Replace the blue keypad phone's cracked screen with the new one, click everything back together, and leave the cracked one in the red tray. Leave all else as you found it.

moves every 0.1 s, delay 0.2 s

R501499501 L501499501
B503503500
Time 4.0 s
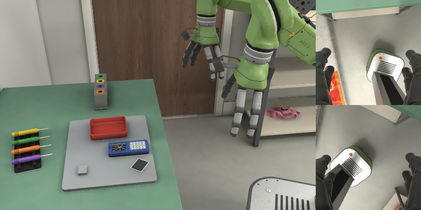C533 R540637521497599485446511583126t518426647i518574647m482574647r482426647e617586548 L551620432485599506501494600126t518574647i518426647m482426647r482574647e620593461

B510510500
B520520500
B529529499
B537536499
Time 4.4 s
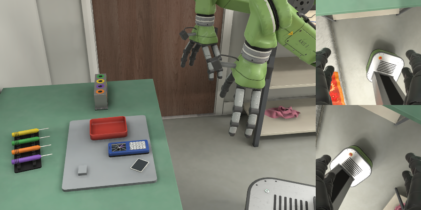C533 R538636520496599485446511583126t518426647i518574647m482574647r482426647e614586547 L549619431484599505501495600126t518574647i518426647m482426647r482574647e618593460

B542541500
B544544500
R501500500 L501500500 B544544499
B541541499
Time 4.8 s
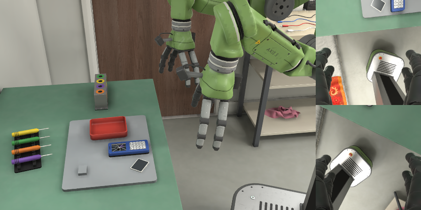C533 R517637509497599485446511583126t518426647i518574647m482574647r482426647e596586537 L527620420485599506501494600126t518574647i518426647m482426647r482574647e600593451

B536536500
B528528500
B520520499
B510510499
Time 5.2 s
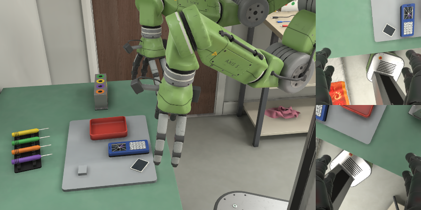C533 R496637498497599486446511584126t518426647i518574647m482574647r482426647e575586526 L506621409485599506501494600126t518574647i518426647m482426647r482574647e578593439

hold
hold
hold
hold
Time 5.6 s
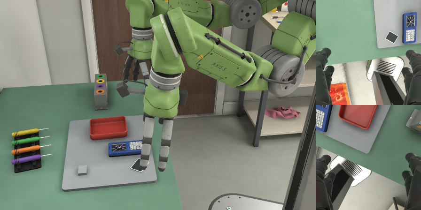C533 R491637496497599486446511584126t518426647i518574647m482574647r482426647e568586523 L501620407485599506501494600126t518574647i518426647m482426647r482574647e572593436

hold
hold
hold
hold
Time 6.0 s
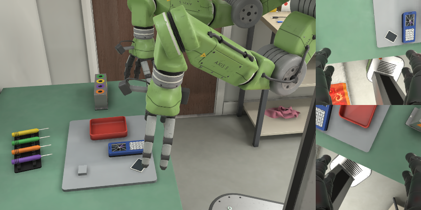C533 R492637496497599485446511584126t518426647i518574647m482574647r482426647e568586522 L501620407485599506501494600126t518574647i518426647m482426647r482574647e571593436

hold
hold
hold
hold
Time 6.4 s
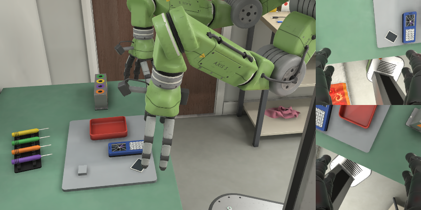C533 R492637496497599485446511584126t518426647i518574647m482574647r482426647e568586522 L502620407485599506501494600126t518574647i518426647m482426647r482574647e571593436

hold
hold
hold
hold
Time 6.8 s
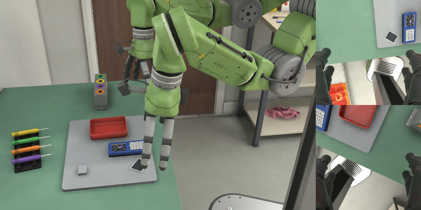C533 R491637496497599485446511584126t518426647i518574647m482574647r482426647e568586522 L501620407485599506501494600126t518574647i518426647m482426647r482574647e571593436

hold
hold
R501500499500500502500t500501500i500499500m500499500r500501500 L499500503499504502500t500499500i500501500m500501500r500499500
R503500496499501504500t500507500i500494500m500494500r500506500 L497501507499510504500t500493500i500507500m500507500r500493500
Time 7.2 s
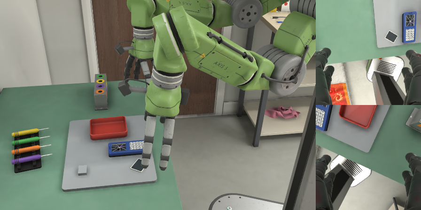C533 R492637496497599485446511584126t518426647i518574647m482574647r482426647e568586522 L502620407485599506501494600126t518574647i518426647m482426647r482574647e571593436

R506500493498501507500t500512500i500488500m500488500r500512500 L495502514497519508500t500488500i500512500m500512500r500488500
R507500490498501510500t500511500i500489500m500489500r500511500 L493503520495526512500t500489500i500511500m500511500r500489500
R508500488497502512500t500509499i500491499m500491499r500509499 L491504524493532513500t500491500i500511500m500511500r500489500
R509501487497502513500t500505502i500488502m500488502r500512502 L489506525490535513500t500494500i500511500m500511500r500489500
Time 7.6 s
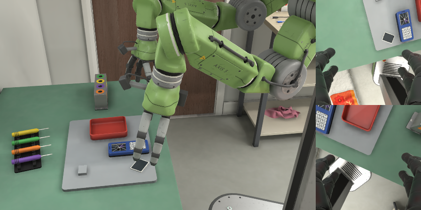C533 R492637494489598484446508584113t518436647i518564647m482564647r482436647e572588523 L499621411478597506522499598113t518564647i518436647m482436647r482564647e573596437

R508501487497502514500t500494500i500500499m500500499r500500499 L488507526488537512500t500495500i500511500m500511500r500489500
R508502487496502514500t500498500i500501500m500501500r500499500 L489508525487537511500t500495500i500511500m500511500r500489500
R508502487496502514500t500501499i500503499m500503499r500497499 L489510524487537509500t500493500i500511497m500511497r500489497
R508502488496502514500t500508501i500489501m500489501r500511501 L489511524485537507500t500492499i500511492m500511492r500489492
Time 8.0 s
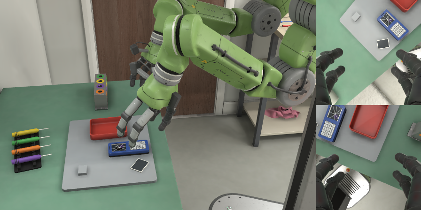C533 R495637488470594481448501586103t518438648i518556647m482556647r482444647e583594524 L494624422464593507566520572091t518556647i518449647m482449647r482551647e579602439

R508502488496501514500t500521500i500469499m500470499r500530499 L489511523484537506500t500492500i500512487m500512487r500488487
R508503488496501515500t500500499i500502499m500502499r500498499 L490512522484537504500t500491496i500505493m500505493r500495493
R508503488496502515500i500512499m500512499r500488499 L490514521484537502500t500491493i500504493m500504493r500496493
R507503489496502515500t500490499 L490515521484537500500t500491490
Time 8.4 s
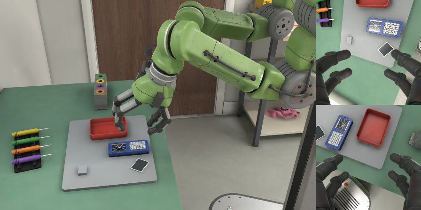C533 R497638482452584477451495587072t518452648i518540647m482540647r482460647e595598528 L489629432460591507590538521066t518546646i518464637m482464637r482536637e583603438

R506503489495502515500 L490515520484537497500t500495493
R506504490495502516500 L490516519484537496500t500496494e480497497
R507504490496501516500 L491517518486537494500t500497497i500501500m500501500r500499500e477496499
R507504490496501516500 L491518517487538492500t500498502i500506499m500506499r500494499e472497501
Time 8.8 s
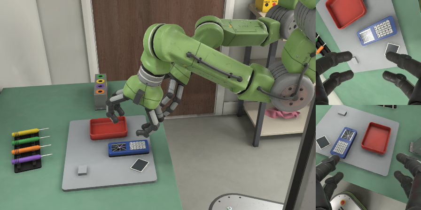C533 R499639477434570475456490589099t518442647i518557647m482557647r482443647e605600533 L484636440465594506586534462053t518536636i518467632m482467632r482533632e579604435

R506505491495502516500 L491518516488538489500t500501501i500500501m500500501r500500501e468497503
R505505491495501516500 L491519515490538488500t500500499i500499500m500499500r500501500e466495504
R505505491495501515500 L492518513493535487500t500499496e467492505
R505505493495501513500 L494516511495531487500i500498500m500498500r500502500
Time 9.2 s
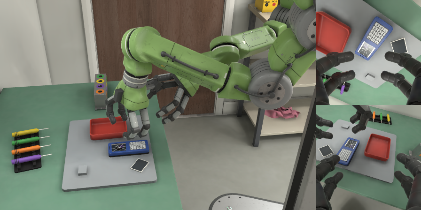C533 R501641473419552473461485591100t518442647i518558647m482558647r482442647e611602539 L480644448481598503553513416049t518534636i518469633m482469633r482531633e568602436

R504503495497500510500 L496511507497523490500i500499500m500499500
R503501497498500506500 L498507505498515494500
R502500498 L500503502499507497500
hold
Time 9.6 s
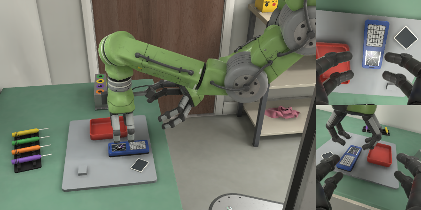C533 R502642470411536471464483592100t518442647i518558647m482558647r482442647e612605542 L478651451499600500517500401050t518533632i518467632m482467632r482533633e555599438

hold
L501499500
hold
hold
L498499504501500500500
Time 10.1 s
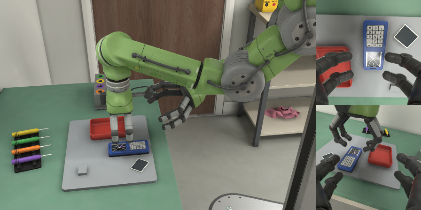C533 R502642470411535471464484592100t518442647i518558647m482558647r482442647e611605542 L478651452500600500513500401050t518533632i518467632m482467632r482533633e553599439

L494499508503499501500
L488499516504499501500
L483500523506499501500
L480502526507499501500
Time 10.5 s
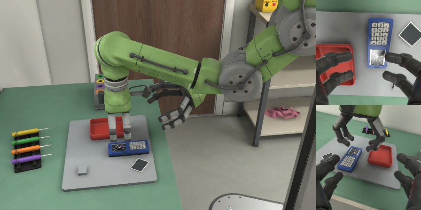C533 R502642470411535471464484592100t518442647i518558647m482558647r482442647e611605542 L476651454500600502514502401050t518533632i518467632m482467632r482533633e552599439

L481506525507499501500
L486510519505499501500
L492513512504499502500
L498514505
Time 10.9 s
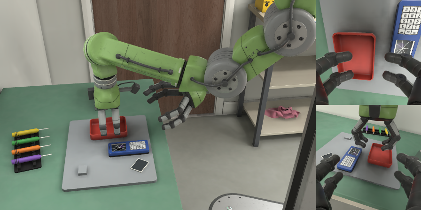C533 R502642470411535471464484592100t518442647i518558647m482558647r482442647e611605542 L468653465499599511515511402050t518533632i518467632m482467632r482533633e544598441

L501513502501500501500
L501508504
L500502508
L499499510
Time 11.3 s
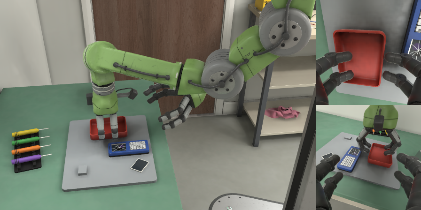C533 R503642470411535471464484592100t518442647i518558647m482558647r482442647e611605542 L466659468498599513516514402050t518533632i518467632m482467632r482533633e542599442

L499498509
L500493504
L502488498
L504490492499500500500
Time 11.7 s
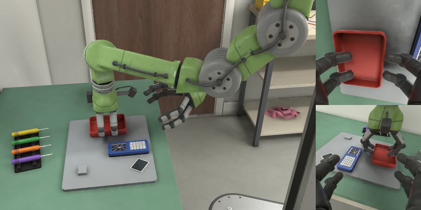C533 R502642470411535471464484592100t518442647i518558647m482558647r482442647e611605542 L465659471498599513516514402050t518533632i518467632m482467632r482534633e541599443

L506494487498501500500
L511498476496501499500
L514499467494501499500
L517501463493501498500
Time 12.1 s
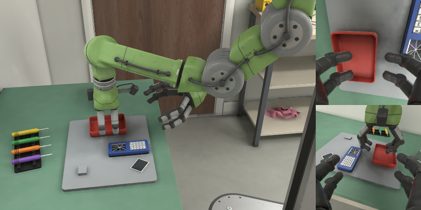C533 R502642470411535471464484592100t518442647i518558647m482558647r482442647e611605542 L467655467498599512515512402050t518533632i518467632m482467632r482534633e543599442

L517502463493501498500
L513503472494501499500
L508504483496501500500
L504502492
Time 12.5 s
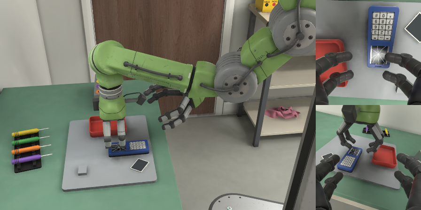C533 R502642470411535471464484592100t518442647i518558647m482558647r482442647e611605542 L474656451500600503514503401050t518533632i518467632m482467632r482534633e549600439

hold
hold
hold
hold
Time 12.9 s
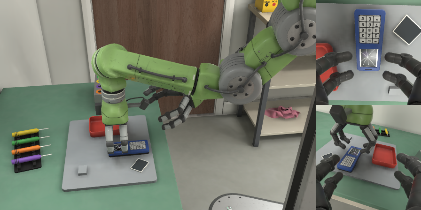C533 R502642470411535471464484592100t518442647i518558647m482558647r482442647e611605542 L475657448500600500513500401050t518533632i518467632m482467632r482534633e551600438

hold
hold
L501499500
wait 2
R492502497 L501500500
R480505493 L501501500
R465508487 L501503500
R456511483 L501505500
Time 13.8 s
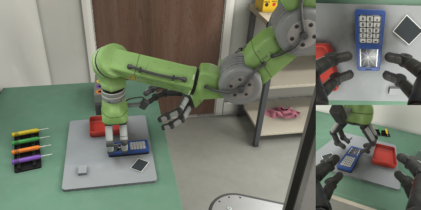C533 R501643470411535471464484592100t518442647i518558647m482558647r482442647e611605541 L475657448500600500513500401050t518533632i518467632m482467632r482534633e551600438

R461510485 L501505500
R474508490 L500504500
R488508495 L501506500
R497509498 L502510501
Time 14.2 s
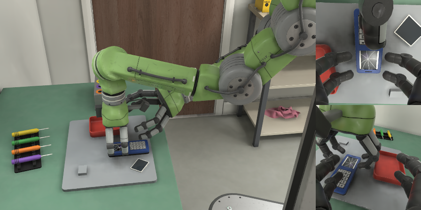C533 R484647464411534471464484592100t518442647i518558647m482558647r482442647e599607529 L475659448500600500513500401050t518533632i518467632m482467632r482534633e551600438

R501509501 L502509501
R502508502 L502506500t500497498i500503498m500503498r500497498
R501504501 Lt500495498i500505498m500505498r500492498
Lr500495499
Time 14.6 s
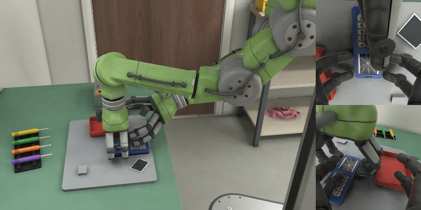C533 R481651462411535472464484592100t518442647i518558647m482558647r482442647e595607526 L475663448500600500513500401050t518533632i518467632m482467632r482534633e551601438

L500500501t500502501i500499500m500499500r500501500
Lt500497499i500508497m500508497r500493497
Lt500490497i500517493m500517493r500483493
Lt500485495i500522491m500522491r500477490
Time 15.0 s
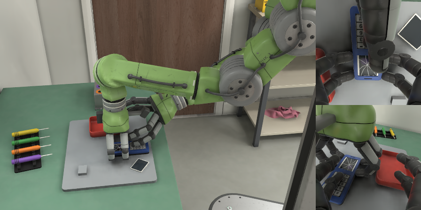C533 R481651462411534471464485592100t518442647i518558647m482558647r482443647e595607526 L475663448500600500513500401046t518531631i518469631m482469631r482531632e551601438

Rr500498500 Li500520492m500520492
hold
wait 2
R503509503 L500497500500500499500
R505514504r500497500 L500496500
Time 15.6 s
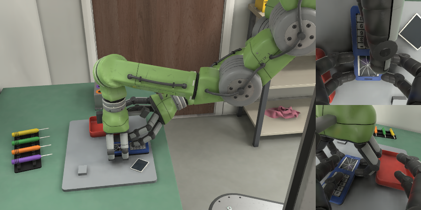C533 R481651462411534471464485592100t518442647i518558647m482558647r482443647e595607526 L475664448500600500513500401042t518530631i518472630m482472630r482530631e551601438

R505517505 L500495500500500498500
R505520506 L501496500500500498500
R505520506r500495500 L500496500500500498500
R505518506 L499497499500500498500
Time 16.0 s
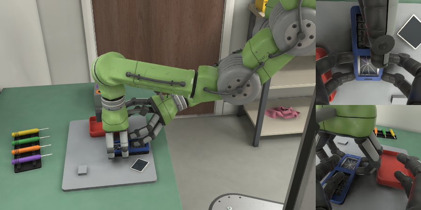C533 R481652462410532470464488593100t518442647i518558647m482558647r482444647e595608526 L475662448502600500513500401042t518529631i518471630m482471630r482529631e550601438

R503512504r500494500
R502507502 L499499500
R502506502r500493499 L499498500500500499500
R502506502
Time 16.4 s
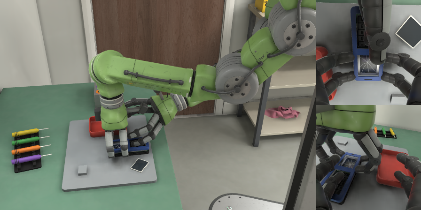C533 R481652462410533470465489593100t518442647i518558647m482558647r482444647e595608526 L475661448504600500513500401042t518529631i518471630m482471630r482529630e549600438

hold
hold
Rr500494499
Rr500493499
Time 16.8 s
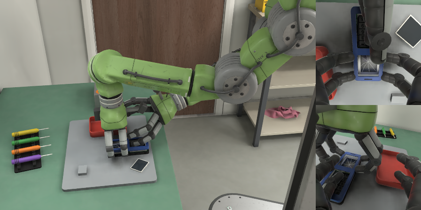C533 R481651462411534470464487593100t518442647i518558647m482558647r482443647e595608526 L475661448504600500513500401042t518529631i518471630m482471630r482529630e548600438

hold
hold
R503497501 L501499500500500502500i500518493m500518494r500481493
R504487502 L501498500500500504500t500489495i500516494m500515495r500483494
R509480508502500501500 L501495500500500503500t500491496i500514495m500513496r500485495
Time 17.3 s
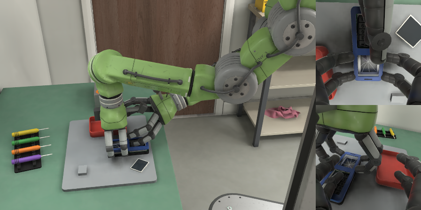C533 R481651462411534471464486592100t518442647i518558647m482558647r482442647e595607526 L475661448504600500513500401042t518529631i518471630m482471630r482529630e549600438

R516480515r500501500 L501491500i500513495r500487495
R519487520r500505501 L495493500t500492497i500512496m500512497r500487496
R518491520 L485496499
R516493518 L469498497m500512496
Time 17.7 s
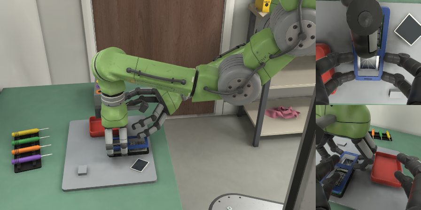C533 R486645467411535471464484592100t518442647i518558647m482558647r482437646e600606530 L474659448500600500513500401042t518529631i518471630m482471630r482529631e551600438

R513493515r500502500 L455499496
R510495511 L449501495
R506496507 L451503494
R504497503 L464506496
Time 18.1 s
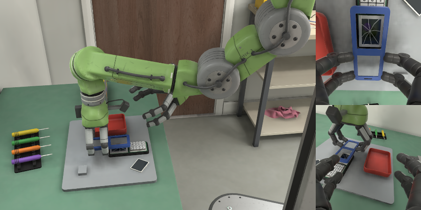C533 R492642474411535471464484592100t518442647i518558647m482558647r482442647e608605536 L459658447501600500513500401043t518529631i518471631m482471631r482529631e538597439

L478508498
L491510499
L498509499t500494498i500509497m500509497r500490497
L501506500t500498499i500503499m500503499r500497499
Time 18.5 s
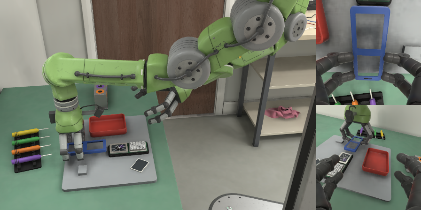C533 R493641475411534472465484592100t518442647i518558647m482558647r482442647e610604537 L445662445501600500513500401043t518529631i518471631m482471631r482529631e522590439

L501503500t500501500i500500501m500499500r500501500
Lt500501500i500499500m500499500r500501500
L502499501t500502500i500499500m500499500r500502500
Lt500502501i500498501m500498501r500502501
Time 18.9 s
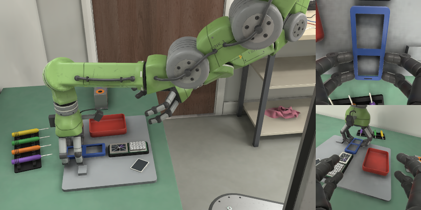C533 R493641475410534472465484592100t518442647i518558647m482558647r482442647e610604537 L445664445500600500513500401045t518531631i518469631m482469631r482531631e521590439

Lt500503502i500497503m500497503r500503503
L501499500i500497502m500497502
L501500500m500497502
Li500498501r500502501
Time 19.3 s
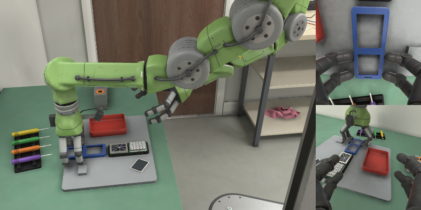C533 R493641475410534472465484592100t518442647i518558647m482558647r482442647e610604537 L445664445500600500513500401050t518534633i518467633m482467633r482533632e521590439

Li500498501
L501496500i500498501
L501488500r500503501
L505483501t500494497i500505497m500505497r500496497
L513485502r500495497
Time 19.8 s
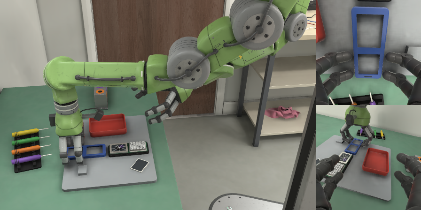C533 R493641475410534472465484592100t518442647i518558647m482558647r482442647e610604537 L445663445500600500513500401053t518534633i518466634m482466634r482534634e521590439

R500501498 L526490503r500495497
R496504492 L541494504t500499500i500503499m500503499r500496499
R489508484 L551498505i500503500m500503500
R483512476 L554500505t500499500
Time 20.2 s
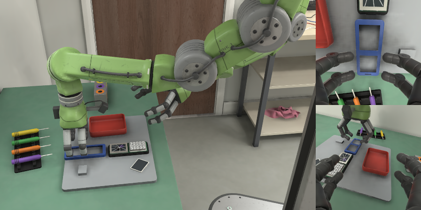C533 R493641475410534472465484592100t518442647i518558647m482558647r482442647e610604537 L450657446500600500513500401043t518529630i518470631m482470631r482530631e527593439

R483514475 L547501505
R487511480 L533502504
R492507488 L518502502t500499500
hold
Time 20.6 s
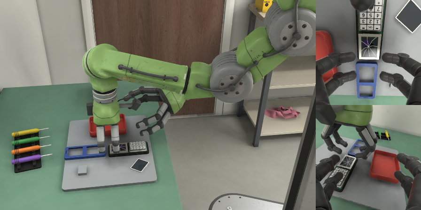C533 R486646466410534472465484592100t518442647i518558647m482558647r482442647e601606531 L471657448499600500513500401039t518528630i518473631m482473631r482528631e548600438

L502500501
hold
hold
hold
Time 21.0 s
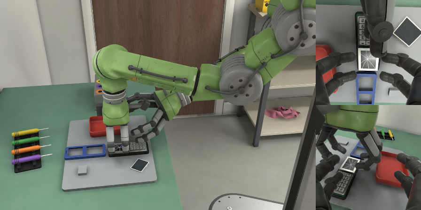C533 R484648463410534472465484592100t518442647i518558647m482558647r482442647e598607528 L476658448500600500513500401038t518527630i518473631m482473631r482528631e552600438

hold
R502499500
hold
hold
R501499501
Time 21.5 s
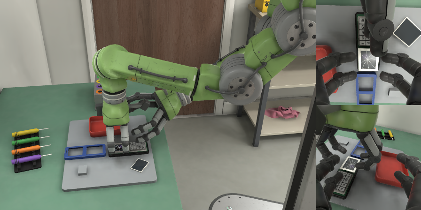C533 R484648463410534472465484592100t518442647i518558647m482558647r482442647e598607528 L476658448500600500513500401038t518527630i518473631m482473631r482528631e552600438

hold
R501500500 L501500500
R499504500 L501506501
R498509499 L501511501
R499511500 L501510500
R501509501 L501507500
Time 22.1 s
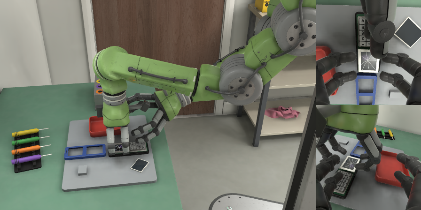C533 R484649463410534472465484592100t518442647i518558647m482558647r482442647e598607528 L476659449500600500513500401038t518527630i518473631m482473631r482528631e552601438

R502506502
hold
Rr500499500
Lt500495500i500505500m500505500r500495500
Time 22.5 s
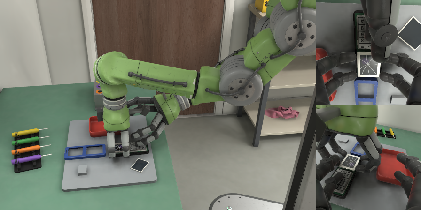C533 R483651463410533471465485592100t518442647i518558647m482558647r482443647e597607527 L476662448500600500513500401038t518527630i518473631m482473631r482528631e552601438

hold
Lt500499500i500505500m500505500r500495500
Lt500499499i500503499m500503499r500497499
Rr500498500 Lt500498498i500506497m500506497r500495498
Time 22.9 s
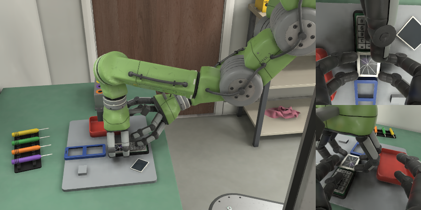C533 R483651463410534471465486592100t518442647i518558647m482558647r482443647e597607527 L476662448500600500513500401034t518525631i518476631m482476631r482525631e552601438

Lt500497498i500505497m500505497
R502505502
R502507502 L501499500i500504498m500504498
R503507503r500498500
Li500505498m500505498r500494498
R502507503
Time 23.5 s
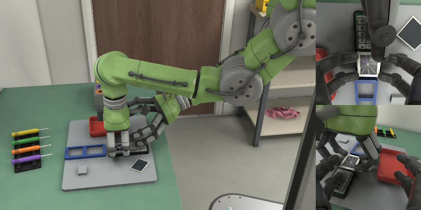C533 R483651463410533471464486592100t518442647i518558647m482558647r482443647e597607527 L476662448500600500513500401033t518526630i518477630m482476630r482525631e552601438

Rr500497500 Lt500496498i500507497m500507497r500492497
Lt500495498
R503507502 L500498500i500508497m500508497r500491496
Lt500494497i500509496m500509496r500490495
Li500510496m500510496r500489495
L500497500t500493497i500511495m500511495r500488495
L501498500i500512495m500512495r500487495
Rr500496499 Lt500492496i500513494m500513494r500486494
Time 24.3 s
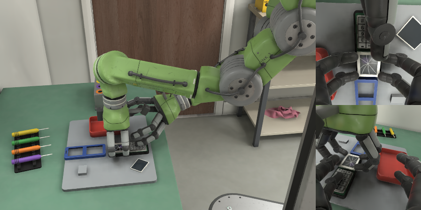C533 R484651463410533471465487593100t518442647i518558647m482558647r482443647e597607527 L476661448500600500513500401033t518525630i518476630m482476630r482525630e552601438

L500498500
L500498500t500491496i500514494m500514494r500485493
L500497500t500490496i500515493m500515493r500484493
L501497500t500490495i500516492m500516492r500483492
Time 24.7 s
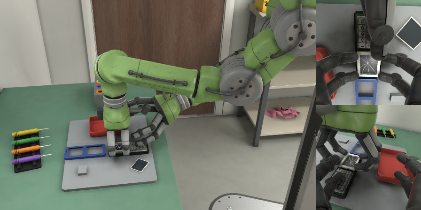C533 R483651463410533471465487593100t518442647i518558647m482558647r482443647e597607527 L476661448500600500513500401033t518525630i518476630m482476630r482525630e552601438

Rr500496500 L501497500
Lt500489495i500517492m500517492r500482491
hold
Rr500495500
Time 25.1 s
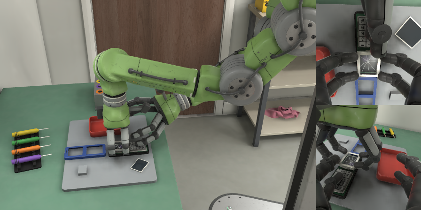C533 R483651463410533471465486593100t518442647i518558647m482558647r482443646e597607527 L476660448500600500513500401033t518525630i518476630m482476630r482525630e552601438

hold
Rr500495499
hold
L500500500
hold
L500500500
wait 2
R502505502 L500497494
R502503501r500494500 L499495487
R502502501 L497495476
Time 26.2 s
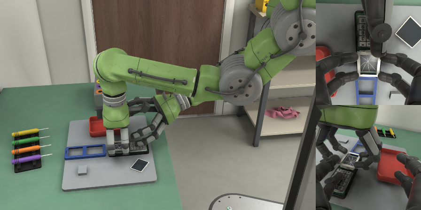C533 R483651463410533471465486593100t518442647i518558647m482558647r482442646e597607527 L475660448500600500513500401033t518525630i518476630m482476630r482525630e551601438

L496497465
Rr500495499 L496500460
L496503462
L497507472
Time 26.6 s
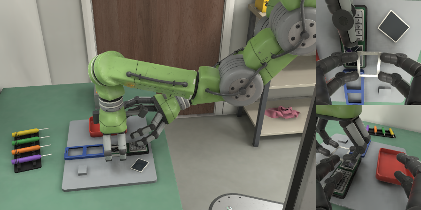C533 R483651463410534471465486592100t518442647i518558647m482558647r482441647e597607527 L474658439500600500513500401033t518525630i518476630m482476630r482525630e551600436

L498509483
L500510492
Rr500495499 L501509498
L501507500
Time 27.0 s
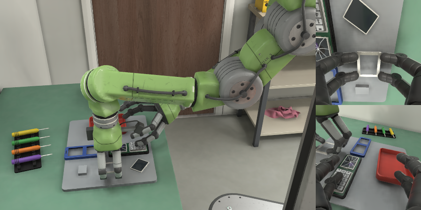C533 R483651463410534471465485592100t518442647i518558647m482558647r482442647e597607527 L472661426500600501513501401033t518525630i518476630m482476630r482525630e549600433

L501505500t500491496i500513494m500513494r500486493
Lt500497499i500505499m500505499r500495499
Rr500496499 Lt500501500i500499500m500499500r500501500
Lt500502500
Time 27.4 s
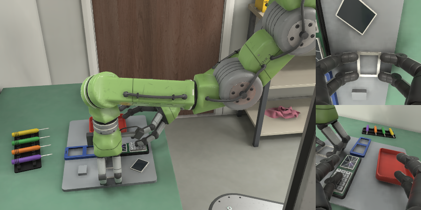C533 R483651463410534471465485592100t518442647i518558647m482558647r482441647e597607527 L472664426500600500513500401033t518525630i518476630m482476630r482525630e549601433

Lt500503500i500498500m500498500r500503500
L502502500t500502500
Rr500497499 L502501500t500502500i500497500m500497500r500503500
L501498500t500503500i500495500m500495500r500504500
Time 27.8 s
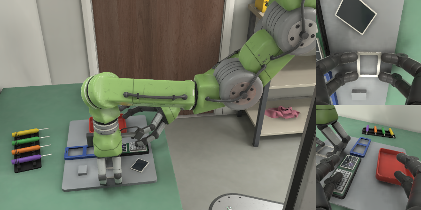C533 R483651463410534471465485592100t518442647i518558647m482558647r482441647e597607527 L472664426500600500513500401036t518527630i518475630m482475630r482526630e549601433

L500496500i500495501m500495501r500505501
R502503501 Lr500502501
hold
hold
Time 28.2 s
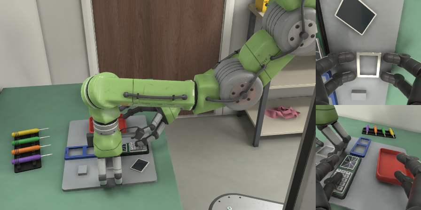C533 R483651463410534471465485592100t518442647i518558647m482558647r482442646e597607527 L472664426500600500513500401043t518530630i518471630m482471630r482530630e549601433

L501493501
L501487501t500495501i500503500m500503500r500497500
Rr500497500 L502486506t500496500i500502499m500502499r500498499
L503489513t500493498i500508497m500508497r500492497
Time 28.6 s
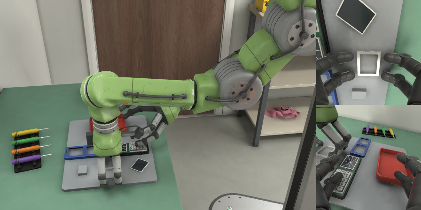C533 R483651463410534471465485592100t518442647i518558647m482558647r482442646e597607527 L472663426500600500513500401045t518531630i518470631m482470631r482530631e549601433

L504493525t500500499i500501500m500501500r500499500
L505496534t500497499i500507498m500507498r500493498
Rr500497500 L506498539t500501501i500500501m500500501r500500501
L506499538t500499500i500504499m500504499r500496499
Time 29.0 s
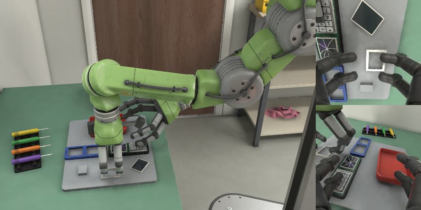C533 R483651463410534471465485592100t518442647i518558647m482558647r482442646e597607527 L473658431500600500513500401034t518525629i518475629m482475629r482525629e550600435

L505501529t500501501i500498502m500498502r500502502
L503501518i500498501m500498501
Rr500498500 L502500508
hold
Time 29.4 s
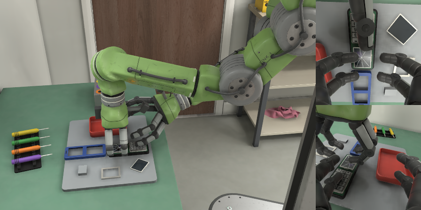C533 R483651463410534471465485592100t518442647i518558647m482558647r482441647e597607527 L475658446500600499513499401032t518525630i518477629m482477629r482523629e551601438

L501500500
hold
L501501500
L501506500
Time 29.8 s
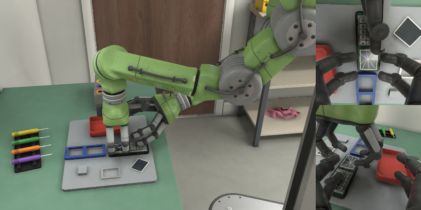C533 R483651463410534471465485592100t518442647i518558647m482558647r482442647e597607527 L475658448500600500513500401034t518525630i518475630m482475630r482525631e551601438

L501510500
L501509499
L501506500
L501503500
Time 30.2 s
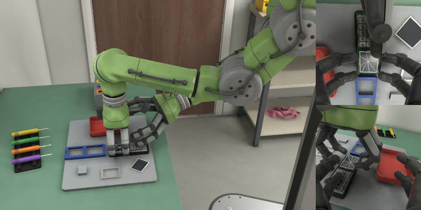C533 R483651463410534471465485592100t518442647i518558647m482558647r482442647e597607527 L476660448500600500513500401034t518525630i518475630m482475630r482525631e551601438

hold
Lt500496500i500502500m500502500r500497500
Lt500494500i500505500m500505500r500495500
Rr500498500 Lr500495500
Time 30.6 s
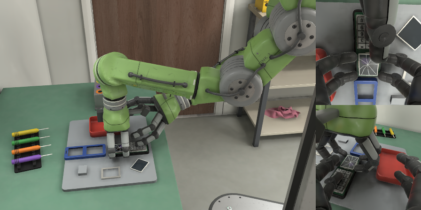C533 R483651463410534471465485592100t518442647i518558647m482558647r482442647e597607527 L476662448500600500513500401034t518525630i518475630m482475630r482525631e552602438

Lt500501500i500505500m500505500r500495500
Lt500499499i500503499m500503499r500496499
Lt500498498i500505498m500505498r500495497
Rr500498499
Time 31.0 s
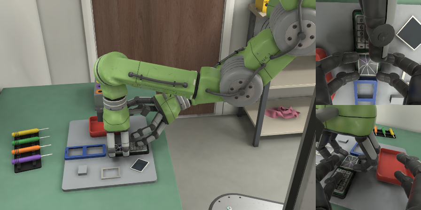C533 R484651463410534471465485592100t518442647i518558647m482558647r482442647e597607527 L476662448500600500513500401028t518522631i518478631m482478631r482522631e552602438

L501500500
L501499500t500497499i500505498m500505498r500493498
Li500506497m500506497r500493497
Lt500496498i500507497m500507497r500492497
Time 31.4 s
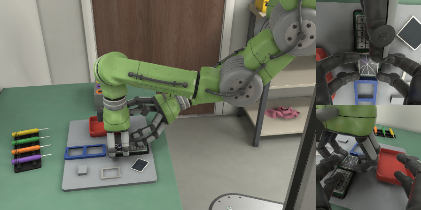C533 R483651463410534471465485592100t518442647i518558647m482558647r482442646e597607527 L476662448500600500513500401028t518522630i518479630m482478630r482522631e552602438

Lt500495498i500508496m500508496r500491496
Li500509496m500509496r500490496
Rr500499500 Lt500494497i500510495m500510495r500489495
R503505501 Li500511495m500511495r500488495
R503506502 Lt500493496
R503506502r500498501 L501498500i500512494m500512494r500487494
Lt500492496i500513493m500513493r500486493
L500497500
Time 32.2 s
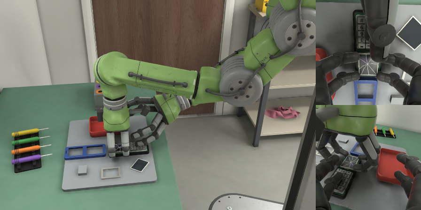C533 R483651463410533471465486593100t518442647i518558647m482558647r482442646e597607527 L476662448500600500513500401028t518522630i518479630m482478630r482522631e552602438

L500498500t500491495i500515492m500515492r500484492
L500498500
L501498500t500490495i500516491m500516491r500483491
Rr500497499 L501497500
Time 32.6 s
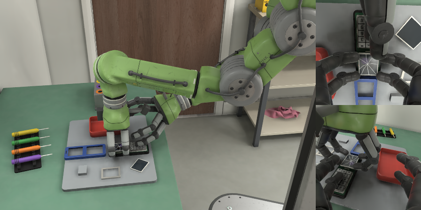C533 R484651463410533471465486593100t518442647i518558647m482558647r482443647e597607527 L476661448500600500513500401028t518522630i518479630m482478630r482522631e552601438

L500497500
L500498500
hold
Rr500496500
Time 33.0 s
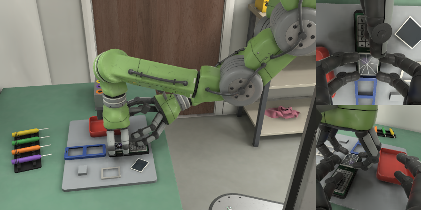C533 R484651463410533471465486593100t518442647i518558647m482558647r482443647e597607527 L476660448500600500513500401028t518522630i518479630m482478630r482522631e552601438

hold
R502504502 L501498500
R502496501r500496499 L501494500
R504486502 L501489501
R515476509r500498499 L500487503499497500500
R528473519r500502500 L500487506499491499500
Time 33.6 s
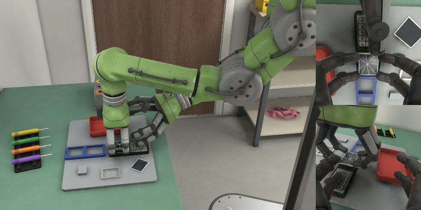C533 R484650463411534471465485592100t518442647i518558647m482558647r482440646e597607528 L476659448500600500513500401028t518522630i518479630m482478630r482522631e552601438

R534474525 L498490511498482497500
R533475524e531494527 L497495516497475496500
R529478522e528495525 L495498520497470496500e481494508
R525481519 L494499520497467496500
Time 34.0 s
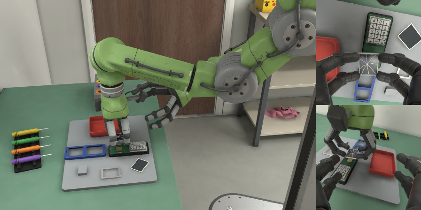C533 R495640471411535471464484592100t518442647i518558647m482558647r482441646e607605536 L475654451503600498531497405028t518522630i518479630m482478630r482522631e549600439

R518485513 L493499520497466495500
R512491508 L494500520497466495500
R506495504 L495500520497466496500
L495500520497466496500
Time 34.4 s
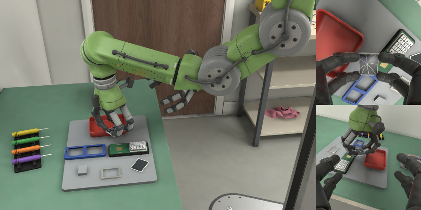C533 R504633478411535471464484592100t518442647i518558647m482558647r482441646e617602545 L472654460512599496572489431028t518522630i518479630m482478630r482522631e541597443

L495499520497466496500
L495499520497466496500
L495500519497468496500
L495501517498471496500
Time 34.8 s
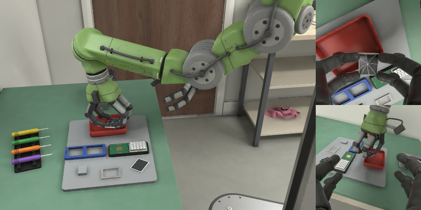C533 R505632478411534472465484592100t518442647i518558647m482558647r482441646e619601547 L470654469520598499595481475028t518522630i518479630m482478630r482522631e532595447

L497502512499479498500
L499503507499487499500
hold
L501500500500498500500
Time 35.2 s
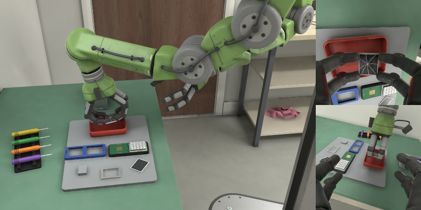C533 R505632478410534472465484592100t518442647i518558647m482558647r482441646e619601547 L468655476524597503596476512028t518522630i518479630m482478630r482522631e527593450

hold
hold
L501506499
L501513499500499500500
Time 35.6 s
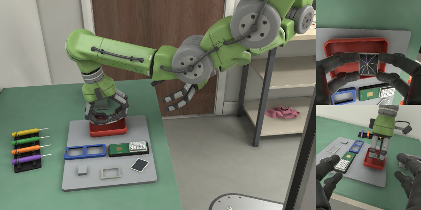C533 R505632478410534472465484592100t518442647i518558647m482558647r482441646e619601547 L468656476524597504596475515028t518522630i518479630m482478630r482522631e526593450

L501514499
L500511499500499501500
L501507499
L501503499t500492496i500513494m500513494r500486494
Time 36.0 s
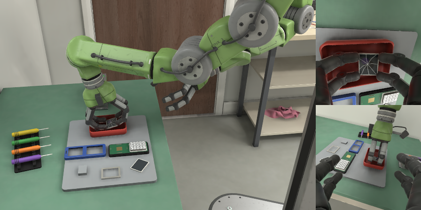C533 R505632478410534472465484592100t518442647i518558647m482558647r482441646e619601547 L468661476525597504595475516028t518522630i518479630m482478630r482522631e526594450

L501500500t500497498i500505498m500505498r500495498
Lt500501500i500499500m500499500r500501500
Lt500502500
Lt500502500i500497500m500497500r500502500
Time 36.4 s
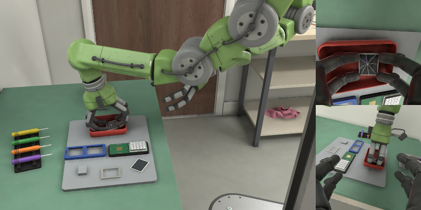C533 R505632478410534472465484592100t518442647i518558647m482558647r482441646e619601547 L468662475524597504596476517028t518522630i518479630m482478630r482522631e526594450

Lt500502500r500502500
hold
hold
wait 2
L501494500
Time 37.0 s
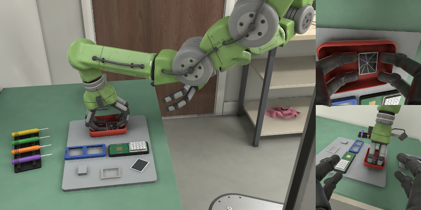C533 R505632478410534472465484592100t518442647i518558647m482558647r482441646e619601547 L468662476524597504596476517032t518525630i518476630m482476630r482524631e526594450

L501488500
L501485499
L501484499t500502500i500497500m500498500r500502500
L504487494500503501500t500503500m500497500r500503500
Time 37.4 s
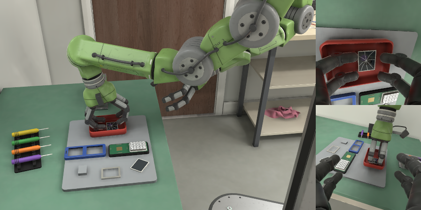C533 R505632478411534472465484592100t518442647i518558647m482558647r482441646e619601547 L468659476524597504596476517033t518525630i518476630m482476630r482524631e527594450

L508492487500506502500
L514496476501510503500
L519498466501515505500
L524499458501519507500
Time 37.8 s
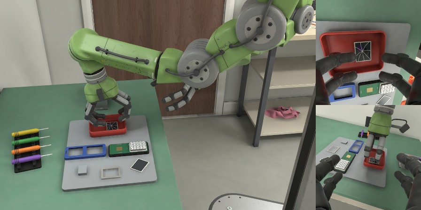C533 R505632478411534471465484592100t518442647i518558647m482558647r482441646e619601547 L470654472522598503597478511038t518528630i518473630m482473630r482527631e529595448

L527499453501521507500
L528500452500521507500
L527501453500521507500
L525503455500520507500
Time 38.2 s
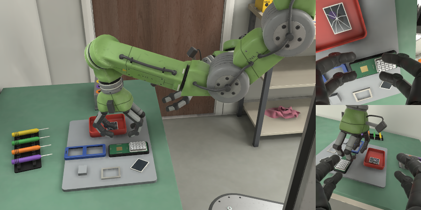C533 R505632478411534471464484592100t518442647i518558647m482558647r482441646e619601547 L480654453512599501598489483039t518528630i518473630m482473630r482527631e545601440

L522506460500517506500
L516510471500513504500
L510511482499508502500
L505508491499504501500
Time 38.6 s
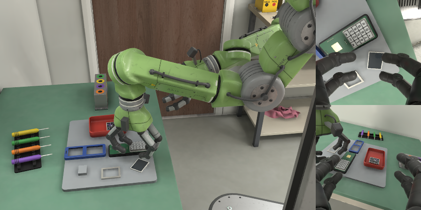C533 R505632478410534471465484592100t518442647i518558647m482558647r482441646e619601546 L489656435502600501591499458039t518528630i518473630m482473630r482527631e563604436

hold
hold
hold
L501509500500499500500
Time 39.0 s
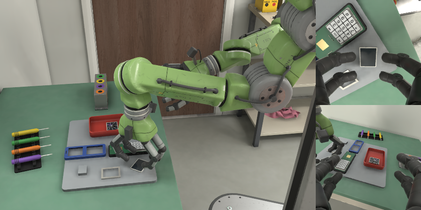C533 R505632478410534472465484592100t518442647i518558647m482558647r482441646e619601546 L491658432500600500588500453039t518528630i518473630m482473630r482527631e567604435

L501517500
L500515501
L500508501t500495500i500502500m500502500r500497500
L501503500t500493500i500505500m500505500r500495500
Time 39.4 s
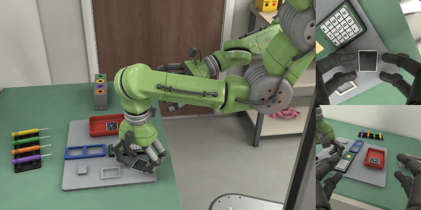C533 R505632478410534472465484592100t518442647i518558647m482558647r482441646e619601546 L491663432501600500588499453039t518528630i518473630m482473630r482527631e567605435

Lr500495500
Li500505500m500505500r500495500
Lt500501500i500501500m500505500r500495500
Lt500503500m500501500r500499500
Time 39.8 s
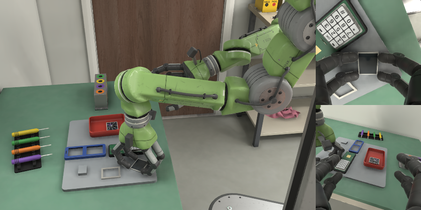C533 R505632478410534472465484592100t518442647i518558647m482558647r482441646e619601546 L491664432501600500588500453029t518522630i518477630m482477630r482523631e567605435

Lt500500499i500504498m500504498r500496498
Li500505498m500505498r500495498
Lt500498499r500495498
Lt500498499i500505498m500505498r500494497
Li500506498m500506497r500493497
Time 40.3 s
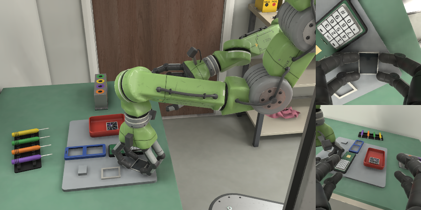C533 R505632478410534472465484592100t518442647i518558647m482558647r482441646e619601546 L491664432500600500588500453028t518523630i518478630m482478630r482522631e567605435

L501495500t500497499m500507497r500492497
L500489500i500508497m500508496r500491496
L497485502500504501500t500496498m500509496r500490496
L495486506500510500500t500495498i500509496r500489495
L490490512500520500500m500510496
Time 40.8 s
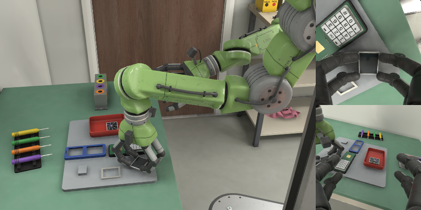C533 R505632478410534472465484592100t518442647i518558647m482558647r482441646e619601546 L490661432500600500588500453028t518523630i518479630m482479630r482522630e567605435

L484494517500529500500
L480497521500536500500
L478498523500538500500
L479500522500537500500
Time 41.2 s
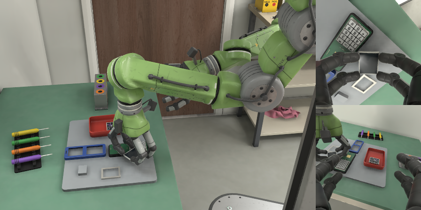C533 R505632478410534472465484592100t518442647i518558647m482558647r482441646e619601546 L485658438500600500568500426028t518523630i518479630m482479630r482522630e562604436

L482502519500533500500
L487504514501524501500
L493505508501515501500
L498503503500507501500
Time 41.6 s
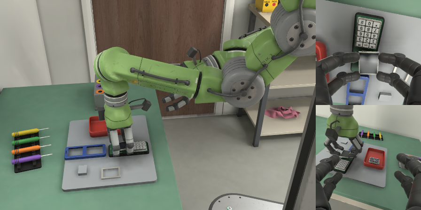C533 R505632478410534472465484592100t518442647i518558647m482558647r482441646e619601546 L476659447501600499522499402028t518523630i518479630m482479630r482522630e553602438

L500500501
hold
L501499500500500500500
hold
hold
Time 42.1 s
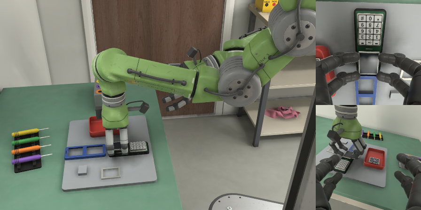C533 R505632478410534472465484592100t518442647i518558647m482558647r482441646e619601547 L475660448500600500513500401028t518523630i518479630m482479630r482522630e551602438

L501502500
L501504500
L501504500
L501504500
L502503500
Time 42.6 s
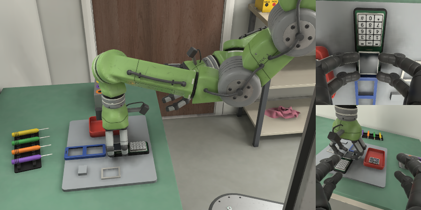C533 R505632478410534472465484592100t518442647i518558647m482558647r482441646e619601546 L475661448500600500513500401028t518523630i518479630m482479630r482522630e551602438

L502502500
L502503500
L502503500t500496498i500507497m500507497r500491497
Lt500499499i500503499m500503499r500497499
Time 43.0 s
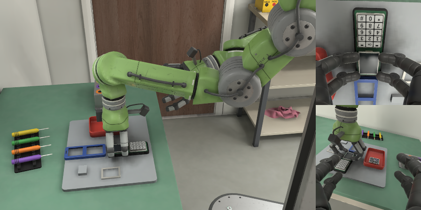C533 R505632478410534472465484592100t518442647i518558647m482558647r482441646e619601546 L475662448500600500513500401028t518523630i518479630m482479630r482522630e551602438

Lt500501500i500499500m500499500r500501500
L502501500t500502500
L501498500t500502500i500497500m500497500r500502500
Lt500503500i500497500m500497500r500503500
Lm500497500
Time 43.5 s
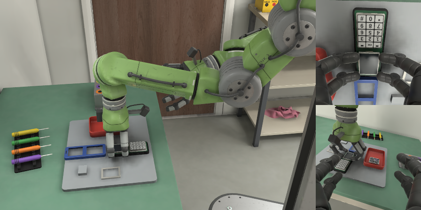C533 R505632478410534472465484592100t518442647i518558647m482558647r482441646e619601546 L475662448500600500513500401029t518524630i518478630m482478630r482523630e551602438

Li500498501
Lt500500501m500499501
hold
Li500499500
L501496500
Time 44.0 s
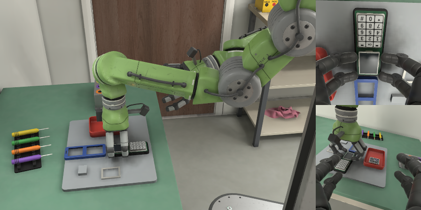C533 R505632478410534472465484592100t518442647i518558647m482558647r482441646e619601546 L475662448500600500513500401035t518526631i518475630m482474631r482526630e551602438

L501490500
L501488497t500504500i500496500m500496500r500504500
L500491492
L499495482
L497498470
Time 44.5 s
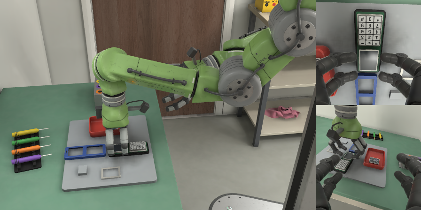C533 R505632478410534472465484592100t518442647i518558647m482558647r482441646e619601546 L475659448500600500513500401037t518527631i518473630m482474631r482526630e551602438

L496499463
L496500460
L497501466
L499503477
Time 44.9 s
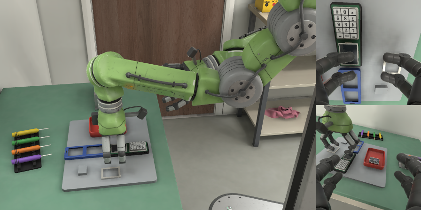C533 R505632478411534471465484592100t518442647i518558647m482558647r482441646e619601546 L474658437500600500513500401043t518530631i518470630m482471631r482530630e550601436

L500503488
hold
hold
hold
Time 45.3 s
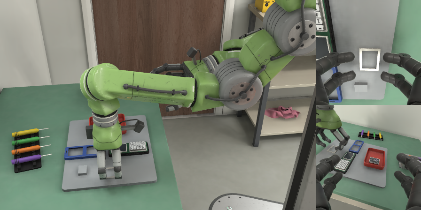C533 R505632478411534472465484592100t518442647i518558647m482558647r482441646e619601546 L472659426500600500513500401043t518530631i518470630m482470631r482530630e549601433

hold
L501507500
L501514500
L501513500
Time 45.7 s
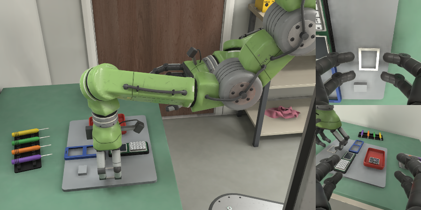C533 R505632478410534472465484592100t518442647i518558647m482558647r482441646e619601546 L472659426500600500513500401043t518530631i518470630m482470631r482530630e549601433

L501507500
L501503500
hold
Lm500499500
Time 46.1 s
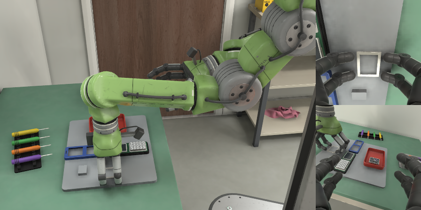C533 R505632478411534472465484592100t518442647i518558647m482558647r482441646e619601546 L472664426501600500513500401043t518530631i518470630m482470631r482530630e549602433

Lt500495499i500503500m500503500r500498500
Lt500493499i500505500m500505500r500495500
Lt500495500
Lt500497500i500505500m500505500r500495500
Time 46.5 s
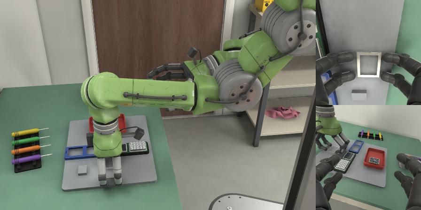C533 R505632478410534472465484592100t518442647i518558647m482558647r482441646e619601546 L472664426500600500513500401040t518527630i518471630m482472630r482529630e549602433

Lt500503500i500499500m500502500r500495500
Lt500502500i500502500r500499500
Lt500499499i500506498m500505498r500495498
hold
Li500505498m500505498
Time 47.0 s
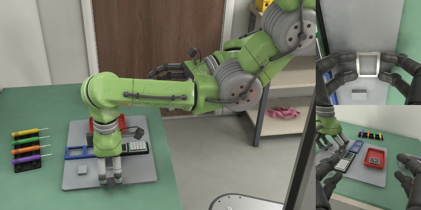C533 R505632478410534472465484592100t518442647i518558647m482558647r482441646e619601546 L472664426500600500513500401037t518526630i518474631m482475631r482525631e549602433

hold
L501500500t500498499i500505498m500505498r500495498
L501495500m500506498r500494498
L501489501t500497499i500506498m500507498r500493498
L502486506i500507497m500508497r500492497
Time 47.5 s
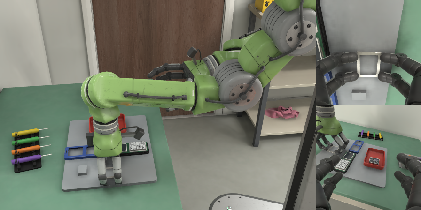C533 R505632478410534472465484592100t518442647i518558647m482558647r482441646e619601546 L472664426500600500513500401033t518525630i518476630m482476630r482524630e549602433

L503487512t500496498i500508497m500509497r500491496e502495503
L504490524t500495498i500509497m500509496r500490496e503496505
L506495534e505499507
L507500539
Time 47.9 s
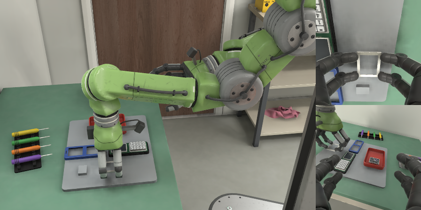C533 R505632478410534472465484592100t518442647i518558647m482558647r482441646e619601546 L473659428500600500513500401033t518525630i518476630m482476630r482525630e549601434

L505500538
L504502529
L503504518501501500500
L502503508
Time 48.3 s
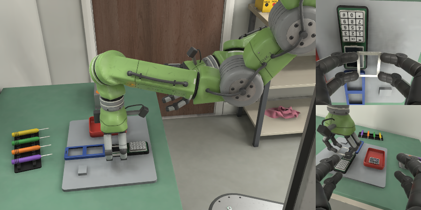C533 R505632478410534472465484592100t518442647i518558647m482558647r482441646e619601546 L475659444500600499513499401033t518525630i518476630m482476630r482525630e551601437

hold
hold
hold
L501501500
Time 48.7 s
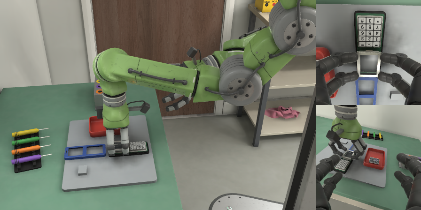C533 R505632478410534472465484592100t518442647i518558647m482558647r482441646e619601546 L476660448500600500512500401033t518525630i518476630m482476630r482525630e551601438

L501504500500499499500
L500504500
L501504500500500500500
L502504500
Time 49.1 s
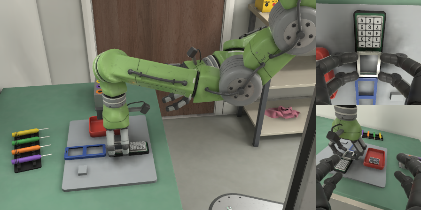C533 R505632478410534472465484592100t518442647i518558647m482558647r482441646e619601546 L476661448501600500513500401033t518525630i518476630m482476630r482525630e551601438

L502504500
L503505500
L503506500t500496498i500507498m500507498r500492497
L503507500t500499499i500502499m500503499r500497499
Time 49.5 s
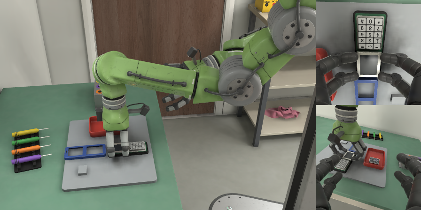C533 R505632478410534472465484592100t518442647i518558647m482558647r482441646e619600546 L475662448501600500513500401033t518525630i518476630m482476630r482525630e551601438

L503506500t500501500i500499500m500499500r500501500
L503502500i500498501r500501501
L502498500t500502501i500497501m500497501r500502501
L500497500t500503501i500497501m500497501r500503501
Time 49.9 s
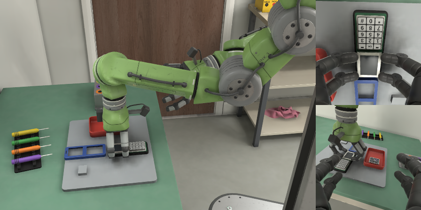C533 R505632478410534472465484592100t518442647i518558647m482558647r482441646e619600546 L475662448500600500513500401034t518526629i518476629m482476629r482525629e551601438

Lt500503500m500497500
Li500497500m500498500
Li500498500m500498500
hold
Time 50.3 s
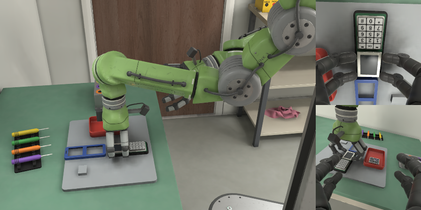C533 R505632478411534472465484592100t518442647i518558647m482558647r482441646e619601546 L475662448501600500513500401040t518529630i518473630m482473630r482528630e551601438

hold
L501494500t500499501
L500488500t500502501i500497500m500497501r500503500
L496488499t500503501i500496501m500496501r500504501
L489491498
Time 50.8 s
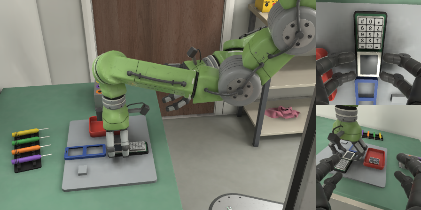C533 R505632478410534472465484592100t518442647i518558647m482558647r482441646e619601546 L475661448501600500513500401042t518530630i518471630m482471630r482528630e551601438

L477495498
L466497497
L460499496
L462501496500500501500
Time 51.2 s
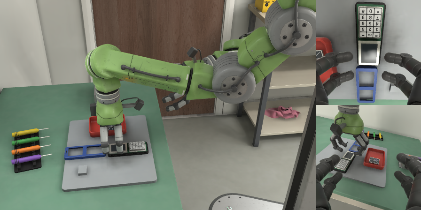C533 R505632478410534472465484592100t518442647i518558647m482558647r482441646e619601546 L470657448501600500513500401048t518532631i518468631m482468631r482532631e545599439

L472502497
L484502498
L494501499
hold
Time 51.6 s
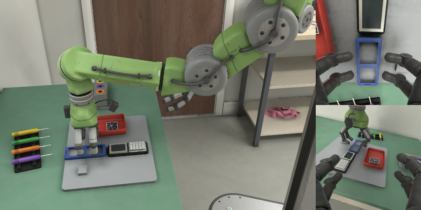C533 R505632478411534472465484592100t518442647i518558647m482558647r482441646e619601546 L454658446501600500513500401049t518532631i518468631m482468631r482532631e530594439

L501500500
hold
L501501500
L501508500
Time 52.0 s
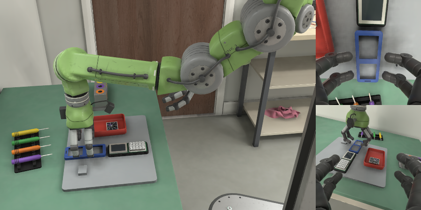C533 R505632478410534472465484592100t518442647i518558647m482558647r482441646e619600547 L453658446501600500513500401049t518532631i518468631m482468631r482532631e529594439

L501515501
L501513501
L501507500
L501502500
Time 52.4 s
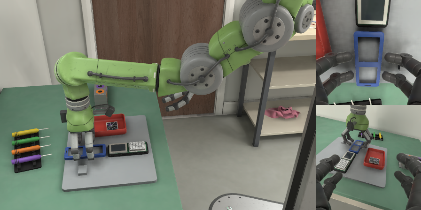C533 R505632478410534472465484592100t518442647i518558647m482558647r482441646e619601546 L452662446501600500512500401049t518532631i518468631m482468631r482532631e529594439

hold
Lt500497499i500503499m500503499r500498499
Lt500495499i500505499m500505499r500495499
Lt500496500m500505500
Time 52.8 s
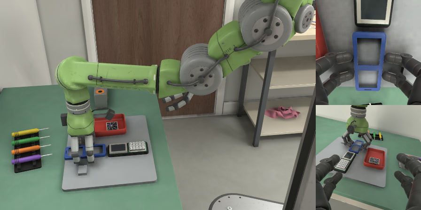C533 R505632478410534472465484592100t518442647i518558647m482558647r482441646e619600547 L452664446501600500513500401048t518532631i518468631m482468631r482532631e529594439

Lt500501500i500502499m500502499r500498499
Lt500497499i500508497m500507497r500493497
Lt500493498i500513495m500513495r500487495
Lt500491497i500514495m500514495r500485494
L501494500m500513496r500486495
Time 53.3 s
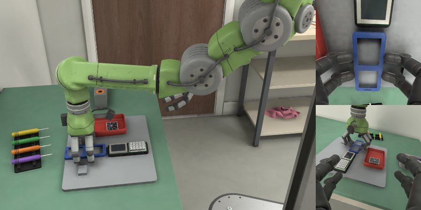C533 R505632478410534472465484592100t518442647i518558647m482558647r482441646e619601547 L452664446501600500513500401045t518531631i518470630m482470630r482531631e529594439

L502488500
L508485501m500512496
L517486502
L533490503
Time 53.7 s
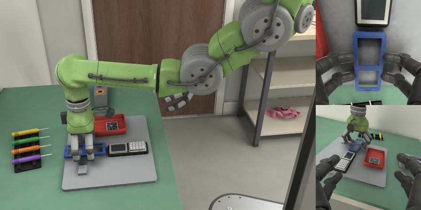C533 R505632478410534472465484592100t518442647i518558647m482558647r482441646e619601547 L453662446500600500513500401042t518530631i518471630m482471629r482530630e529594439

L546494505
L553499506
L551502505
L539504504
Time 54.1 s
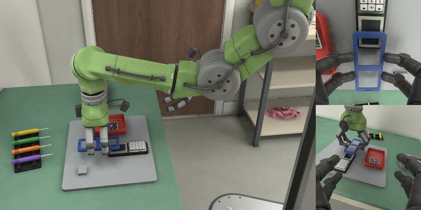C533 R505632478411534471465484592100t518442647i518558647m482558647r482441646e619601547 L465658448500600500513500401042t518530631i518471630m482471629r482530630e542599439

L524505503
L511504501
hold
hold
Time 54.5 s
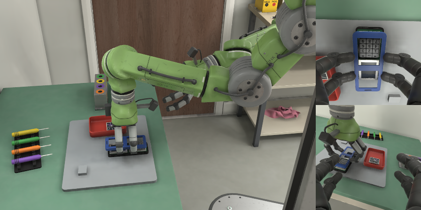C533 R505632478410534471465484592100t518442647i518558647m482558647r482441646e619601546 L482659449500600500513500401042t518530631i518471630m482471629r482530630e557602438

hold
L501502500500499500500
L501505500500498500500
L501506500500498500500
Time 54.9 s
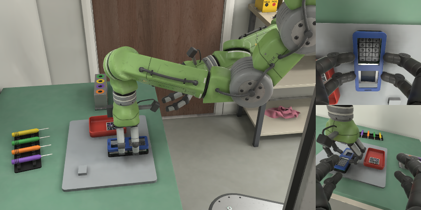C533 R505632478410534472465484592100t518442647i518558647m482558647r482441646e619601546 L482659449500600500513500401042t518530631i518471630m482471629r482530630e558602437

L500505500500498500500
L500504500
L501503500
L501501500500502501500
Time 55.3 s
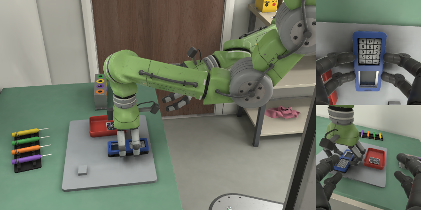C533 R505632478410534472465484592100t518442647i518558647m482558647r482441646e619601546 L482662449501600500515500401042t518530631i518471630m482471629r482530630e558603438

L501501500500504500500
L501502500500505500500
L501502500500505500500
L502504500500502500500
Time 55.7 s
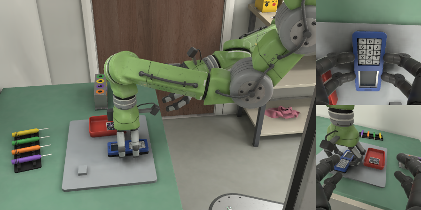C533 R505632478410534472465484592100t518442647i518558647m482558647r482441646e619601546 L482662449500600500513499401042t518530630i518471630m482471629r482530630e558603438

L503508500500499500500
L505512500500498500500
L506515499500498500500
L506515499
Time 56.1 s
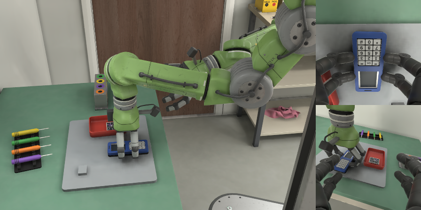C533 R505632478410534472465484592100t518442647i518558647m482558647r482441646e619600546 L482663449500600499510499401042t518530630i518471629m482471629r482530630e558603438

hold
hold
L503505500t500496500i500507499m500507499r500493499
L502498500t500500501i500501500m500501500r500499500
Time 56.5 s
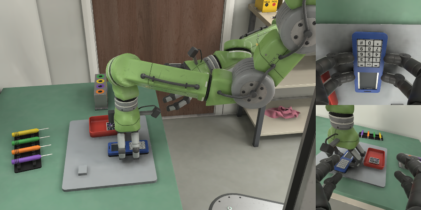C533 R506632478410534472465484592100t518442647i518558647m482558647r482441646e619600546 L482664449499600499511499401042t518530628i518471628m482471628r482529629e558603437

L501497500t500501499i500499500m500499500r500500501
L501498500t500501500i500499500m500499500r500501500
Lt500501502i500499502m500498502r500501502
Lt500501502i500499502r500501502
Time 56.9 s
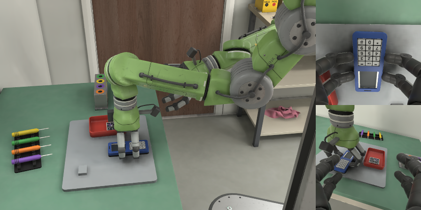C533 R505632478411534472465484592100t518442647i518558647m482558647r482441646e619601546 L482663449500600499512499401046t518532629i518470629m482469629r482531630e558603437

Li500499502m500499502
L500498500
L500491500i500499501m500500501r500501501
L501483500t500501501i500499501m500499501
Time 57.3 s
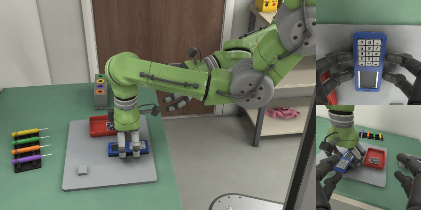C533 R505632478410534472465484592100t518442647i518558647m482558647r482441646e619601546 L482663449500600499512499401048t518533631i518468631m482468631r482532631e558603437

L502482500500500501500i500499501m500499501r500501501
L502481500501500504500t500501502i500499501m500499501
L502473500501500508500i500499501
L502462500502500511500
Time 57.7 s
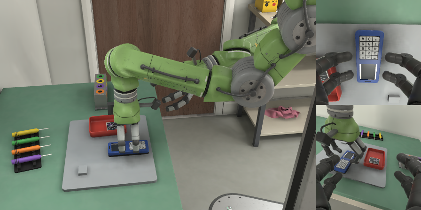C533 R505632478410534472465484592100t518442647i518558647m482558647r482441646e619601546 L482657449499600500512500401050t518533632i518467632m482467632r482533632e558602437

L502457500502500512500
L502459499502500511500
L502469500501500509500
L501480500501499505500
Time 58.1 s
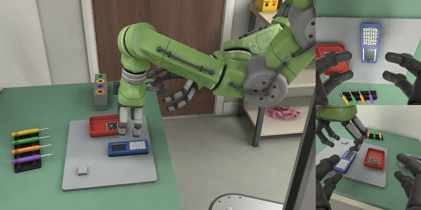C533 R505632478410534471465484592100t518442647i518558647m482558647r482441646e619601546 L482641449483598502511504401052t518534633i518466633m482466633r482534633e565601436

L500491500500500502500
L500498500500500501500
hold
hold
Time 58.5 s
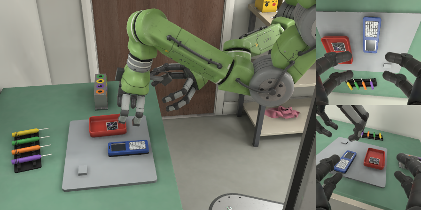C533 R505632478410534472465484592100t518442647i518558647m482558647r482441646e619601546 L482633449476597503511506401052t518534633i518466633m482466633r482534633e568600436

hold
hold
hold
hold
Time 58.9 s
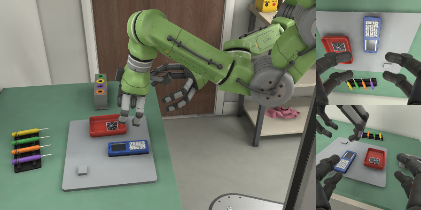C533 R505632478410534472465484592100t518442647i518558647m482558647r482441646e619601546 L482633449475597504512507401052t518534633i518466633m482466633r482534633e569600436

hold
hold
hold
hold
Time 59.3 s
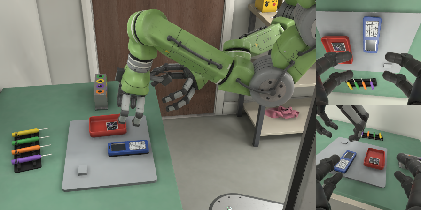C533 R505632478410534472465484592100t518442647i518558647m482558647r482441646e619601546 L482633449475597503512507401052t518534633i518466633m482466633r482534633e569600436

done
